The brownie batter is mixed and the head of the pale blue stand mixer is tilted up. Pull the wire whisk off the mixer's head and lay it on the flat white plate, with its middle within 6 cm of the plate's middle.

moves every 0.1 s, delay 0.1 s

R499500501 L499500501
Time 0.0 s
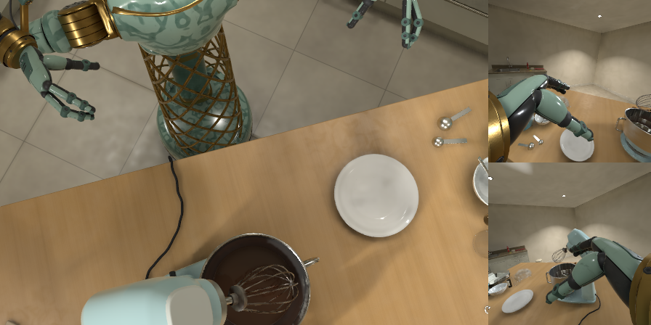C578 R440685319589545491509464407081t513490603i518589604m503590605e366720348 L558686345473556421416527548081t513510603i518411604m503411605e562716416

R504500496498500502500
R513500488494501506500
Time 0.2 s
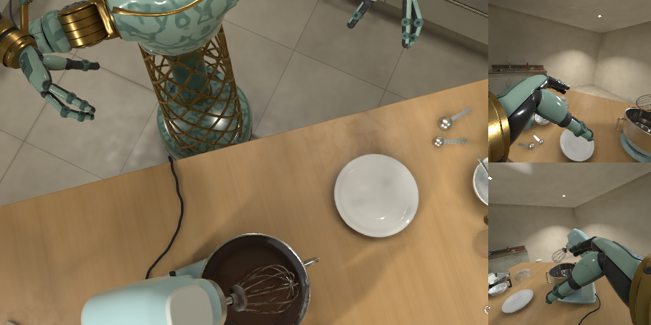C578 R440685318589545491509463407081t513490603i518589604m503590605e366720348 L558686345473556421416527548081t513510603i518411604m503411605e562716416

R521501480490502509500
R526501475488502511500
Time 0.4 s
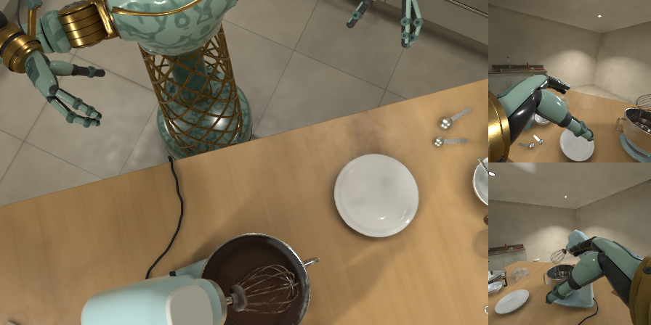C578 R443685315586550488511459410081t513490603i518589604m503590605e367717346 L558685345473556421416527547081t513510603i518411604m503411605e562716416

R529501472488502511500
R530501471487502511500
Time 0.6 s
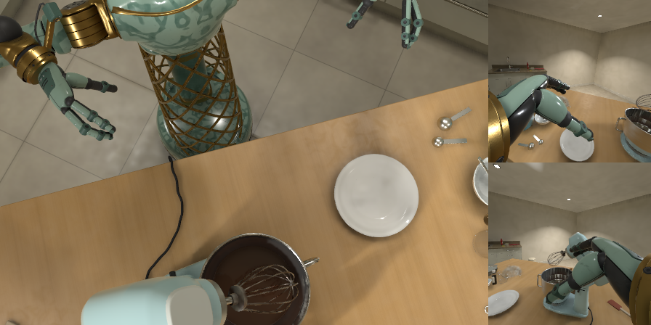C578 R449686308581556482514452413081t513490603i518589604m503590605e369713341 L558686345473556421416527547081t513510603i518411604m503411605e562716416

R530501471487503512500
R529502471487503512500t500501500i500499500m500499500
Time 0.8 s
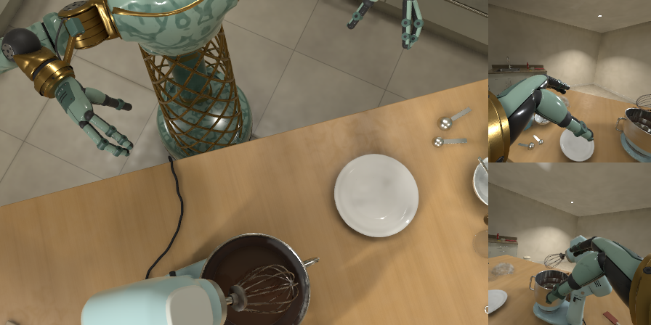C578 R456686302576561476517445418081t513490603i518589604m503590605e373708336 L558686345473556421416527547081t513510603i518411604m503411605e562716416

R529502471487502511500t500504501i500497501
R529502471487502511500t500515504i500491503m500494501
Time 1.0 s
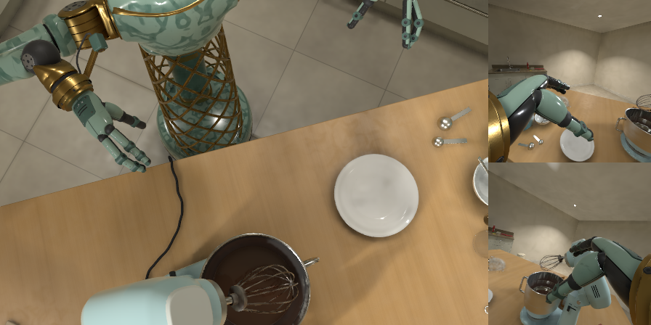C578 R463687295569565468521440423081t513490603i518588605m503589605e378703331 L558686345473556421416527547081t513510603i518411604m503411605e562716416

R529502470486503512500t500504501i500497501m500499500
R528503470486503512500t500499500i500500499e532490480
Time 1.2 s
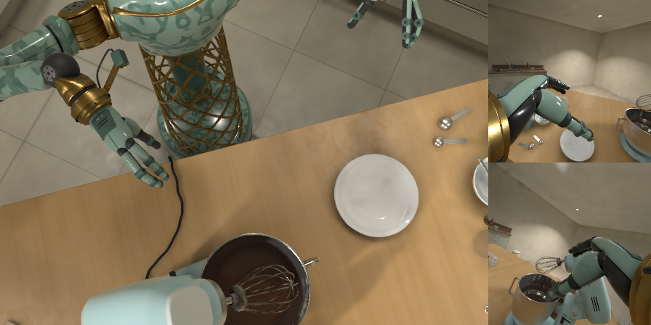C578 R469687288563568461526435429075t513498605i518583606m503586606e384699326 L558686345473556421416527547081t513510603i518411604m503411605e562716416

R527503471487502511500t500497499i500503499m500501499e532494481
R526503471487502511500t500507501i500497501m500497500
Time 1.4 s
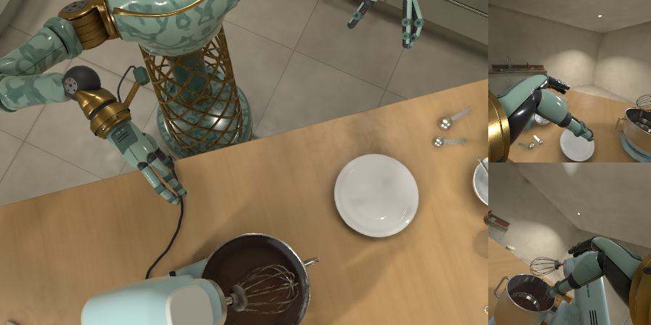C578 R476688281556569454531431435078t513496605i518584605m503587605e391697322 L558686345473556421416527547081t513510603i518411604m503411605e562716416

R525503472487503512500t500502500i500497500m500496500
R523504473487503512500t500505501i500495501
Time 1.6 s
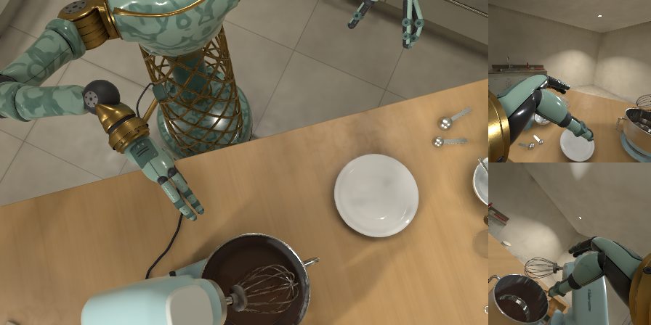C578 R482689274549569446537428441073t513499605i518583606m503586605e397695319 L558686345473556421416527547081t513510603i518411604m503411605e562716416

R521504475486502511500t500514501i500490501m500495501
R520505476486502511500t500499500i500501500m500499500
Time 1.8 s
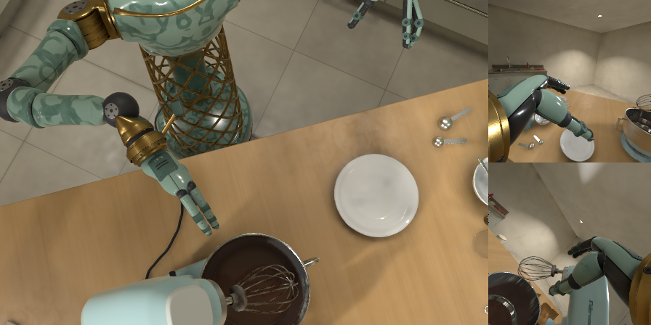C578 R487690268541568439542427447069t513501606i518580606m503584605e404694317 L558686345473556421416527547081t513510603i518411604m503411605e562716416

R518506477487502512500t500507500i500496500m500496500
R516506478487502512500t500493498i500503498
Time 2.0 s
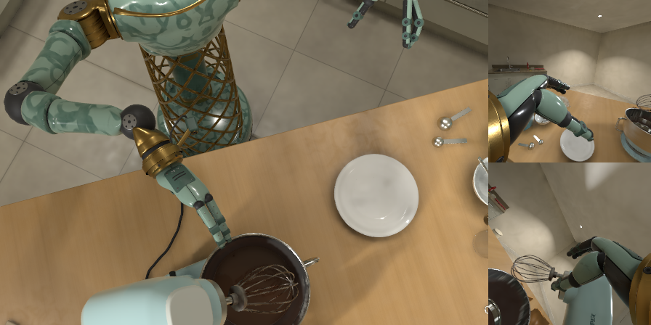C578 R491691262534565432548426454063t513505606i518578607m503582606e410693315 L558686345473556421416527547081t513510603i518411604m503411605e562716416

R513505480487502511500t500496498i500501499m500496500
R510506482487502511500t500496499i500500499m500497500
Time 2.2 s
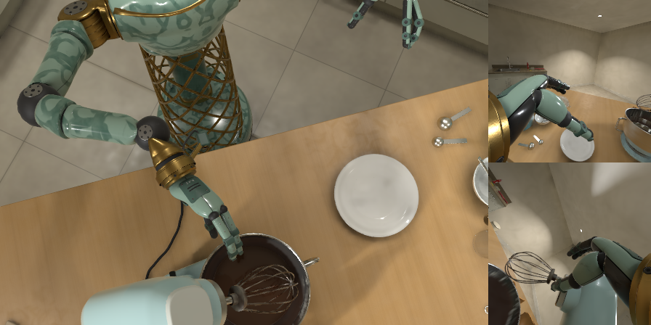C578 R495692257528561426555426460062t513504606i518577606m504579605e415693315 L558686345473556421416527547081t513510603i518411604m503411605e562716416

R507507485489502510500t500508500i500494500m500496499e521508495
R504506487491502508500t501521499i500486500m500492499
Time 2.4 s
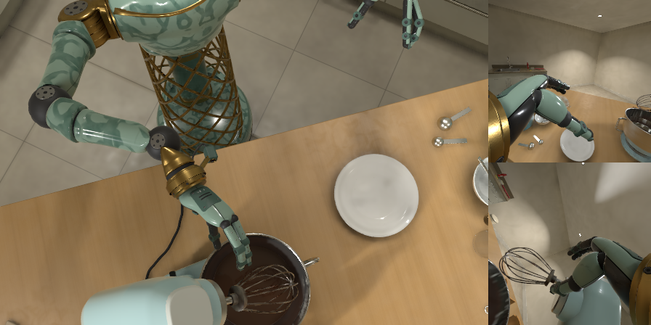C578 R497694253521556420560428466063t513502605i518577605m504578605e420694314 L558686345473556421416527547081t513510603i518411604m503411605e562716416

R502505492494501505500t500504500i500497500m500498500
R499502497t500492500i500505500m500502501
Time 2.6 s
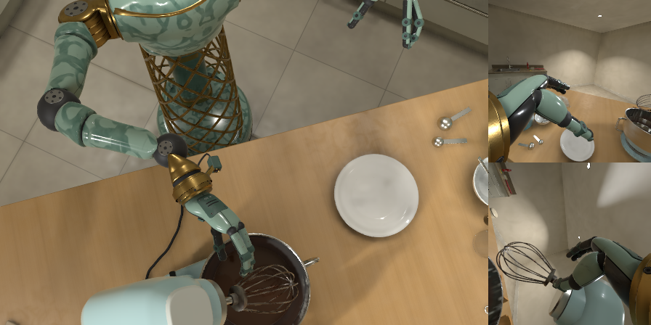C578 R499695250518552417564429469045t513514605i518569606m504573605e423695313 L558686345473556421416527548081t513510603i518411604m503411605e562716416

Rt500487500
hold
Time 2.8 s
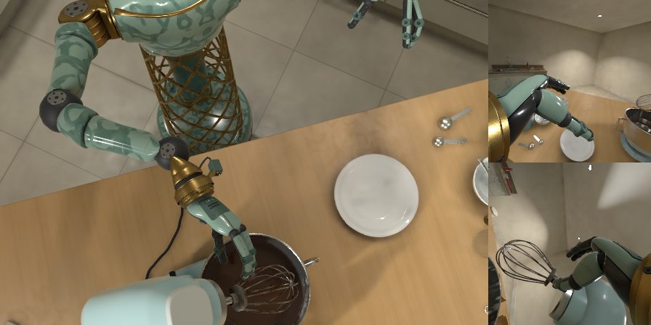C578 R499695250517551416564430470055t513507605i518574606m504575605e423696313 L558686345473556421416527548081t513510603i518411604m503411605e562716416

R498500502
hold
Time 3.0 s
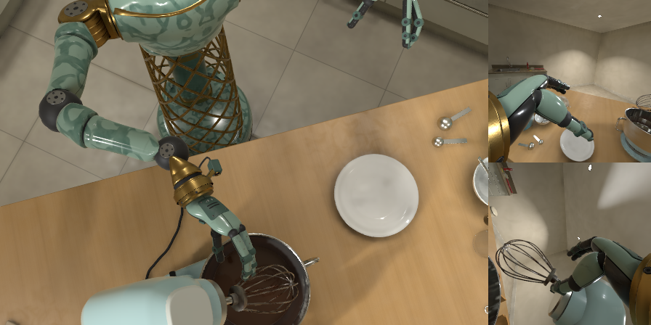C578 R498695250517551416564430470061t513502605i518576606m504576606e423696313 L558686345473556421416527548081t513510603i518411604m503411605e562716416

R499501500i500501500
R500505494t500508500i500496500m500497499
R501509488t500502500i500498500m500498500
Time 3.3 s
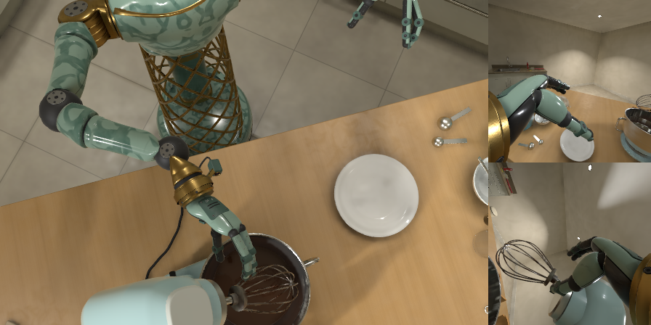C578 R499695250517551416564430470062t513502605i518576606m504576606e423696313 L558686345473556421416527548081t513510603i518411604m503411605e562716416

R502511484t500508500i500495500m500496500
R502512484t501517498i500488499m500493499
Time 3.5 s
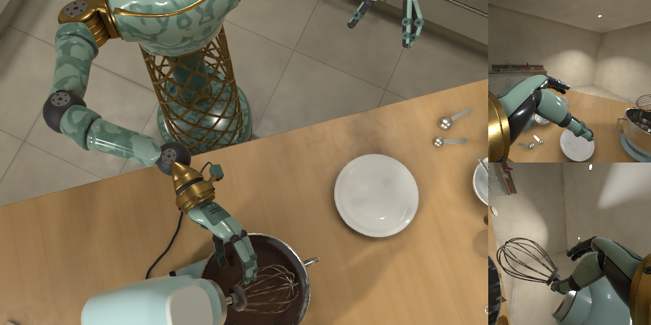C578 R499697247517551416564430470056t513506605i518574606m504574605e425697313 L558686345473556421416527548081t513510603i518411604m503411605e562716416

R502511485t500503500i500498500m500498500
R501510486t500502500i500498500m500499500
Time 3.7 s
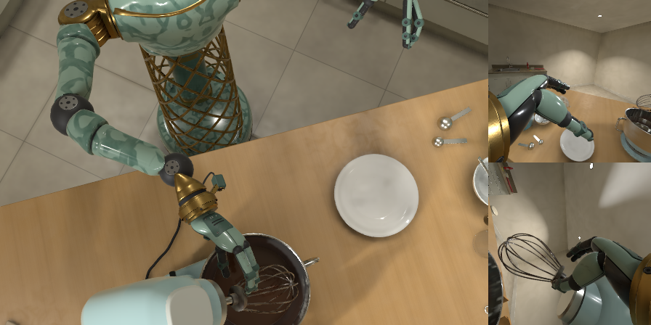C578 R500700243517552416564430470046t513512605i518570606m504571605e428699312 L558686345473556421416527548081t513510603i518411604m503411605e562716416

R500507489t499496500i500503500m500501500
R499505494t500495500i500503500m500501500
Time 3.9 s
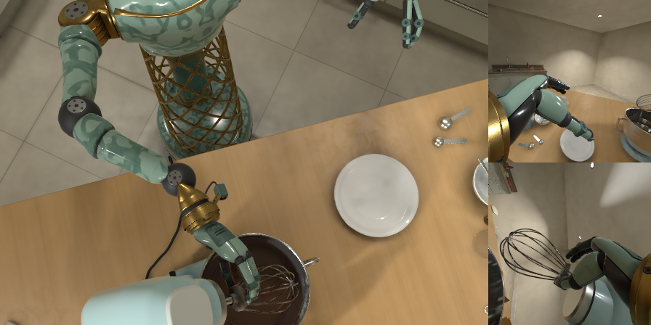C578 R501702239517552416564430470044t513513605i518569606m504571605e430701312 L558686345473556421416527548081t513510603i518411604m503411605e562716416

R498503498t500493500i500504500m500502500
hold
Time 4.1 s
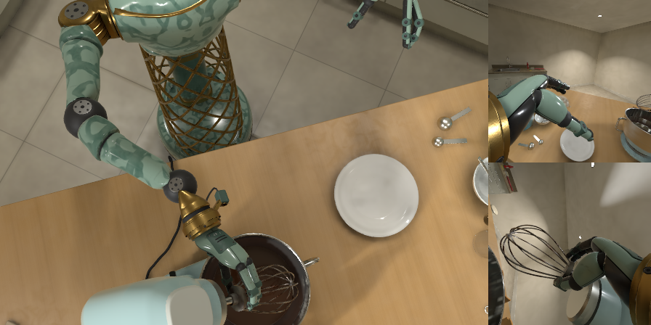C578 R501703237517552416564430470046t513512605i518570605m504571605e432702312 L558686345473556421416527548081t513510603i518411604m503411605e562716416

hold
Rt500506500i500495500m500495500
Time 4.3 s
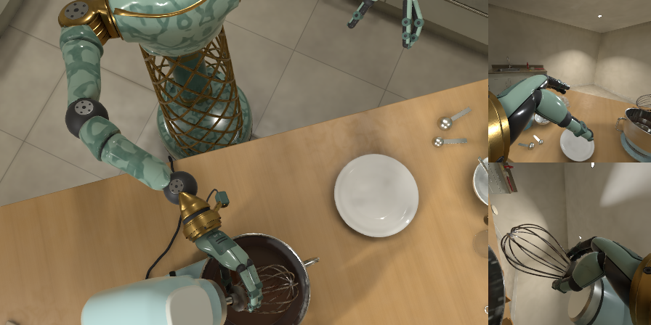C578 R502703237517551416564430470053t513507605i518572606m504572605e432702312 L558686345473556421416527548081t513510603i518411604m503411605e562716416

Rt500512500i500489500m500488500
Ri500489500m500488500
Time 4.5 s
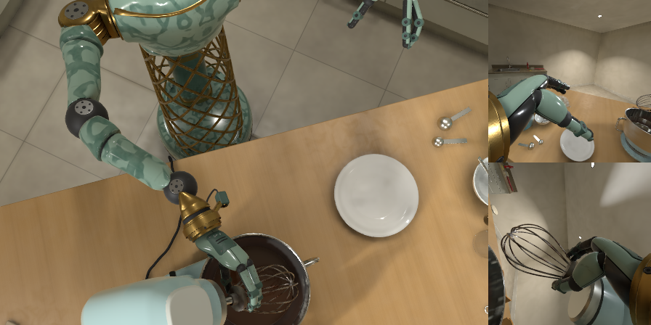C578 R502703237517551416564430470048t513509605i518570606m504570605e432702312 L558686345473556421416527548081t513510603i518411604m503411605e562716416

Rt500501500i500499500m500499500
Rt501512498i500493499m500497499
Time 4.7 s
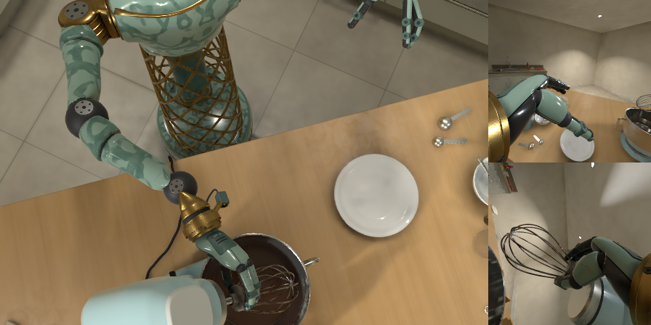C578 R502703237517551416564430470036t513515605i518563606m504564606e432702312 L558686345473556421416527548081t513510603i518411604m503411605e562716416

Rt503528491i499483495m500491497
Rt504539483i499475491m500486495
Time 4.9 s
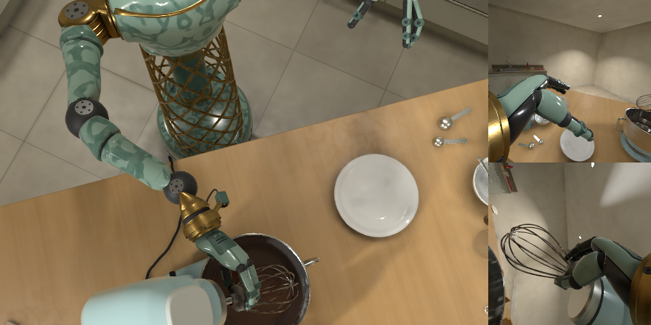C578 R501703237517551416564430470034t513516605i518562605m504564605e432702312 L558686345473556421416527548081t513510603i518411604m503411605e562716416

Rt504536485i499477492m500486495
Rt503536484i500473490m501482494
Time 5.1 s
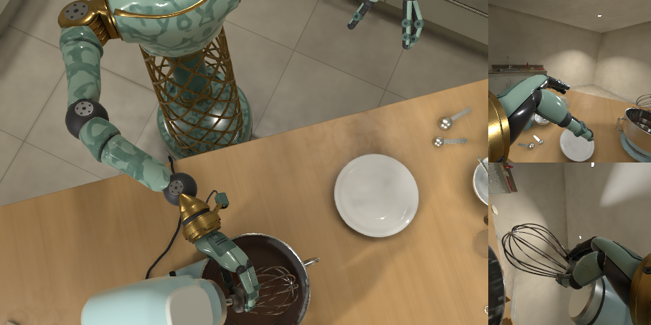C578 R501704236517552416564429470030t514520604i517561605m503564605e432702312 L558686344473556422416527548081t513510603i518411604m503411605e562716416

hold
hold
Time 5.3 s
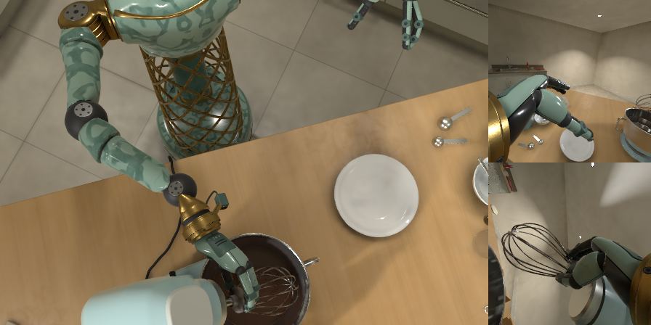C578 R501703236517552416564429470030t515520604i519561605m504564605e432702312 L558686344473556422416527548081t513510603i518411604m503411605e562716416

Rt501534485i497475491
Rt500532487i496477493m499484495
R498499505t499529489i496480494m499485496
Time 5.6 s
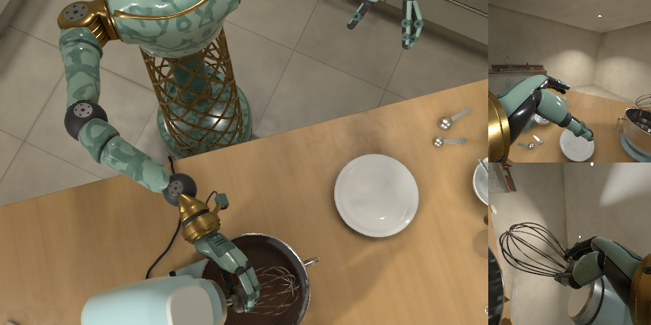C578 R501703236517551416564429470030t516519604i521560605m505563605e432702312 L558686344473556421416527548081t513510603i518411604m503411605e562716417

R495496504t500527491i497481495m500486496
R491494503t500525492i499483495m500487496
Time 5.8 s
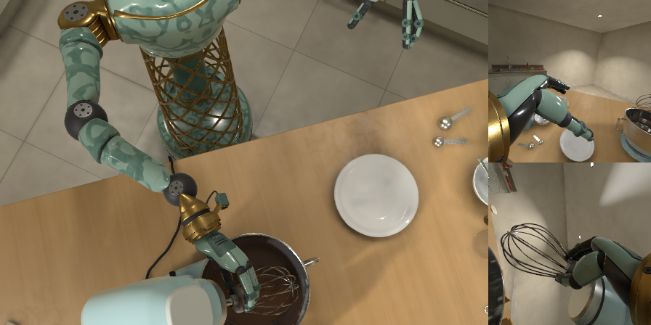C578 R501703236517551416564429470030t514519604i518560605m503563606e432702312 L558686345473556421416527548081t513510603i518411604m503411605e562716417

R489493503t500524492i500485496m500489496
R488492503500502499500t498523493i500487497
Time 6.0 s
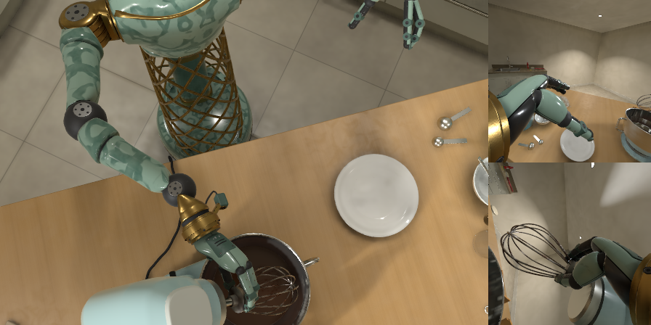C578 R501703236518552416564430470030t515518604i518559605m504562606e431701312 L559686345473556421416527547081t513510603i518411604m503411605e562716417

R489491503500504495500i499488497m500491497 L494498503
R490491503501506491500t495524493
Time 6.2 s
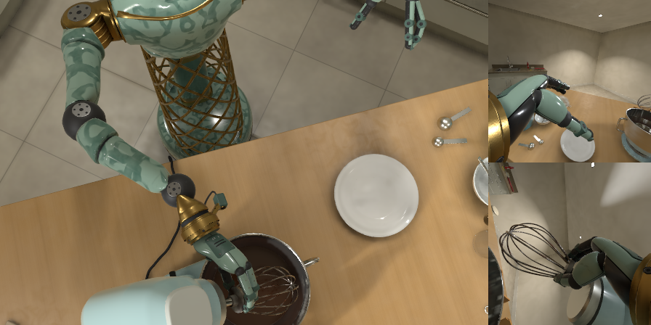C578 R501702236517552416564430470030t517517604i518558605m503562605e430701312 L559686344473556421416527547081t513510603i518411604m503411605e562716417

R492493503501507490500m501495499
R494494503501506491500t493523493
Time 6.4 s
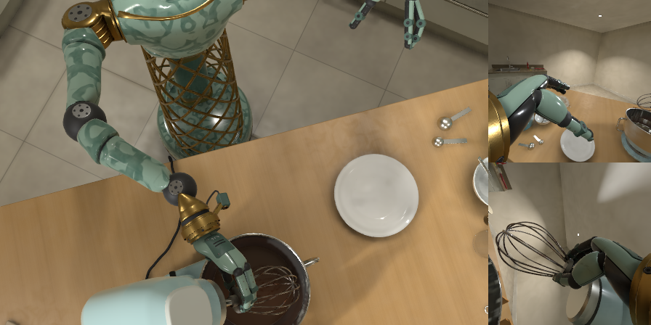C578 R501702236518552416559426467029t518517604i519558605m503559604e430701311 L559686345473556421416527547081t513510603i518411604m503411605e562716417

R497498503501505493500 L494498501
R500503503t493521494i499490497m501495498
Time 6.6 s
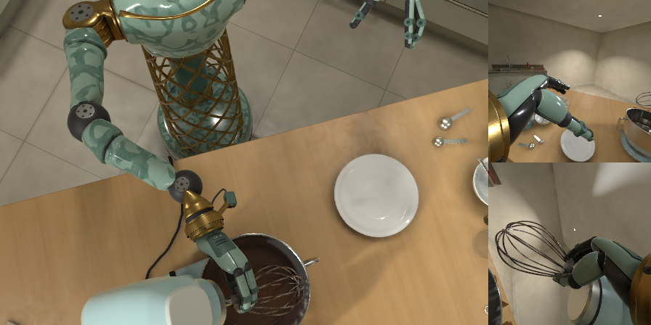C578 R502701236518552416552423463029t517518604i519558605m503559605e431702311 L559686345473556421416527547081t513510603i518411604m503411605e562716417

R505507504
R509509505
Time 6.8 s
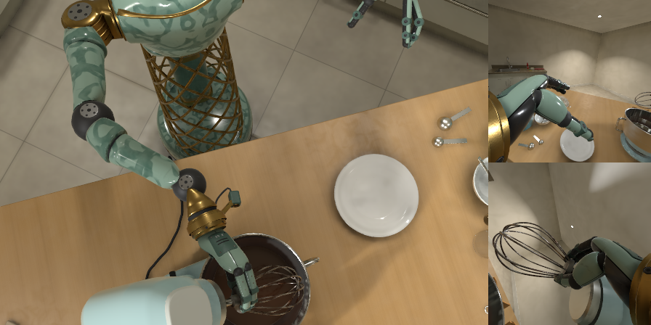C578 R502701236517551416549421462029t514518604i519559605m503560605e433703312 L558685345473556421416527548081t513510603i518411604m503411605e562715416

R508507504t501521494i498488497m501492498
R506504503500500500500t502516497i498491498m501493498
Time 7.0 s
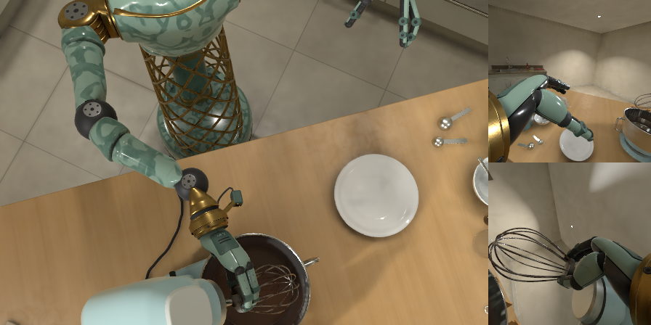C578 R503703237517551416548421462029t509519604i519559605m503561605e436704312 L557685345473556421416527548081t513510603i518411604m503411605e562716416

Rt503518495i498489497m501492497
Rt504521494i498487496m501491497
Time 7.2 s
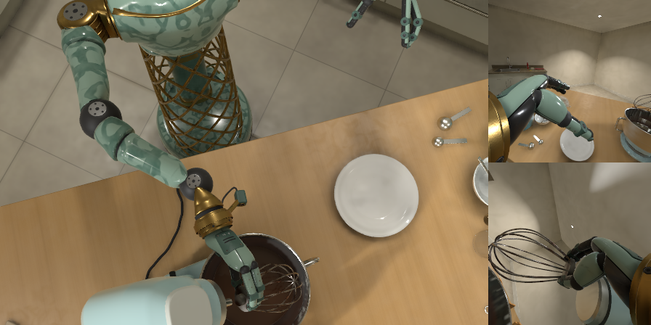C578 R505704237517551416549421462029t509519604i519559605m503562605e438705312 L558686345473556421416527548081t513510603i518411604m503411605e562716416

Rt504524493i498485496m501490497
Rt505529490i498482494m501488496 L495499500
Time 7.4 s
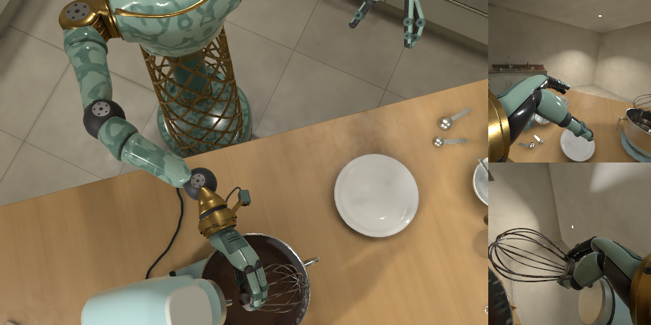C578 R506704237517551416549421462029t510519604i519559605m503561605e438705312 L559686345473556421416527547081t513510603i518411604m503411605e562716416

R499502506 L493501495501501500500
R507508513500498500500e506508499 L491505487502501502500
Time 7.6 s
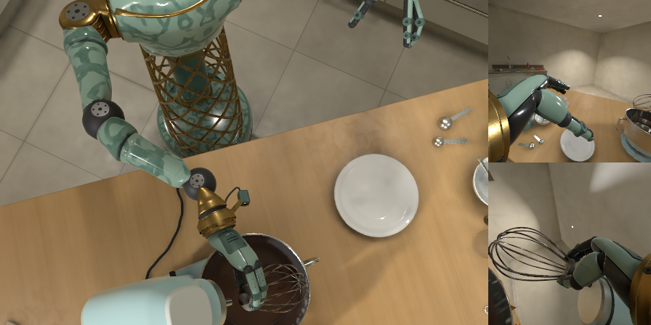C578 R505704237517551416549421462028t510519604i518559605m503561605e438705312 L558686345473556421416527547081t513510603i518411604m503411605e562716416

R512511524501494500500 L489509478504502504500
R512510535501489500500t504527491i499483495 L485512471505503504500
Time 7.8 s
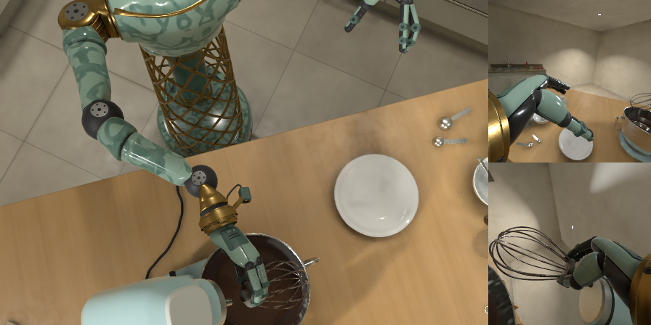C578 R507705239518551416549421462028t511519604i518559605m503561605e438706312 L556687342472557423416525549081t513510603i518411604m503411605e563715416

R510508541501485500500 L481514467506503505500
R506506542501483500500t504525492i499485495m501489497 L478515465507504505500
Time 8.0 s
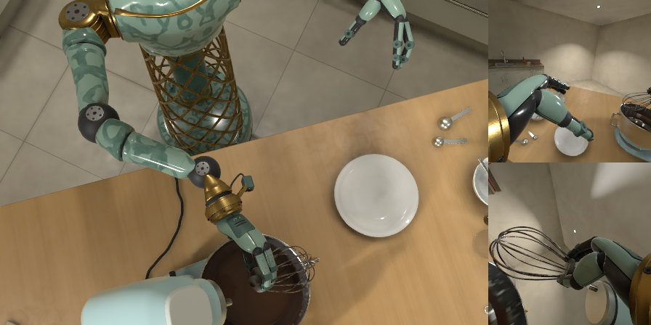C578 R511708246524552418552422466028t511519604i518559605m503561605e435706311 L554689336468559426417520551081t513510603i518411604m503411605e563712413

R504504540502482500500t504524492m501490497 L478515465507504506500
R504504538502482500500t504523493i498486496e485505497 L479516464507504506500
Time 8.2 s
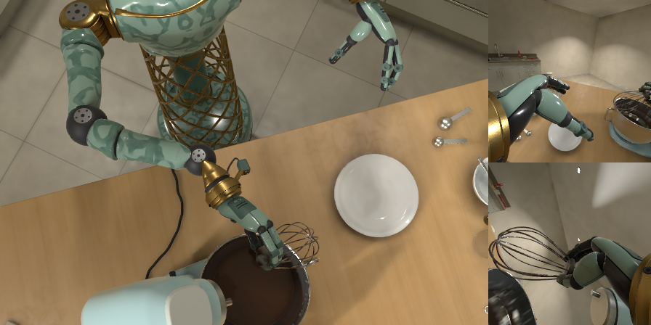C578 R513709255534552422556422472028t511519604i519559605m503561605e429706310 L550693328464562430417514555081t513510603i518411604m503411605e563707409

R505505537502482500500 L479517464507504506500
R505505537502482501500 L479518465508504507500
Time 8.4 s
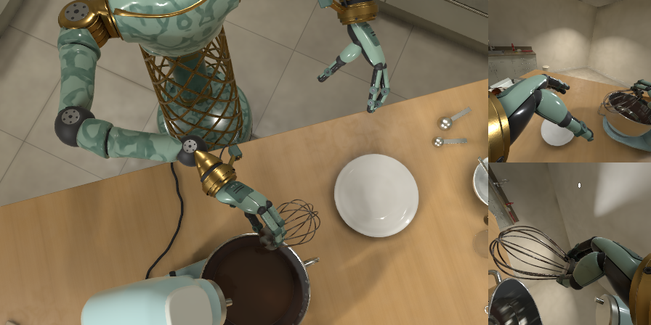C578 R514710264544553428559422479028t512519604i519559605m503561605e425707309 L545696320459564435419507558081t513510603i518411604m503411605e563703404

R506505539501482501500 L479518467508505508500e495488467
R506505541501483500500 L479518470508505508500e495493467
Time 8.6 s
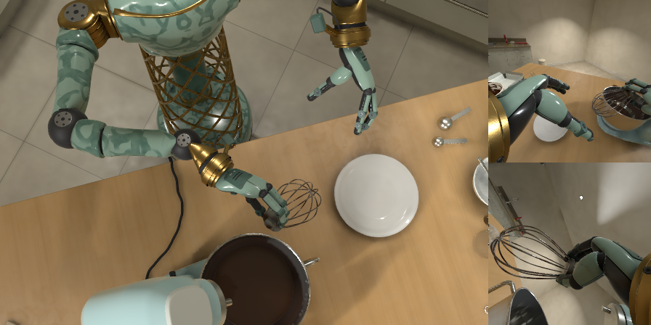C578 R516711271553555435562423486028t512519604i518559605m503561605e422707309 L540701312454565440420499560081t513510603i518411604m503411605e562699398

R506505537501486500500 L482517477508504507500
R505504530501490500500 L485513485507504505500
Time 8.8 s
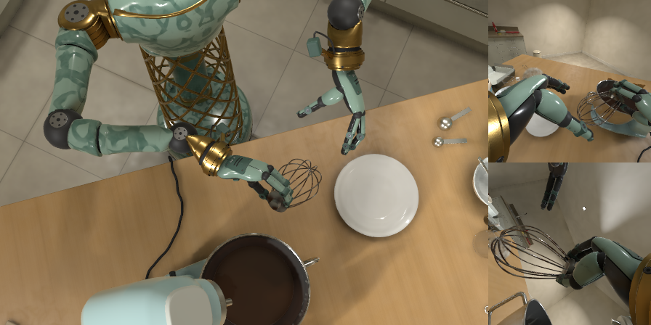C578 R518713280560555442564423493028t513519604i518559605m503561605e421708309 L536705305448566446423490563081t513510603i518411604m503411605e561697391

R503503520501494500500 L490508492504502503500
R500501510 L495503498501501502500
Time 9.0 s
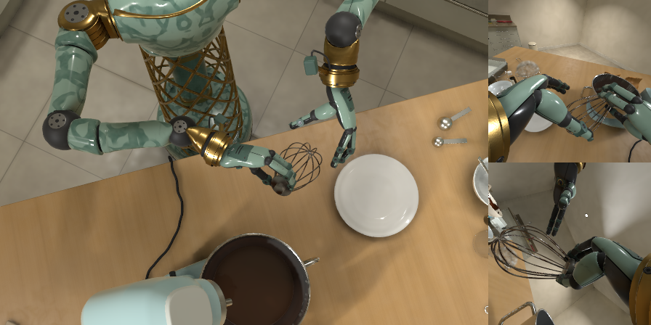C578 R520714287564555447564423498028t513519604i518559605m503561605e420708309 L533708302443567452426483565081t513510603i518411604m503411605e560696387

L498500501
hold
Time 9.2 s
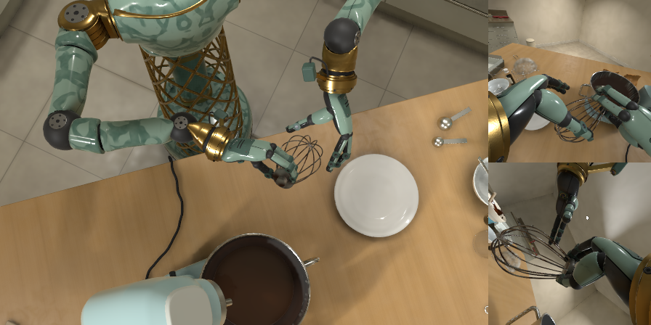C578 R520714289565556449564423499028t513519604i518559605m503561605e420708309 L532709301442567453426481565081t513510603i518411604m503411605e559696386

hold
hold
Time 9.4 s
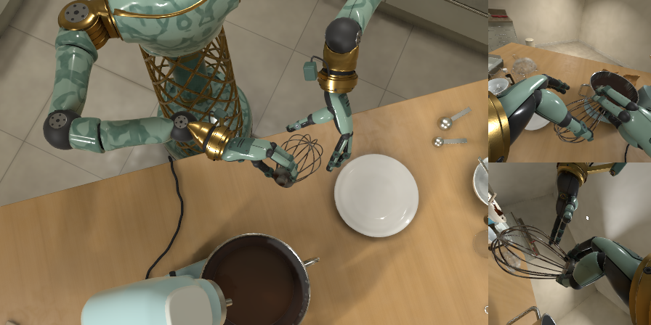C578 R520714289565556449564423499028t513519604i518559605m503561605e420708309 L532709301442566453426481565081t513510603i518411604m503411605e559696386

hold
R496500501 L497500502
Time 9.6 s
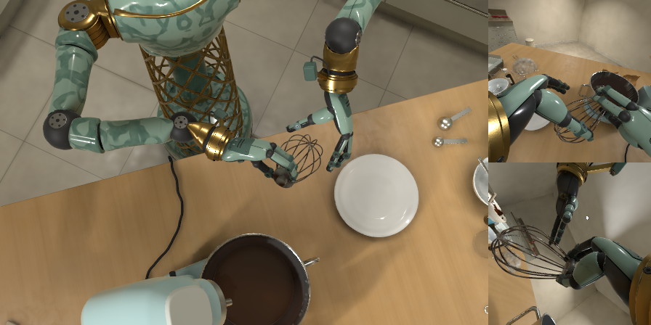C578 R520714289565556449564423499028t513519604i518559605m503561605e420708309 L532709301442566453426481565081t513510603i518411604m503411605e559696386

L496499502
hold
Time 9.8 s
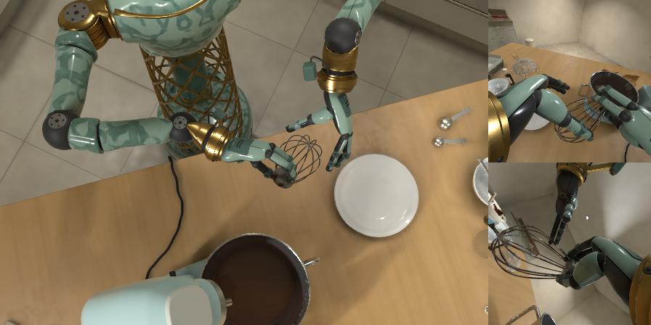C578 R520714289565556449564423499028t513519604i518559605m503561605e420708309 L532709301442566453426481565081t513510603i518411604m503411605e559696386

hold
hold
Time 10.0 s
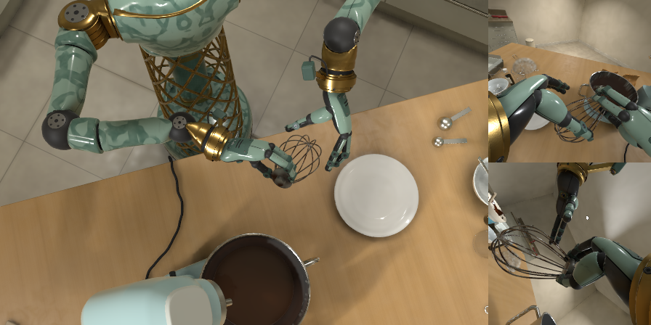C578 R519714289565556449564423499028t513519604i518559605m503561605e420708309 L532709301442566453426481565081t513510603i518411604m503411605e559696386

L494506496502500498500
L490511492503501496500
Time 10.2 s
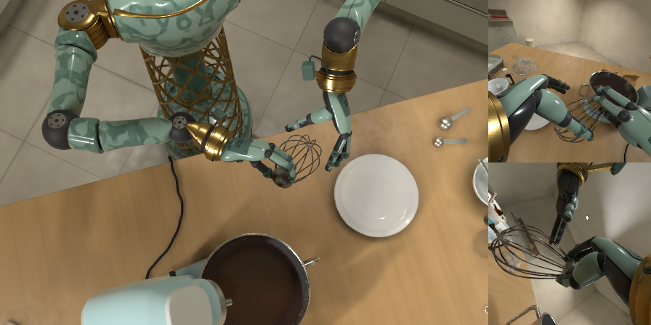C578 R520714289565556449564423499028t513519604i518559605m503561605e420708309 L531709301442567453426481565081t513510603i518411604m503411605e559696386

R498499501 L487514489503502496500
L486515489503502496500t500497501i500503501m500503500
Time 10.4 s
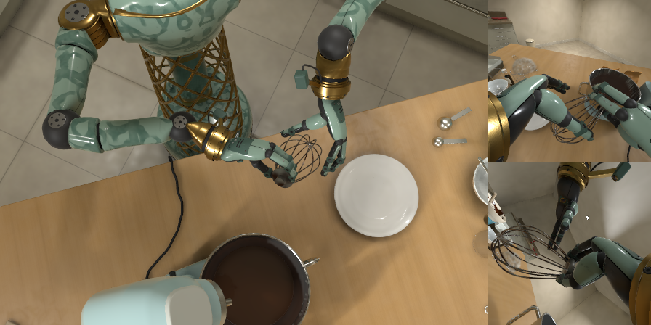C578 R520714289565556449564423499028t513519604i518559605m503561605e420708309 L529712298444570456426482565081t513510603i518411604m503411605e558695383

L486515491t500493502i500504501
L487514493t500497501i500502501m500503500
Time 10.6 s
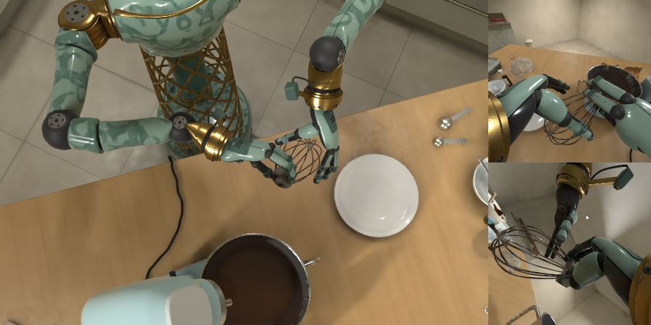C578 R520714289565556449564423499028t513519604i518559605m503561605e420708309 L527715296445572458427482566081t513509604i518413605m503412605e557695380

L490511495t500494501i500505501m500503500
L492507497t500501500i500501500m500502500
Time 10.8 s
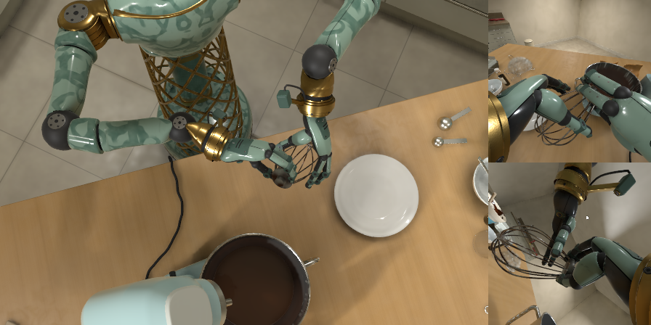C578 R520714289565556449564423499028t513519604i518559605m503561605e420708309 L524718294445572458427483566079t513506605i518414605m503414605e556695378

L495504499m500501500
hold
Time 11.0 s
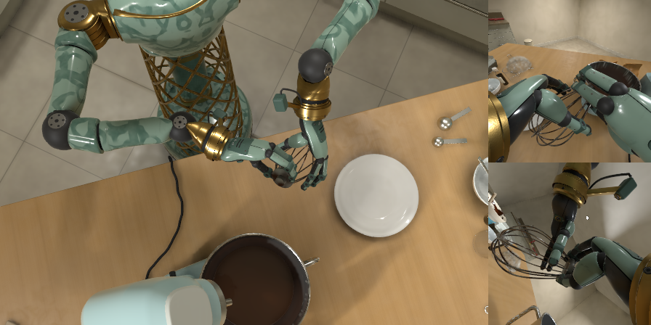C578 R520714289565556449564423499028t513519604i518559605m503561605e420708309 L523720293445572458427483566076t513505605i518417606m503415605e556695377

L498500501i500499500
Lt500496500i500504500m500504500
Lt500488500i500512500m500512500
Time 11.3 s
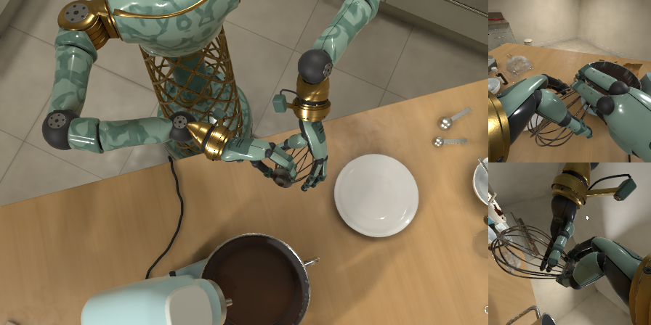C578 R520714289565556449564423499028t513519604i518559605m503561605e420708309 L523720293445572458427483566079t513507604i518415605m503415605e556695377

Lt500488500m500512500
Lt500490500i500510500m500511500
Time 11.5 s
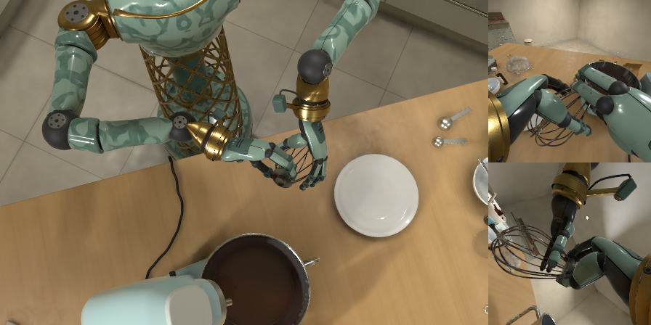C578 R520714289565556449564423499028t513519604i518559605m503561605e420708309 L523720293445572458427483566069t513502605i518421606m504420605e556695377

Lt500501500i500504500m500499500
Lt500495500m500501500
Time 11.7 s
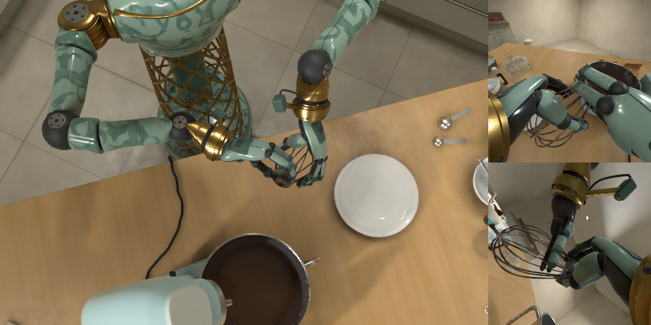C578 R520714289565556449564423499028t513519604i518559605m503561605e420708309 L523720293445572458427483566058t513496605i518427605m504424605e556695377

Lt500483499i500507499m500505499
Lt501473497i499514499m500510499
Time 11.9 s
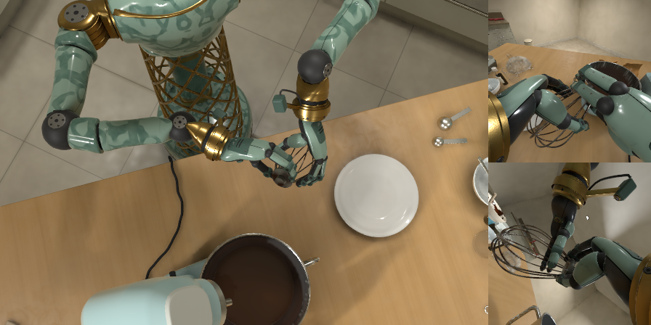C578 R520714289565556449564423499028t513519604i518559605m503561605e420708309 L523720293445572458427483566058t513497605i518428606m504424605e556695377

Lt501472496i499517498m500511499
Lt501472495i499518498m500513499
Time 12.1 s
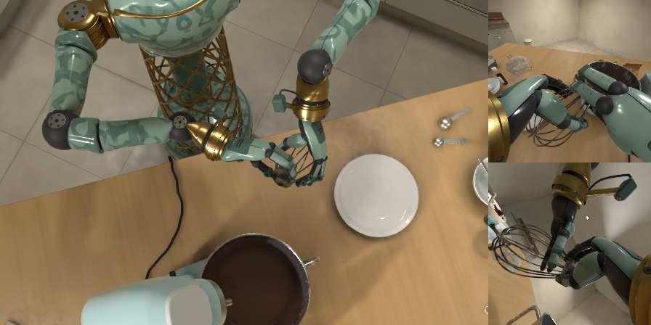C578 R520714289565556449564423499028t514519604i518559605m503561605e420708309 L523720293445572458427483566054t513493605i518429605m504424605e556695376

Ri498484495 Lt500473494i499519497m500513498
Lt499482497i500514498m500508499
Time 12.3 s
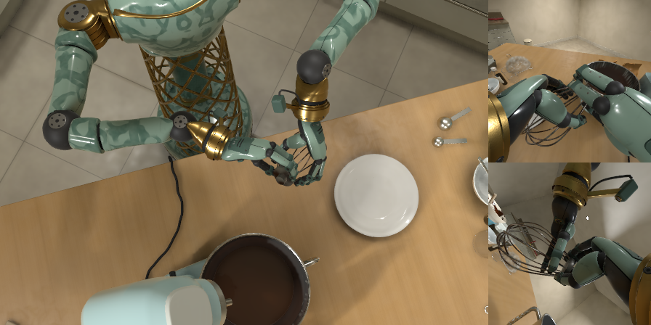C578 R520714289566556449564423499028t517520604i518560605m503561605e420708309 L523720293445572458427483566044t514488604i518432605m504429605e555695376

Rt495521493 Lt498489498i500509499m500503499
R496500499t496516496i499487497m501493498 Lt498491499i500508499m500502500
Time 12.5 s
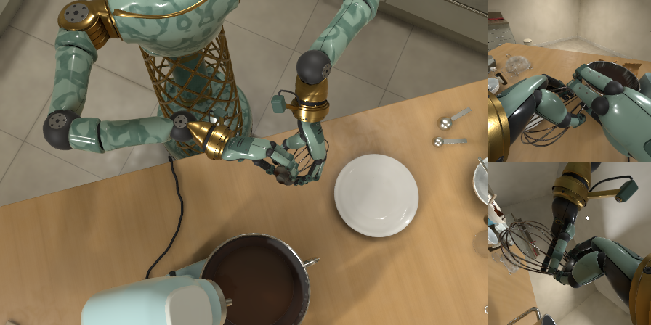C578 R520714290566556449564423499028t519521604i518561605m503561605e420708309 L522720293445572458427483566040t515486604i518434605m503433605e555695376

Rt498506499i500496499m501498499 Lt498488499i499510499
Rt500499500i500501500m500501500 Lt498487498
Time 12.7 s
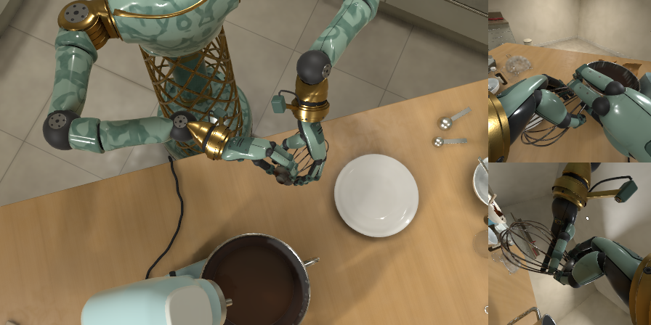C578 R520714290566556449564423499028t519520604i518561605m503561605e420708309 L523720293445572458427482566042t514487604i518434605m504432605e555695376

Rt500498500i500502500m500502500 Lm500503499
Rt499497500i499502500m500503500
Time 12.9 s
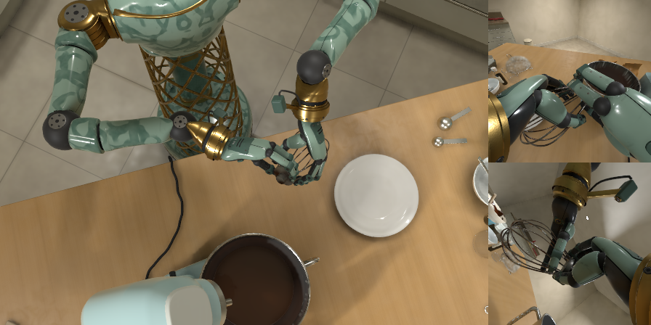C578 R520714289566556449564423499031t520519604i518563605m502561604e420708309 L523720293445572458427482566041t514487604i518434605m503432605e555695376

Rt498499500
Rt498496500i499502500m500505500
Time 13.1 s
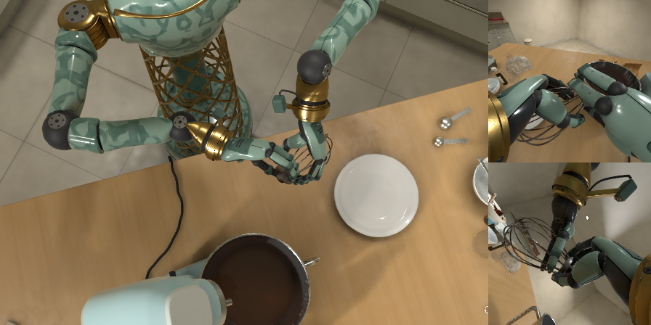C578 R520714289566556449564423499036t520516604i518566605m503563604e420708309 L523720293445572458427483566038t513485604i518435605m503434604e555695376

Rt495496500i500502500m501503501 Lt501486498i499511498m500506500
Rt493495500
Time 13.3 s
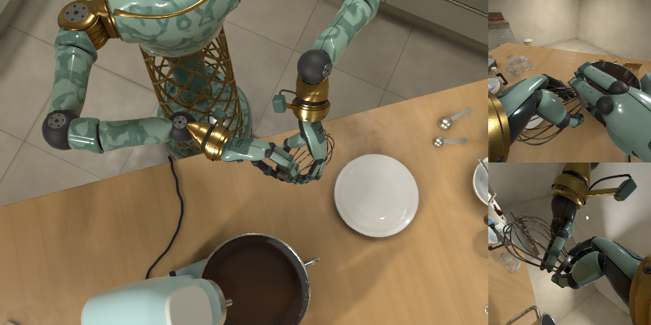C578 R520714289565556449564423499039t519514604i518567605m503566605e420708309 L523720293445572458427483566034t512483604i518438605m504435604e556695376

Rt495498500i500500499 Lt501493499i500506499m500505500
Rt497497500i500502500m500503500 Lt500502501i500500501
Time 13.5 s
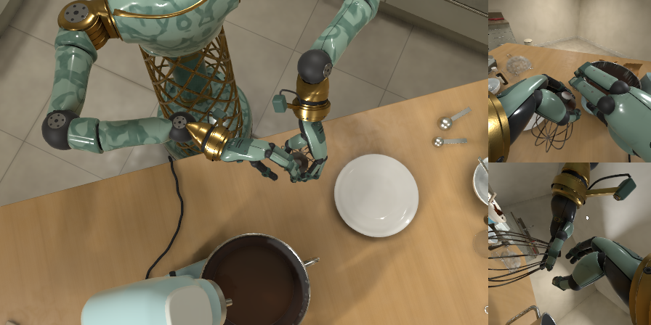C578 R520714289565556449564423499043t514512604i518568605m503567605e420708309 L523720293445572458427483566018t513473602i517445603m504439604e556695377

Lt500513502i501490502m500497501
Lt500513502i500490502m500495501
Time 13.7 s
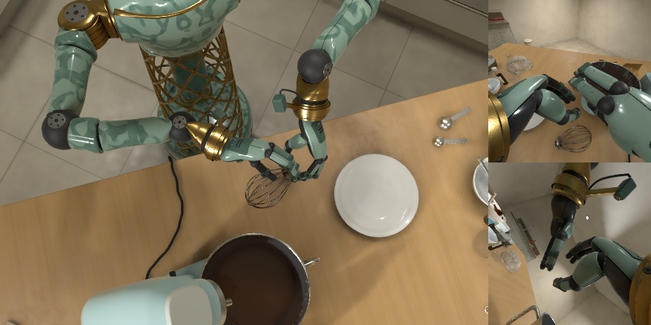C578 R519714289565556449564423499045t513511604i518569605m503568605e420708309 L523720293445572458427483566019t513474603i517445604m504440604e556695377

hold
Li500497500
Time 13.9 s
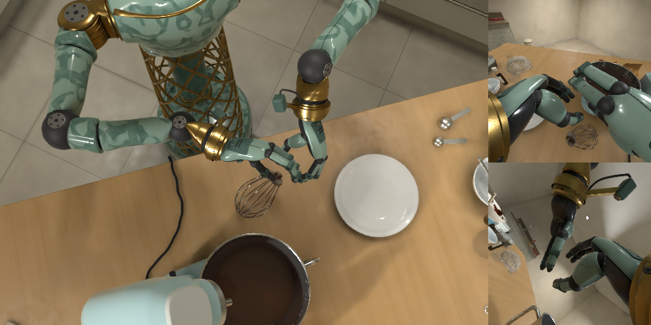C578 R519714289565556449564423499047t513510604i518570605m503570605e420708309 L523720293445572458427483566034t513484604i518437605m504437605e556695377

hold
hold
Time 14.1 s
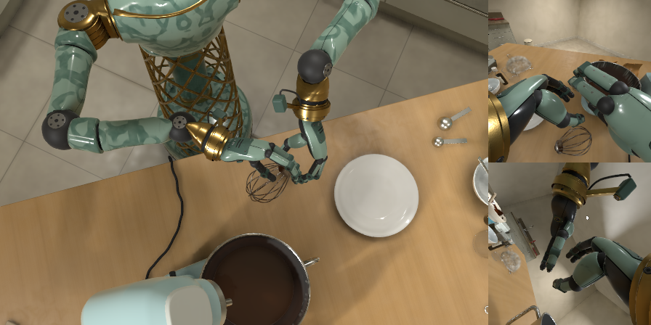C578 R520714289565556449564423499047t513510604i518570605m503570605e420708309 L523720293445572458427483566037t513486604i517436605m504436605e556695377

hold
hold
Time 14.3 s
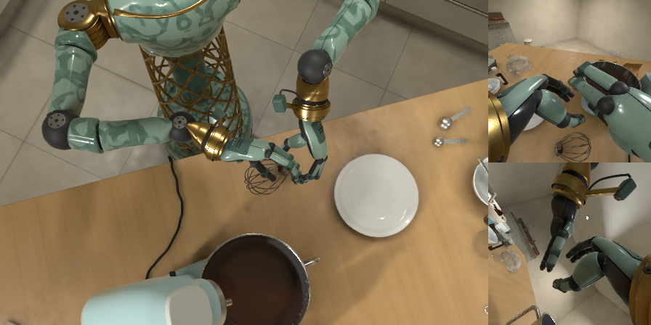C578 R520714289565556449564423499047t513510604i518570605m503570605e420708309 L523720293445572458427483566038t513486604i518436605m504436605e556695377

hold
hold
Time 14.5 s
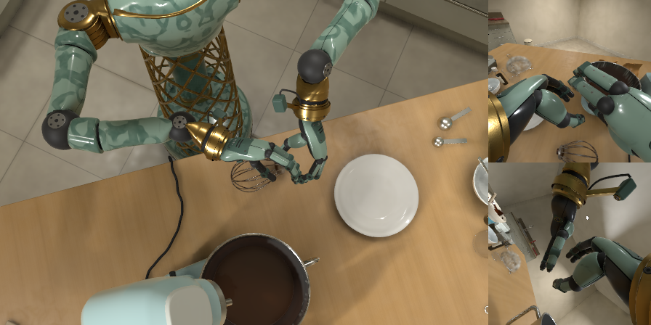C578 R520714289565556449564423499047t513510604i518570605m503570605e420708309 L523720293445572458427483566038t513486604i518435605m504436605e556695377

hold
hold
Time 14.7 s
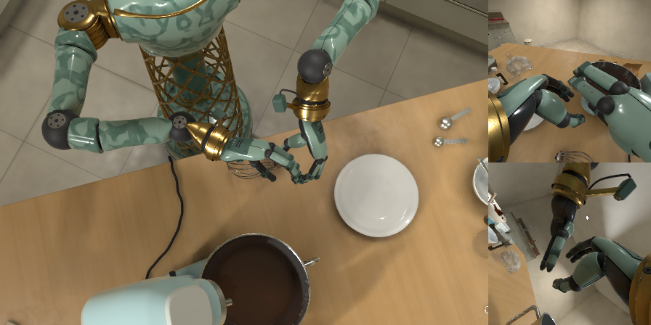C578 R520714289565556449564423499047t513510604i518570605m503570605e420708309 L523720293445572458427483566038t513486604i518435605m504436605e556695377

hold
hold
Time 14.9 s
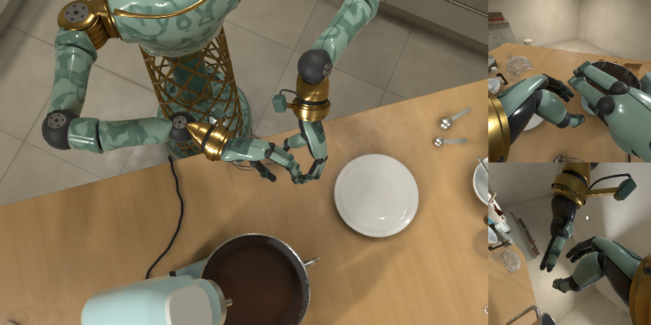C578 R520714289565556449564423499047t513510604i518570605m503570605e420708309 L523720293445572458427483566038t513486604i518435605m504436605e556695377

hold
hold
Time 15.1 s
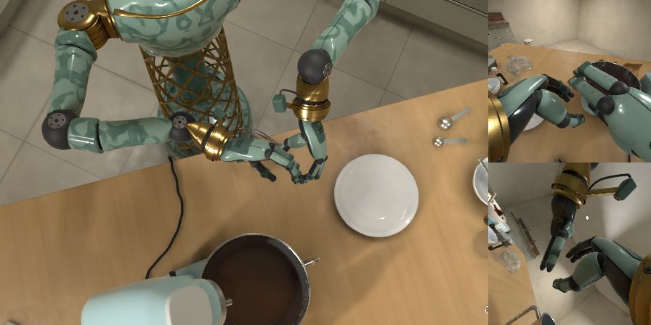C578 R520714289565556449564423499047t513510604i518570605m503570605e420708309 L523720293445572458427483566038t513486604i518435605m504436605e556695377

hold
hold
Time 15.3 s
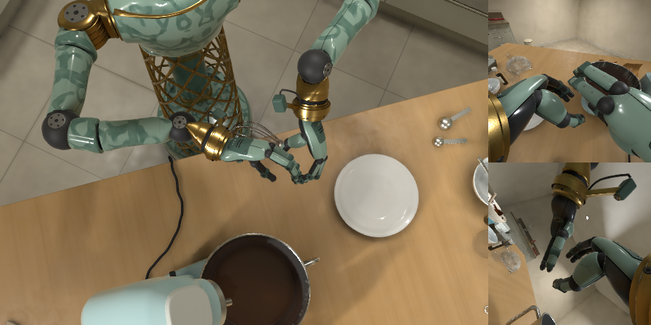C578 R520714289565556449564423499047t513510604i518570605m503570605e420708309 L523720293445572458427483566038t513486604i518435605m504436605e556695377

hold
hold
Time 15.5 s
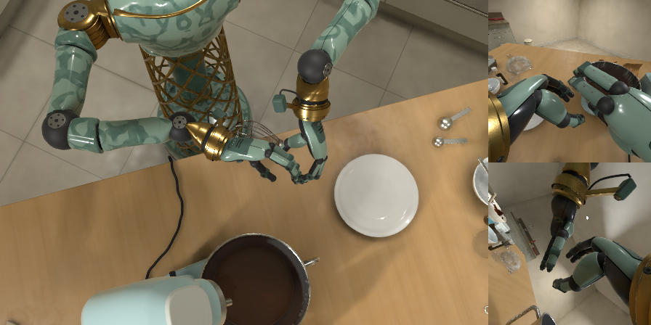C578 R520714289565556449564423499047t513510604i518570605m503570605e420708309 L523720293445572458427483566038t513486604i518435605m504436605e556695377

hold
hold
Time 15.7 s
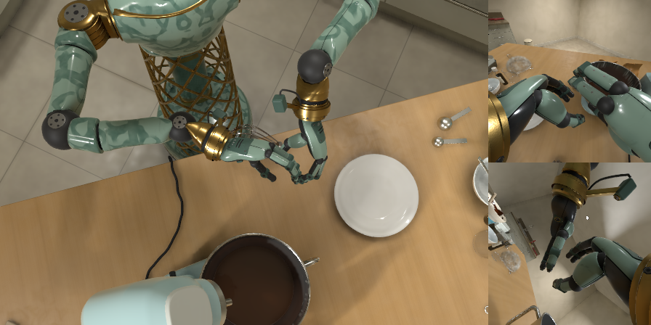C578 R520714289565556449564423499047t513510604i518570605m503570605e420708309 L523720293445572458427483566038t513486604i518435605m504436605e556695377

hold
hold
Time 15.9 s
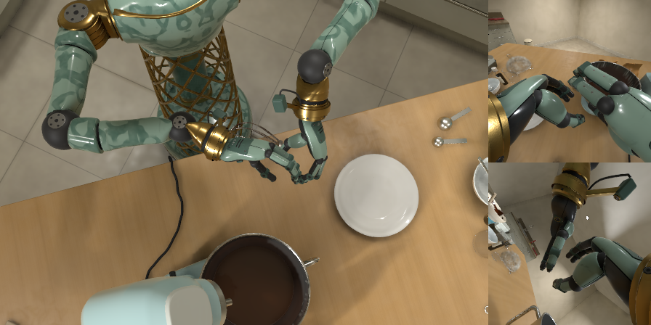C578 R520714289565556449564423499047t513510604i518570605m503570605e420708309 L523720293445572458427483566038t513486604i518435605m504436605e556695377

hold
hold
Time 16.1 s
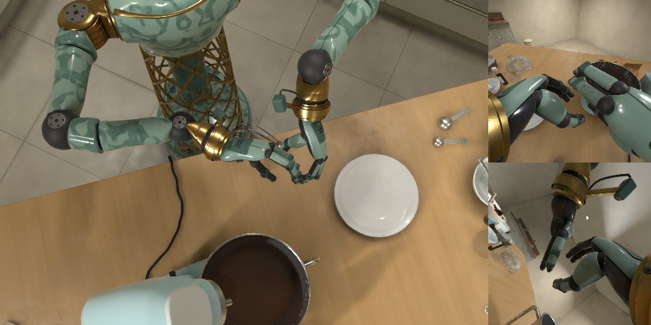C578 R520714289565556449564423499047t513510604i518570605m503570605e420708309 L523720293445572458427483566038t513486604i518435605m504436605e556695377

R491496500500502500500t500497500i500503500m500503500 L503506507500504497500t500501500i500499500m500499500
R484492498500504500500t500496500i500504500m500504500 L507513513499509495500
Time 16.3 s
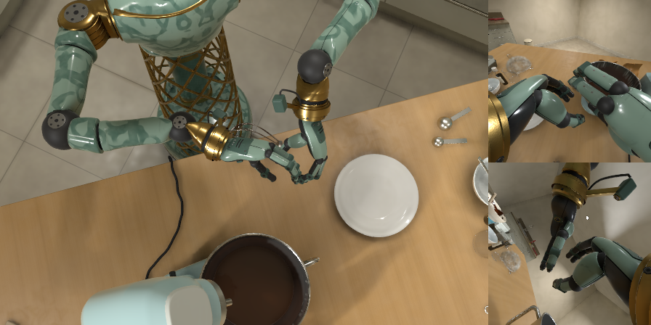C578 R519714289565556449564423498048t513509604i518570605m503570605e420708309 L523720293445572458427483567038t513486604i518435605m504436605e556695377

R477489497500505500500t500495500i500504500m500504500 L508519517499512493500
R472489496500506500500t500496500i500503500m500503500 L509522519499514491500
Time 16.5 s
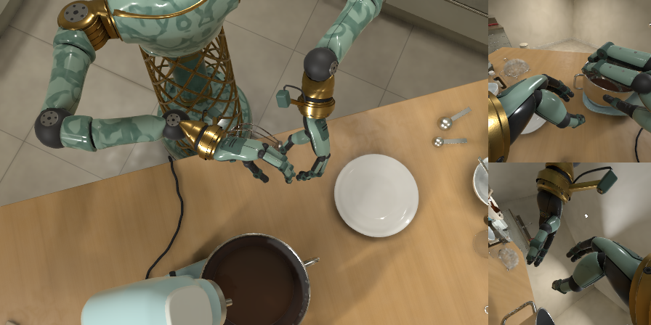C578 R515712288563556447564423496053t513507605i518573605m503573605e418706309 L525724296445574462432487572039t513486604i518435605m503435605e558697379

R469490495500506500500t500496500i500503500m500503500 L507523520499515491500
R468490494500506500500t500496500i500504500m500504500 L505524519499514491500t500502500i500498500m500498500
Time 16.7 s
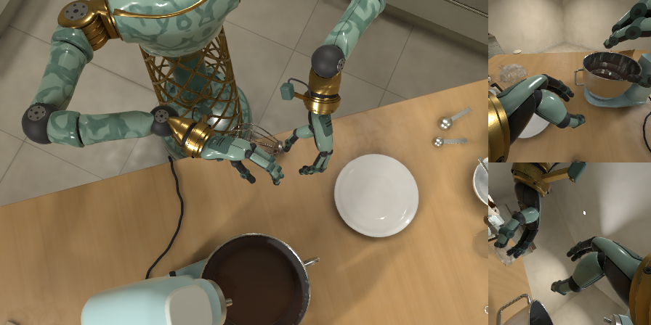C578 R509710287561556444564423493057t513504605i518574605m503574605e413704310 L528729301446578467440492579039t513487604i518435605m503435605e560700383

R467491494500505500500t500496500e476499507 L503525517500514491500
R467493494500505500500t500496500i500504500m500504500 L501525517500515491500t500504500i500497500m500497500
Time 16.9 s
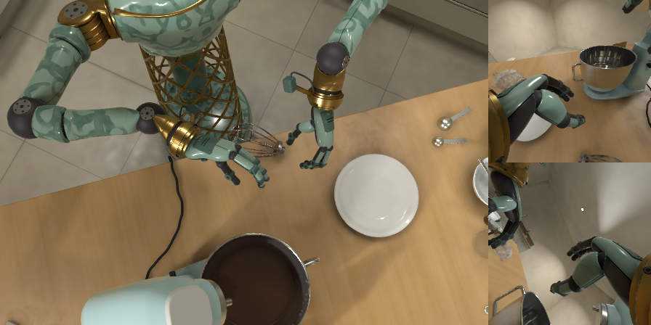C578 R502707285559556441564423491062t513502605i518577606m503577605e407702312 L529734305449581472448496585041t513487604i518434605m503434605e563704387

R468494494500505500500 L499526516499515491500t500503500
R469494495500504500500t500498500m500503500 L499526515499514492500t500504500i500496500m500496500
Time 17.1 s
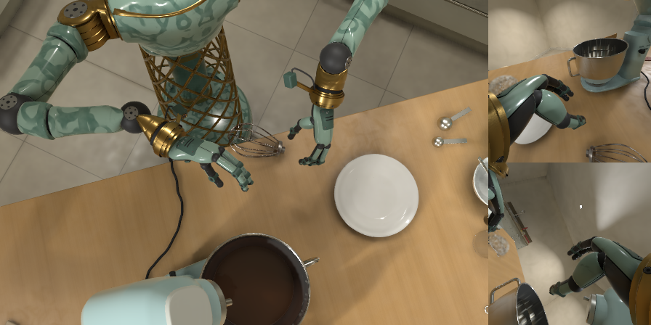C578 R495706284557556439563423489067t513500605i518579606m503579605e401703314 L529740308451584477458500591044t513489604i518432605m503432605e564707390

R474495496500503500500i500501500 L498525515500514492500
R480497497500503500500 L496525514500514491500t500503500i500497500m500497500
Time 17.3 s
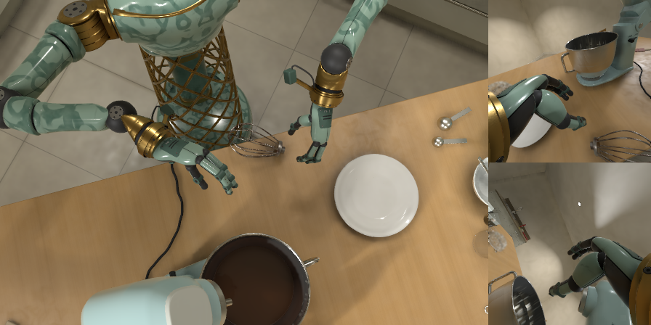C578 R489705283555555438563423487069t513499605i518580606m503580605e396702317 L530746312454587482468503595048t512491604i518430605m503430605e565710393

R488499499 L495524512499515491500t500503500i500497500m500497500
L495524511499515491500t500504500i500497500m500497500
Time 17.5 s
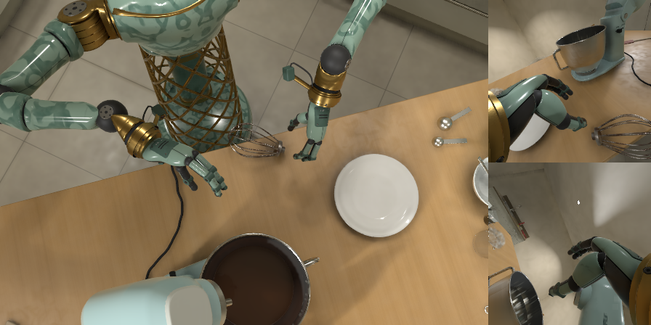C578 R485704282554556437562423486070t513498605i518580606m503581605e392703319 L529751315459590486479505598051t512493604i518429605m503429605e565711395

L495524509499514491500i500497500m500497500
L494523508499514491500t500504500i500497500m500497500
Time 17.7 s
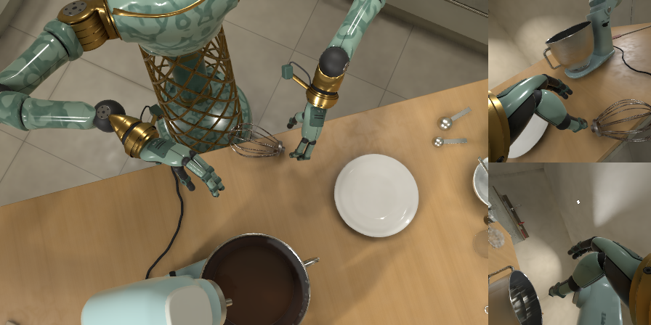C578 R485704282554556437562423486070t513498605i518580606m503581605e391703319 L528757317463593490490507599056t512495604i518427605m503427605e565713395

L493521507499514492500i500497500m500497500
L493519505499514492500
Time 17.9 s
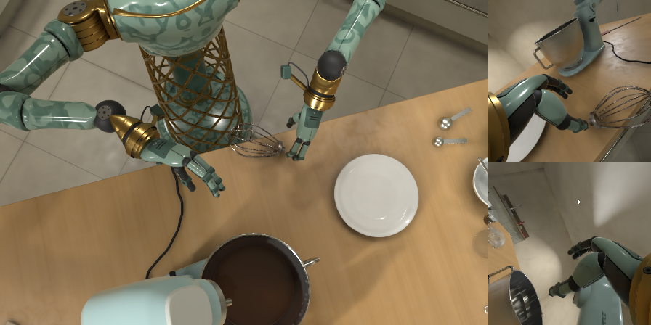C578 R485704282554556437562423485070t513498605i518580606m503581605e391703319 L527762318469595492502508600059t512497604i518425605m503425605e565714395

L493518503500511493500
L494515502500508495500
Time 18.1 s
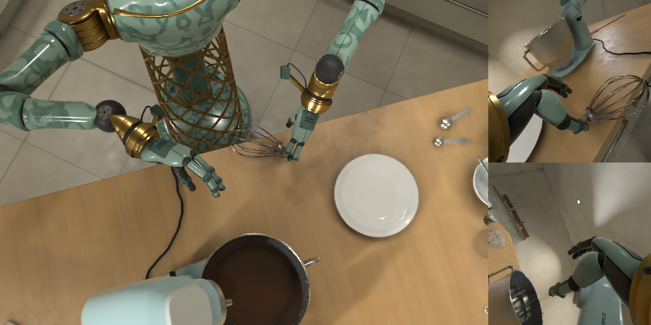C578 R485704282554556437562423485070t513498605i518580606m503581605e391703319 L526766319473596495512509599062t512498604i518424605m503424605e565714393

L496508502500505497500
hold
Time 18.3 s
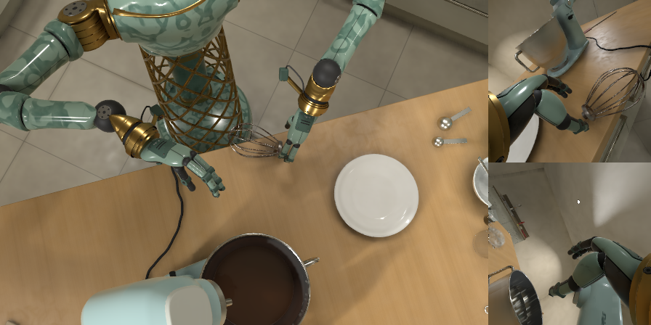C578 R485704282554556437562423485070t513498605i518580606m503581605e391703319 L525769319476597496518508598062t512498604i518423605m503423605e565715391

L499500501
hold
hold
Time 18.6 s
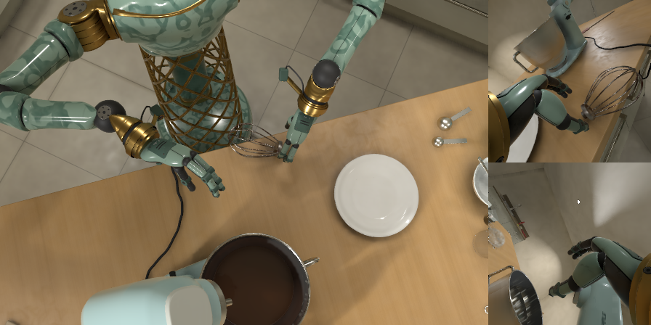C578 R485704282554556437562423485070t513498605i518580606m503581605e391703319 L525769319477597497519508598062t512498604i518423605m503423605e565715391

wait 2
R500500501 L500500501
hold
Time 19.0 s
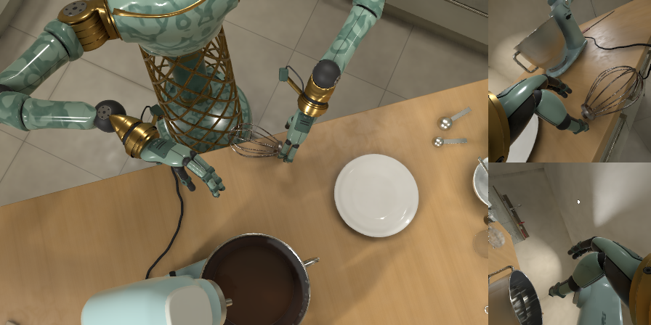C578 R485704282554556437562423485070t513498605i518580606m503581605e391703319 L525769319477597497518508598062t512498604i518423605m503423605e565715391

hold
hold
L496507501t500497500i500502500m500501500
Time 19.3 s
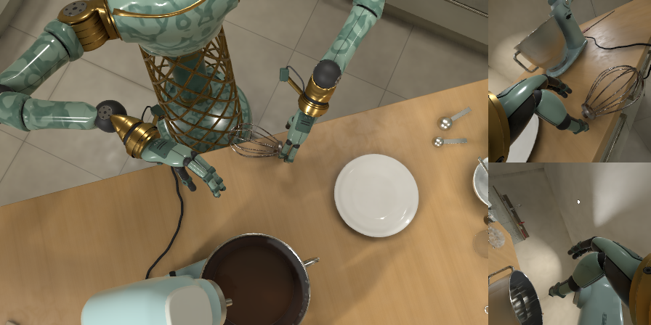C578 R485704282554556437562423485070t513498605i518580606m503581605e392702319 L526769319477597497518508598062t512498604i518423605m503423605e565715391

L493514500499501500500t501491500i500506500m500503500
L492518500t500494500i500504500m500502500
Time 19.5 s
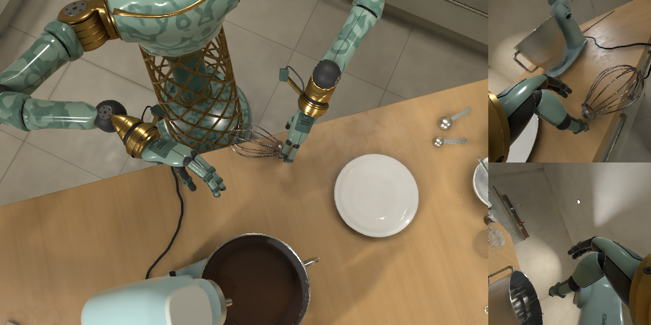C578 R485704282554556437562423485070t513498605i518580606m503581605e392702319 L525771319477597496518508598061t512497604i518424605m503424605e565715391

L493520500500501499500t501486500i500509500m500506500
L493519500t500503500i500499500m500501500
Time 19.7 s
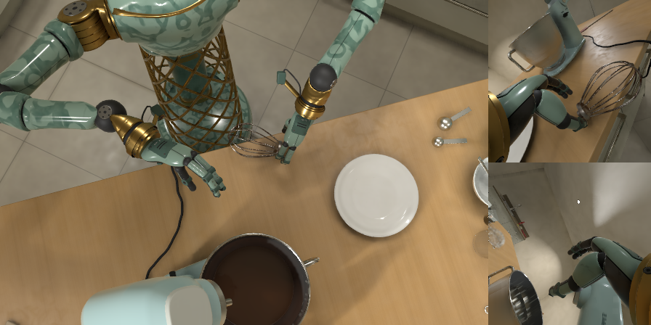C578 R485704282554556437562423485070t513498605i518580606m503581605e392702319 L524774319477597496519509598053t513492605i518428605m503425605e565716389

L494517501t500504500i500498500m500501500
L495514501
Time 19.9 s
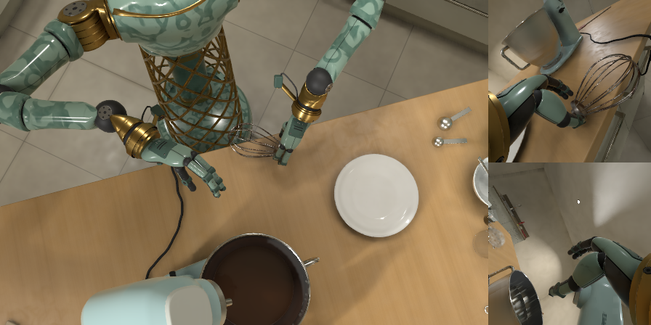C578 R485704282554556437562423485070t513498605i518580606m503581605e392702319 L523779319477597497520508598045t513487605i518431605m503428605e565718387

L496510501t500503500
L498505501
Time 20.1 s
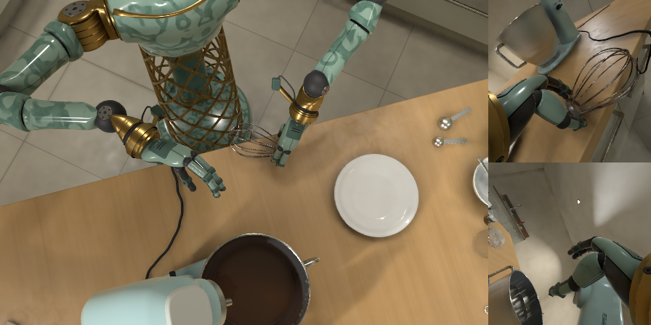C578 R485704282554556437562423485070t513498605i518580606m503581605e392702319 L522782319477597496520508598052t513493605i518428605m503428605e564720385

hold
hold
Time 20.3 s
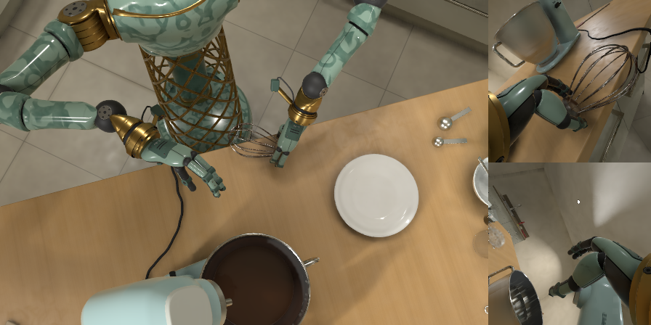C578 R485704282554556437562423485070t513498605i518580606m503581605e392702319 L521783318477597496520508598053t513494605i518428605m503428605e564720385

Lt500497500i500504500m500504500
Lt500489500i500512500m500512500
Lt500489500i500512500m500512500
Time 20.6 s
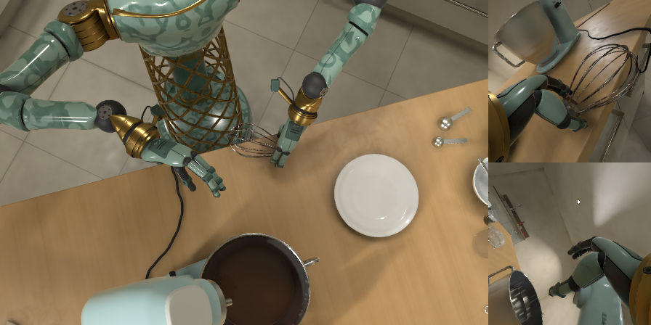C578 R485704282554556437562423485070t513498605i518580606m503581605e392702319 L522783319477597496520508598052t513493605i518428605m503428605e564720385

Lt500489500i500507500m500507500
Lt500502500i500497500
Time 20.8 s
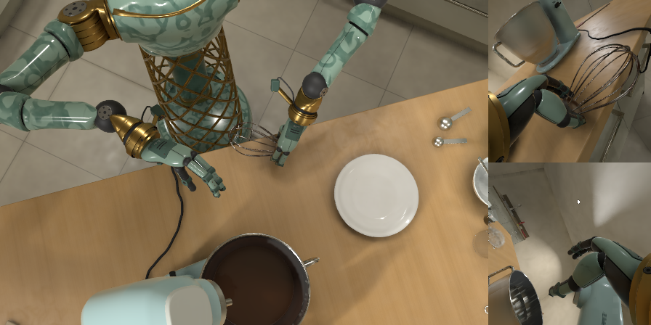C578 R485704282554556437562423485070t513498605i518580606m503581605e392702319 L522783318477597496520508598037t513486605i518437606m503437605e564720385

Lt501487497i500510498m500503499
Lt503472491i499522494m500508497
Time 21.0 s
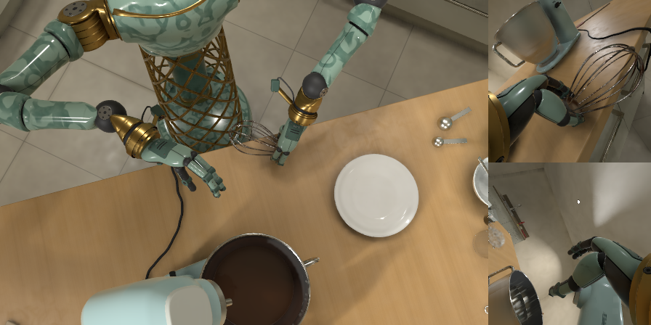C578 R485704282554556437562423485070t513498605i518580606m503581605e392702319 L522783318477597496520508598035t513485605i518436606m503439605e564720385

Lt504461484i499528490m500513495
Lt503471489i499523492m500507497
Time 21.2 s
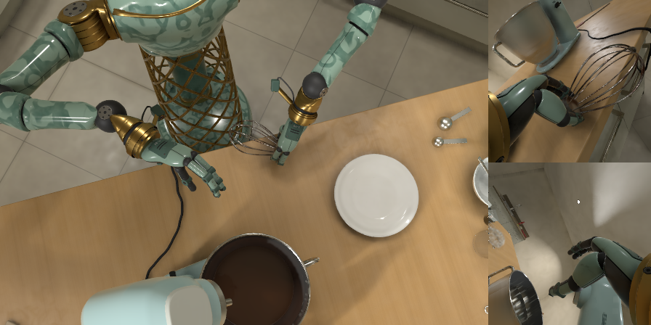C578 R485704282554556437562423485070t513498605i518580606m503581605e392702319 L522783318477597496520508598030t513482604i518438605m503442604e564720385

L498496501t503474491i499524493m501505499
L499491501t503476493i498523494e500498500
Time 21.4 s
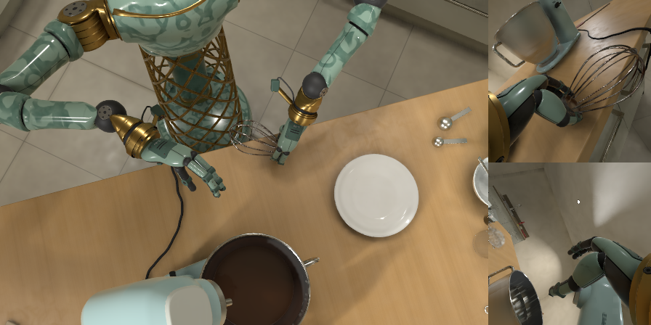C578 R485704282554556437562423485070t513498605i518580606m503581605e392702319 L522783318477597496520508598027t512480604i518438605m503444603e564720385

L499486502t503478493i498521494m501504500e500496502
L499484502t504480495i498518496m500502500e500494502
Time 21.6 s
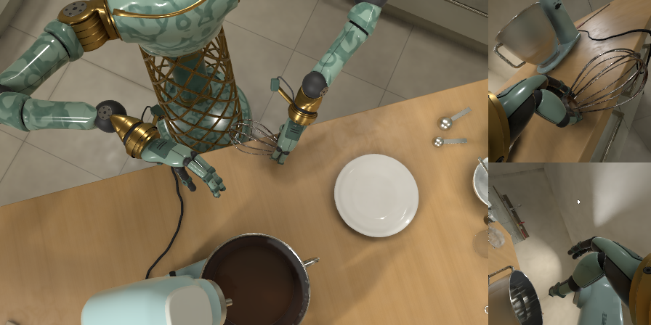C578 R485704282554556437562423485070t513498605i518580606m503581605e392702319 L522782318477597497520508598027t512481604i519438605m504444604e564720385

L498489501t503484496i499515496m500501500
L498495501t503485496
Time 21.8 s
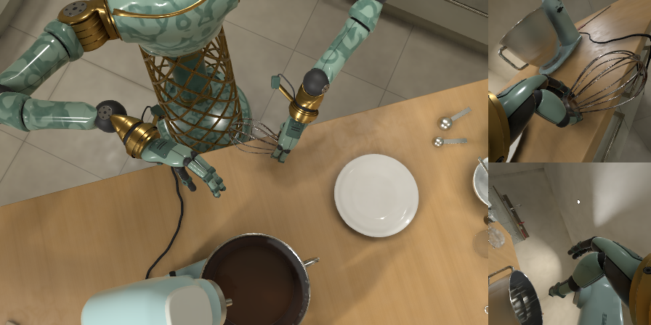C578 R485704282554556437562423485070t513498605i518580606m503581605e392702319 L522778319477597496520508598028t512481604i518438606m503445604e565719387

Lt502486497i499514497m500500501
hold
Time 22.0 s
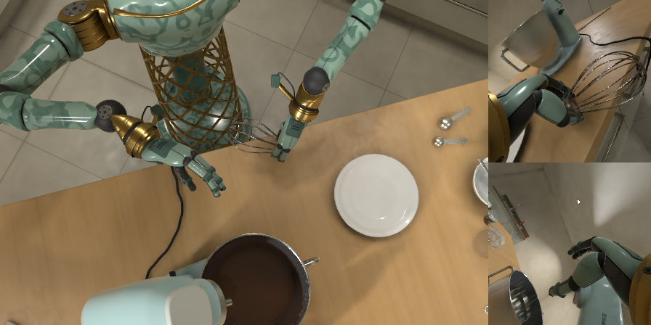C578 R485704282554556437562423485070t513498605i518580606m503581605e392702319 L521777319477597496520508598028t512482604i518438606m503445604e565718387

L500498501t502482496i499517496m500501500
L501489500500499501500
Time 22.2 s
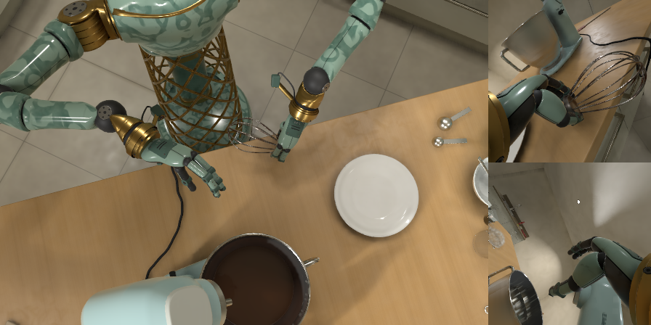C578 R485704282554556437562423485070t513498605i518580606m503581605e392702319 L521777319477597496520508598029t512482604i518438606m503444605e565718387

L503479500500497501500t503483496
L512471498500493501500i499515497
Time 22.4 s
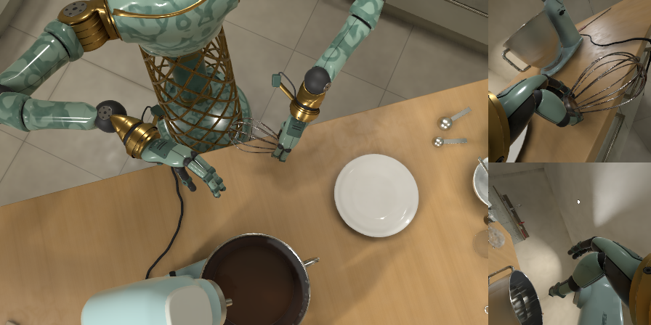C578 R485704282554556437562423485070t513498605i518580606m503581605e392702319 L522775318477597496519508598028t512482604i518438606m503445604e565717387

L522468496500488501500
L530473494500484502500
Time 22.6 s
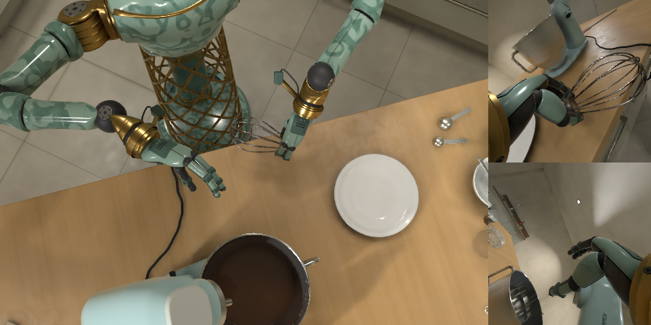C578 R485704282554556437562423485070t513498605i518580606m503581605e392702319 L524769318477597495514508599028t513482604i518438606m503445604e565715390

L534481492500482502500t502485496i499516496m501500500
L534488492500482502500
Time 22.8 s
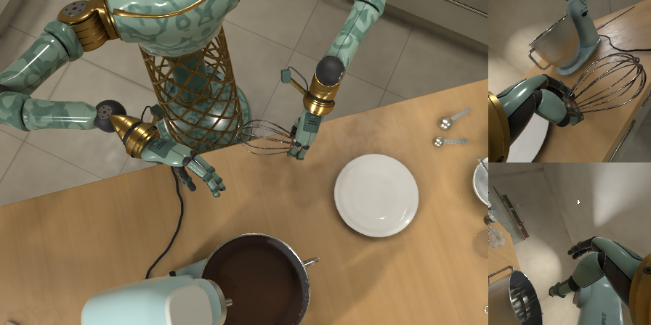C578 R485704282554556437562423486070t513498605i518580606m503581605e392702319 L531763316476597492503508600028t513482604i518438606m503445604e565713393

L533492493500482502500
L532495493500482502500t502483496i499517496
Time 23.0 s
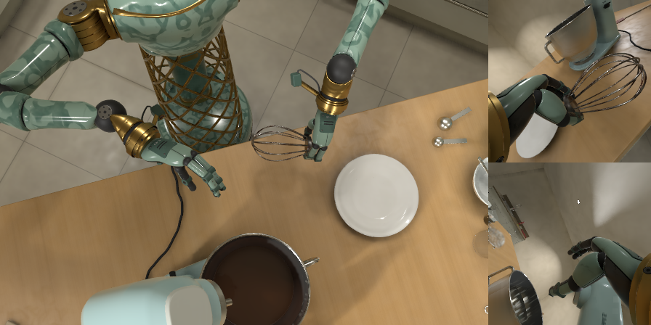C578 R485704282554556437562423486070t513498605i518580606m503581605e392702319 L539760314475596489489508599028t513482604i518438606m503445604e565713394

L531497493499482502500t502480495i499519495m500502500
L531498493499482502500t502479494m500502499
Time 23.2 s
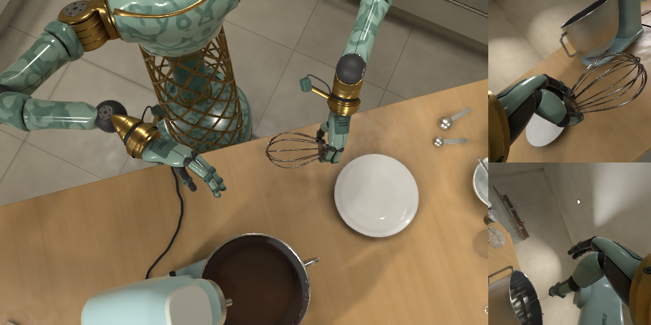C578 R485704282554556437563423485070t513498605i518580606m503581605e392702319 L546759312475596486475507597028t513482604i518438606m504444604e565713395

L530500494500482502500
L530501494500482502500t503481495i499517495
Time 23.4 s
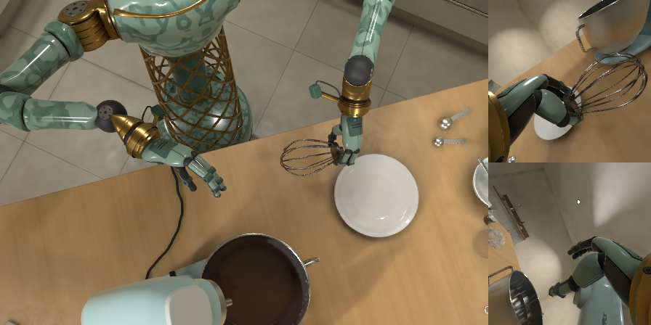C578 R485704282554556437563423485070t513498605i518580606m503581605e392702319 L553759310475595482462507592028t512482604i518438606m503445604e565713395

L530503493500482502500
L531504492500482501500
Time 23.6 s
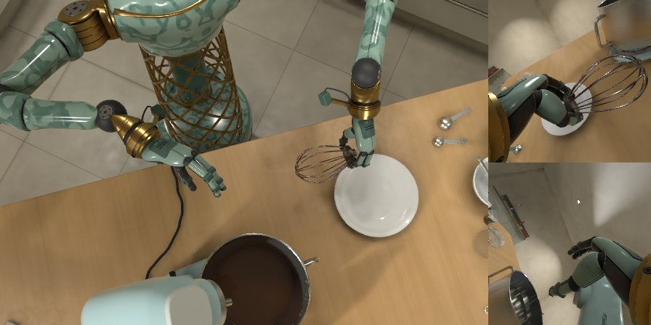C578 R485704282554556437562423485070t513498605i518580606m503581605e392702319 L560759309476595479450506586028t512482604i518438606m503445604e565713394

L532506492500481501500t503482495m500501500
L534509492500481502500e498505483
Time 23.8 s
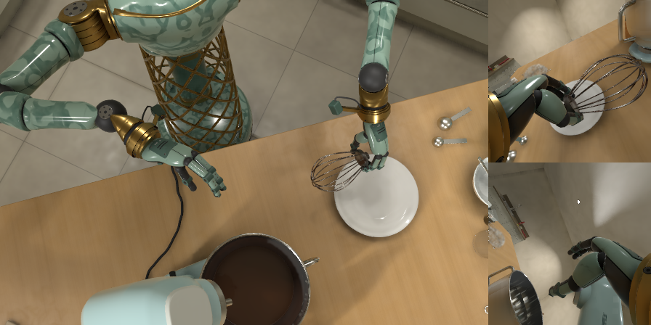C578 R485704282554556437563423485070t513498605i518580606m503581605e392702319 L568760307477595476439505579028t512482604i519438606m503445604e565713392

L535512492500482502500
L533519493500484501500
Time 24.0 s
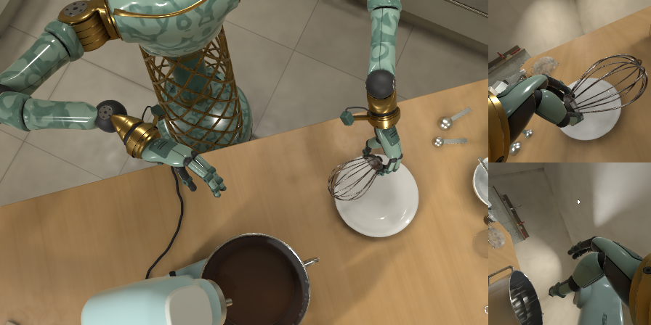C578 R485704282554556437562423485070t513498605i518580606m503581605e392702319 L576762305479594473428504569028t512482604i519438605m503445604e565713389

L528525494499486501500t504481495i498518495
L517526496499491500500
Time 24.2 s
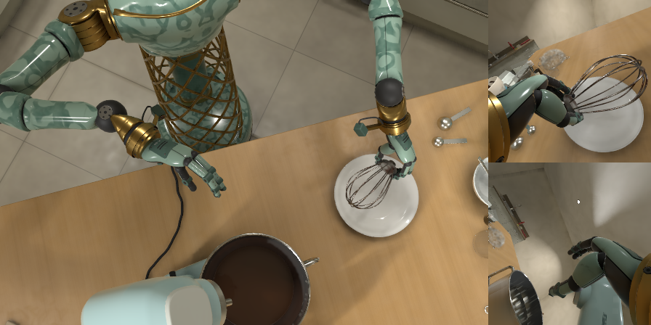C578 R485704282554556437563423485070t513498605i518580606m503581605e392702319 L583766303481594471420502560028t512482604i519438605m503445604e564715385

L506522499
L500513501500499499500
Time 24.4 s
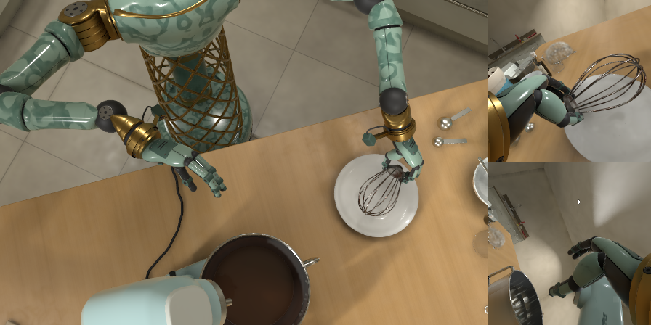C578 R485704282554556437563423485070t513498605i518580606m503581605e391702319 L588772302483594470416502553028t513482604i518438605m503445604e563717381

hold
hold
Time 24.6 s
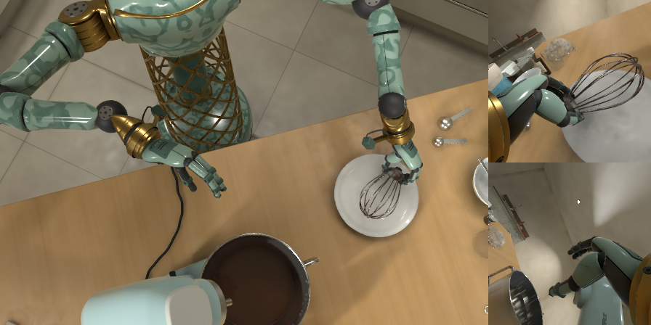C578 R485704282554556437563423485070t513498605i518580606m503581605e391702319 L589775301483594470415502553028t514482604i517438605m503445604e563718380

hold
Lt501480495m501500500
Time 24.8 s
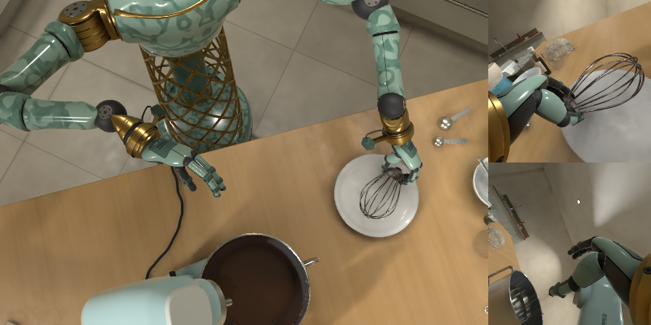C578 R485704282554556437562423485070t513498605i518580606m503581605e391702319 L589775301484594469415502553028t514482604i517438605m503445604e563718380

hold
L497499501
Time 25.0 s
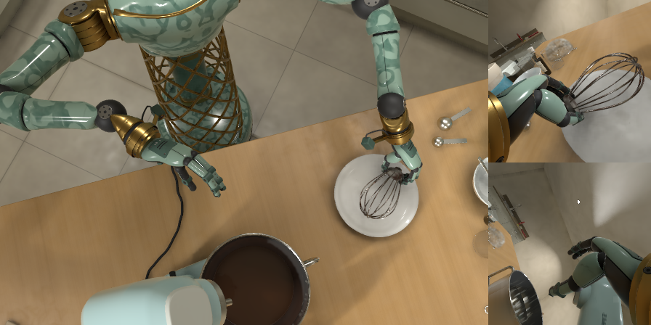C578 R485704282554556437562423485070t513498605i518580606m503581605e391702319 L589775301484594469415502553028t514482604i517438605m503445604e563718380

hold
Lt502481495i500517495
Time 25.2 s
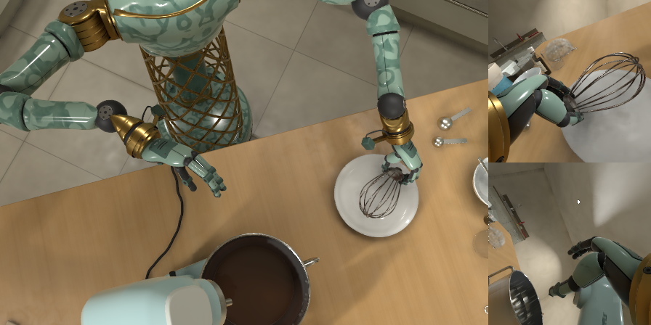C578 R485704282554556437563423485070t513498605i518580606m503581605e391702319 L589776301484594469415502553028t513482604i517438605m503445604e563718380

hold
hold
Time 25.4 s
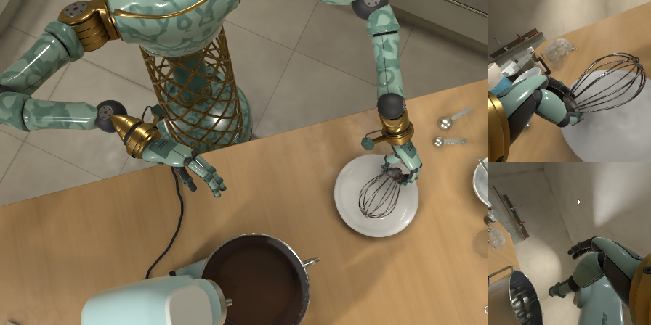C578 R485704282554556437563423485070t513498605i518580606m503581605e391702319 L589775301484594470415502553028t513482604i518438605m503445604e563718380

L498505502497501502500
L498511501495501503500i498518495
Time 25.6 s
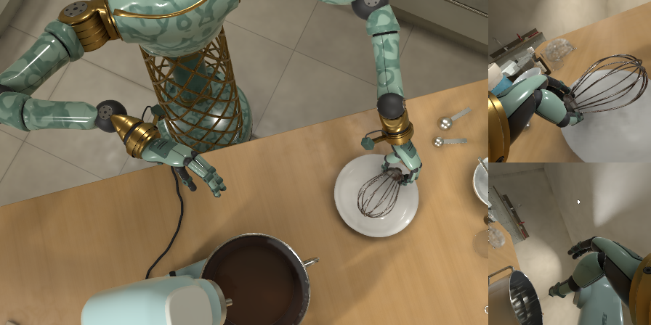C578 R485704282554556437562423485070t513498605i518580606m503581605e391702319 L589775301484594469415502553028t512482604i519438605m504445604e563718380

L498513501496501502500
L498513501498501501500
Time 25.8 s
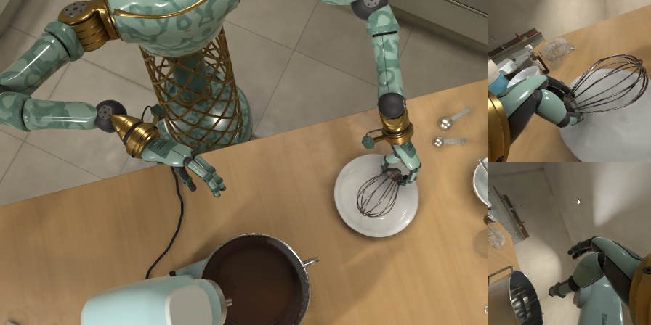C578 R485704282554556437562423485070t513498605i518580606m503581605e391702319 L589778301481592466415502553028t512482604i519438605m504445604e563720380

L498510502499500501500
L497507502
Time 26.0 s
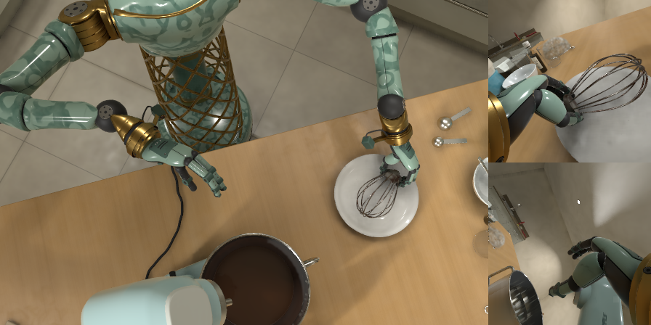C578 R485704282554556437563423485070t513498605i518580606m503581605e391702319 L589781301480591465416502554028t512482604i518438605m503445604e563721380

hold
hold
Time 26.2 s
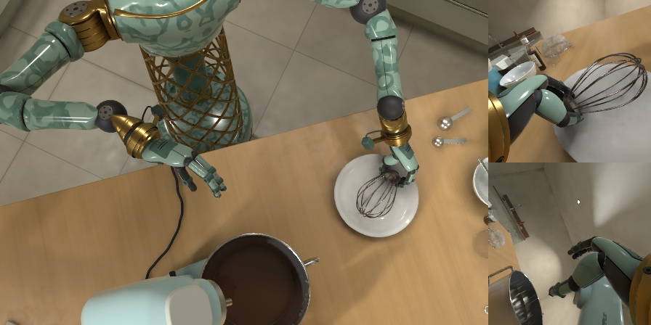C578 R485704282554556437563423485070t513498605i518580606m503581605e391702319 L589783301479591464416502554028t512482604i518438605m503445604e563722379

Lt503480495i499519495m500501500
hold
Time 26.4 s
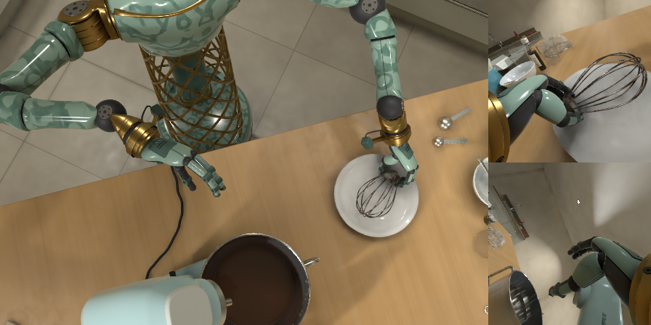C578 R485704282554556437562423486070t513498605i518580606m503581605e391702319 L589783301480591464416502554028t512482604i518438605m503445604e563722379

Lt502484496i499515496
Lt501495499i499505499
L497501501t500501500i500499500m500499500
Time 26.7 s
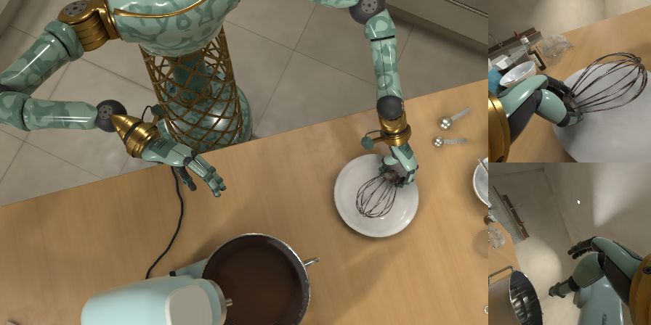C578 R485704282554556437562423485070t513498605i518580606m503581605e392702319 L589783301480591464416502554028t513481604i519438605m503445604e563722379

Lt500502500i500498500m500498500
Lt500502500m500497500
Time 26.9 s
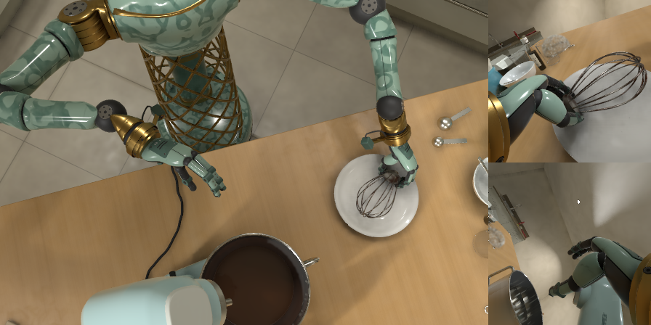C578 R485704282554556437562423485070t513498605i518580606m503581605e392702319 L589783301479591465416502554030t513483604i519436605m503444604e563722379

hold
Lt500504500i499496500m500494500
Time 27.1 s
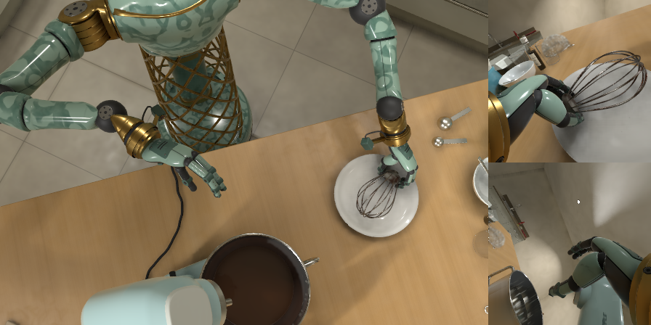C578 R485704282554556437563423485070t513498605i518580606m503581605e392702319 L589783301479591465416502554032t513484604i519435605m503442604e562723379

Lt500510500i499490500m500484501
Lm500484501
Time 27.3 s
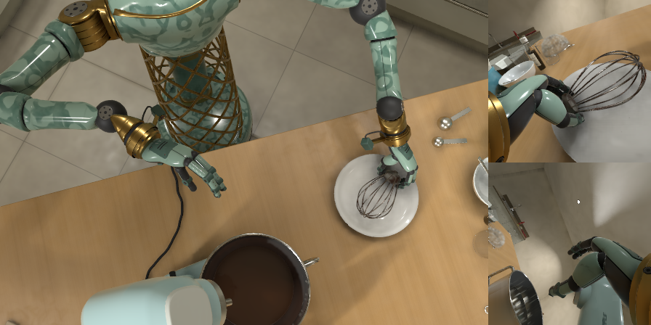C578 R485704282554556437563423485070t513498605i518580606m503581605e391702319 L589783301479591465416502554037t513486604i518433605m503439604e563722379

Li500496500m500491501
hold
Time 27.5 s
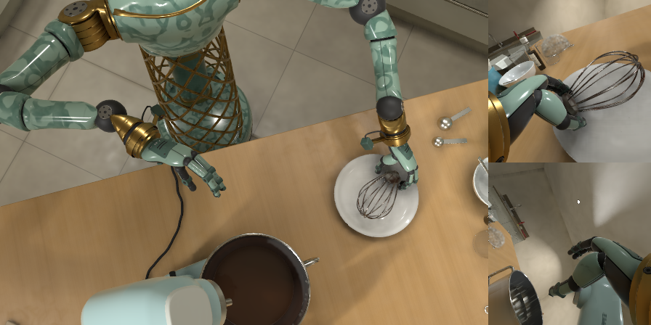C578 R485704282554556437562423485070t513498605i518580606m503581605e391702319 L589783301479591465416502554052t513492604i518427606m503428605e563722379

Li500501500
L498499502t500502501i500499500m500498500
L499492503
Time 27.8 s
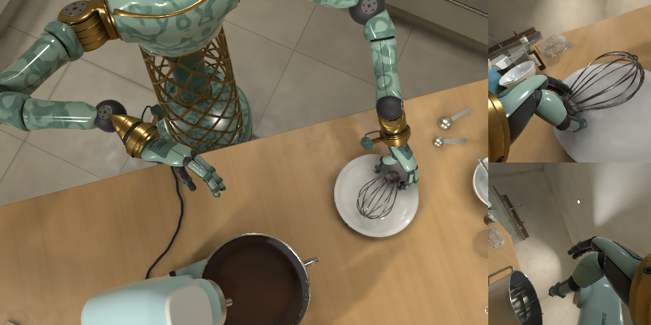C578 R485704282554556437562423485070t513498605i518580606m503581605e392702319 L589783301479591465416502554054t513493604i518427606m503427605e563722379

L500484505t500504500i500497500m500496500
L499476508i500497500
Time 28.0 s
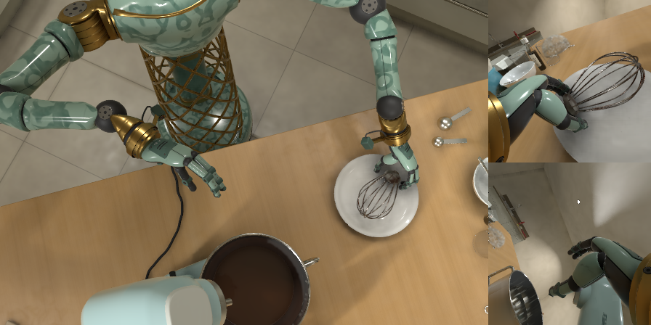C578 R485704282554556437563423485070t513498605i518580606m503581605e392702319 L589782301479591465416502554056t512495605i518426606m503426605e563722380

L499469509t500505500i500495500m500496500
L498464510t500504500m500496500
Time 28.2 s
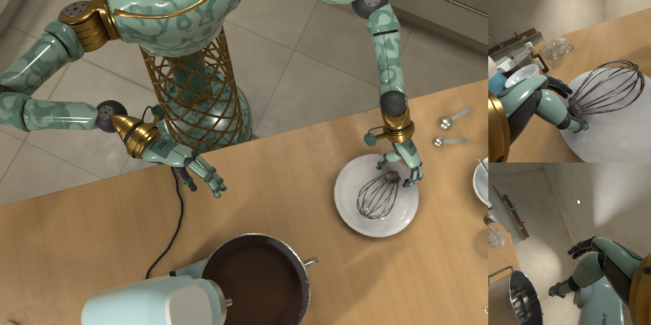C578 R485704282554556437563423485070t513498605i518580606m503581605e392702319 L589777302480591465416502554060t512497605i518424606m503424605e564720382

L497463510t500504500i500496500m500496500
L496464511t500505500i500495500m500495500
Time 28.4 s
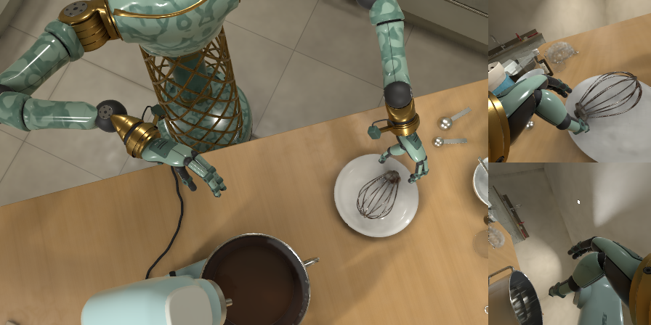C578 R485704282554556437562423486070t513498605i518580606m503581605e391702319 L589769304480591464416502554066t512500605i518421606m503422605e564717386

L494466513m500496500
L491473514t500506499i500494499m500493500
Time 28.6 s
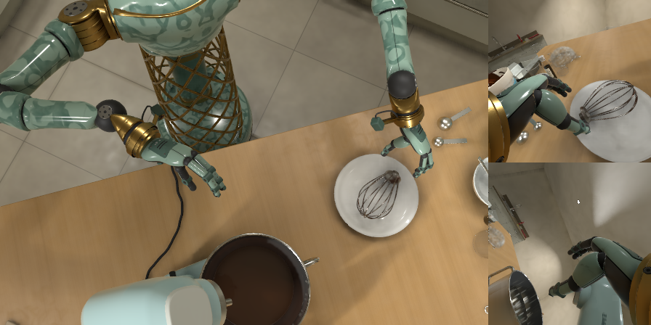C578 R485704282554556437562423486070t513498605i518580606m503581605e391702319 L589761307480591464416502554071t512502605i518419606m503419605e565714389

L490482513
L493491509
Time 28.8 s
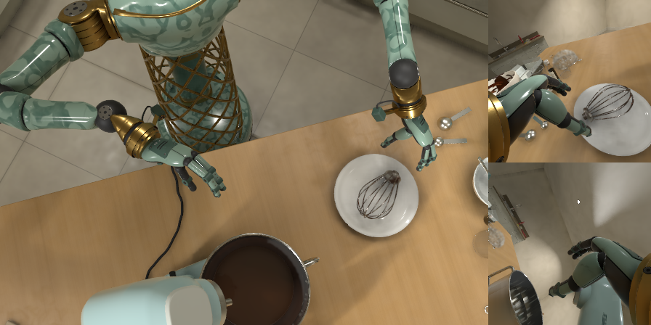C578 R485704282554556437562423486070t513498605i518580606m503581605e391702319 L588755309480591464416502554077t512505604i518416605m503416606e565713393

hold
hold
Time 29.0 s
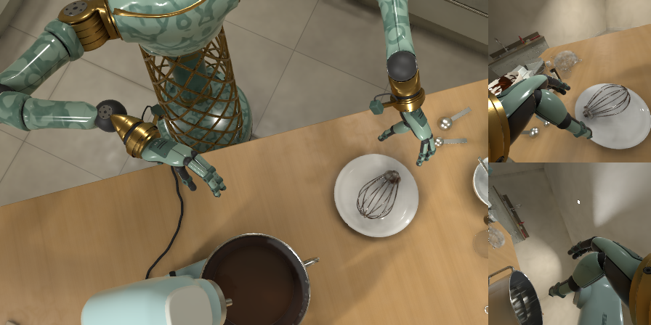C578 R485704282554556437562423486070t513498605i518580606m503581605e392702319 L586753311480591464416502554081t512508604i518413605m503412605e565713396

hold
hold
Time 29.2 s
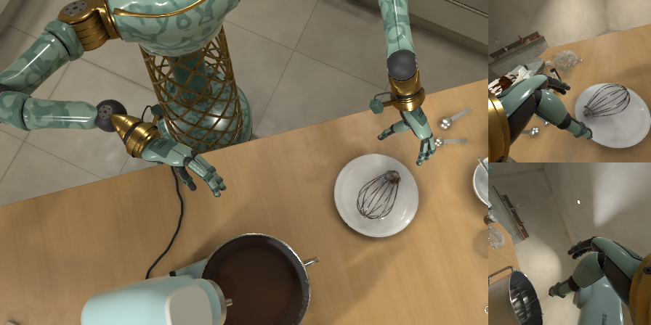C578 R485704282554556437562423485070t513498605i518580606m503581605e392702319 L586753311479591464416502554081t512508604i518413605m503412605e565713396

hold
hold
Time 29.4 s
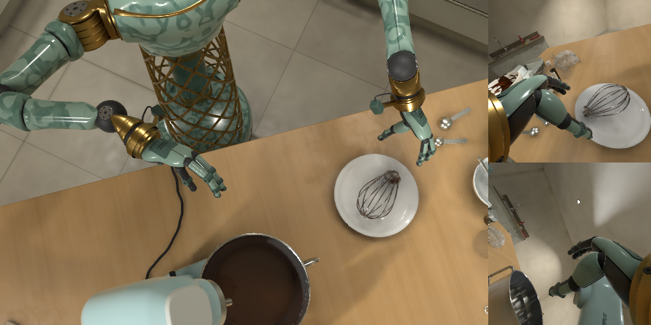C578 R485704282554556437563423485070t513498605i518580606m503581605e392702319 L586753311479591465416502554081t512508604i518413605m503412605e565713396

hold
hold
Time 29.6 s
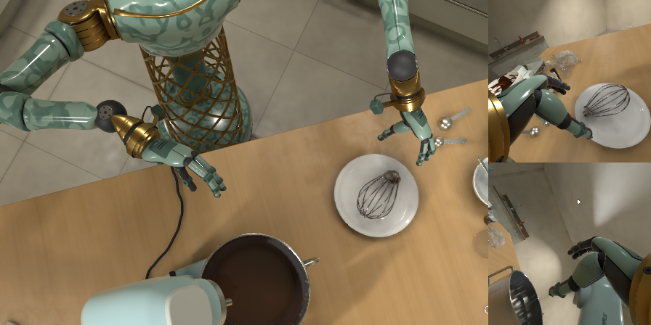C578 R485704282554556437562423485070t513498605i518580606m503581605e391702319 L586753311479591465416502554081t512508604i518413605m503412605e565713396

hold
hold
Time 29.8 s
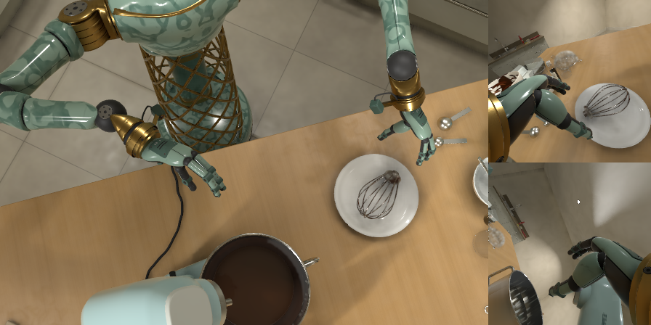C578 R485704282554556437562423485070t513498605i518580606m503581605e391702319 L586753311479591465416502554081t512508604i518413605m503412605e565713396

hold
hold
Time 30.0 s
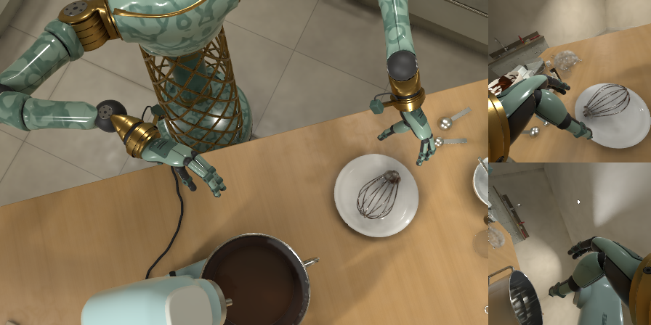C578 R485704282554556437562423485070t513498605i518580606m503581605e392702319 L586753311479591465416502554081t512508604i518413605m503412605e565713396

done
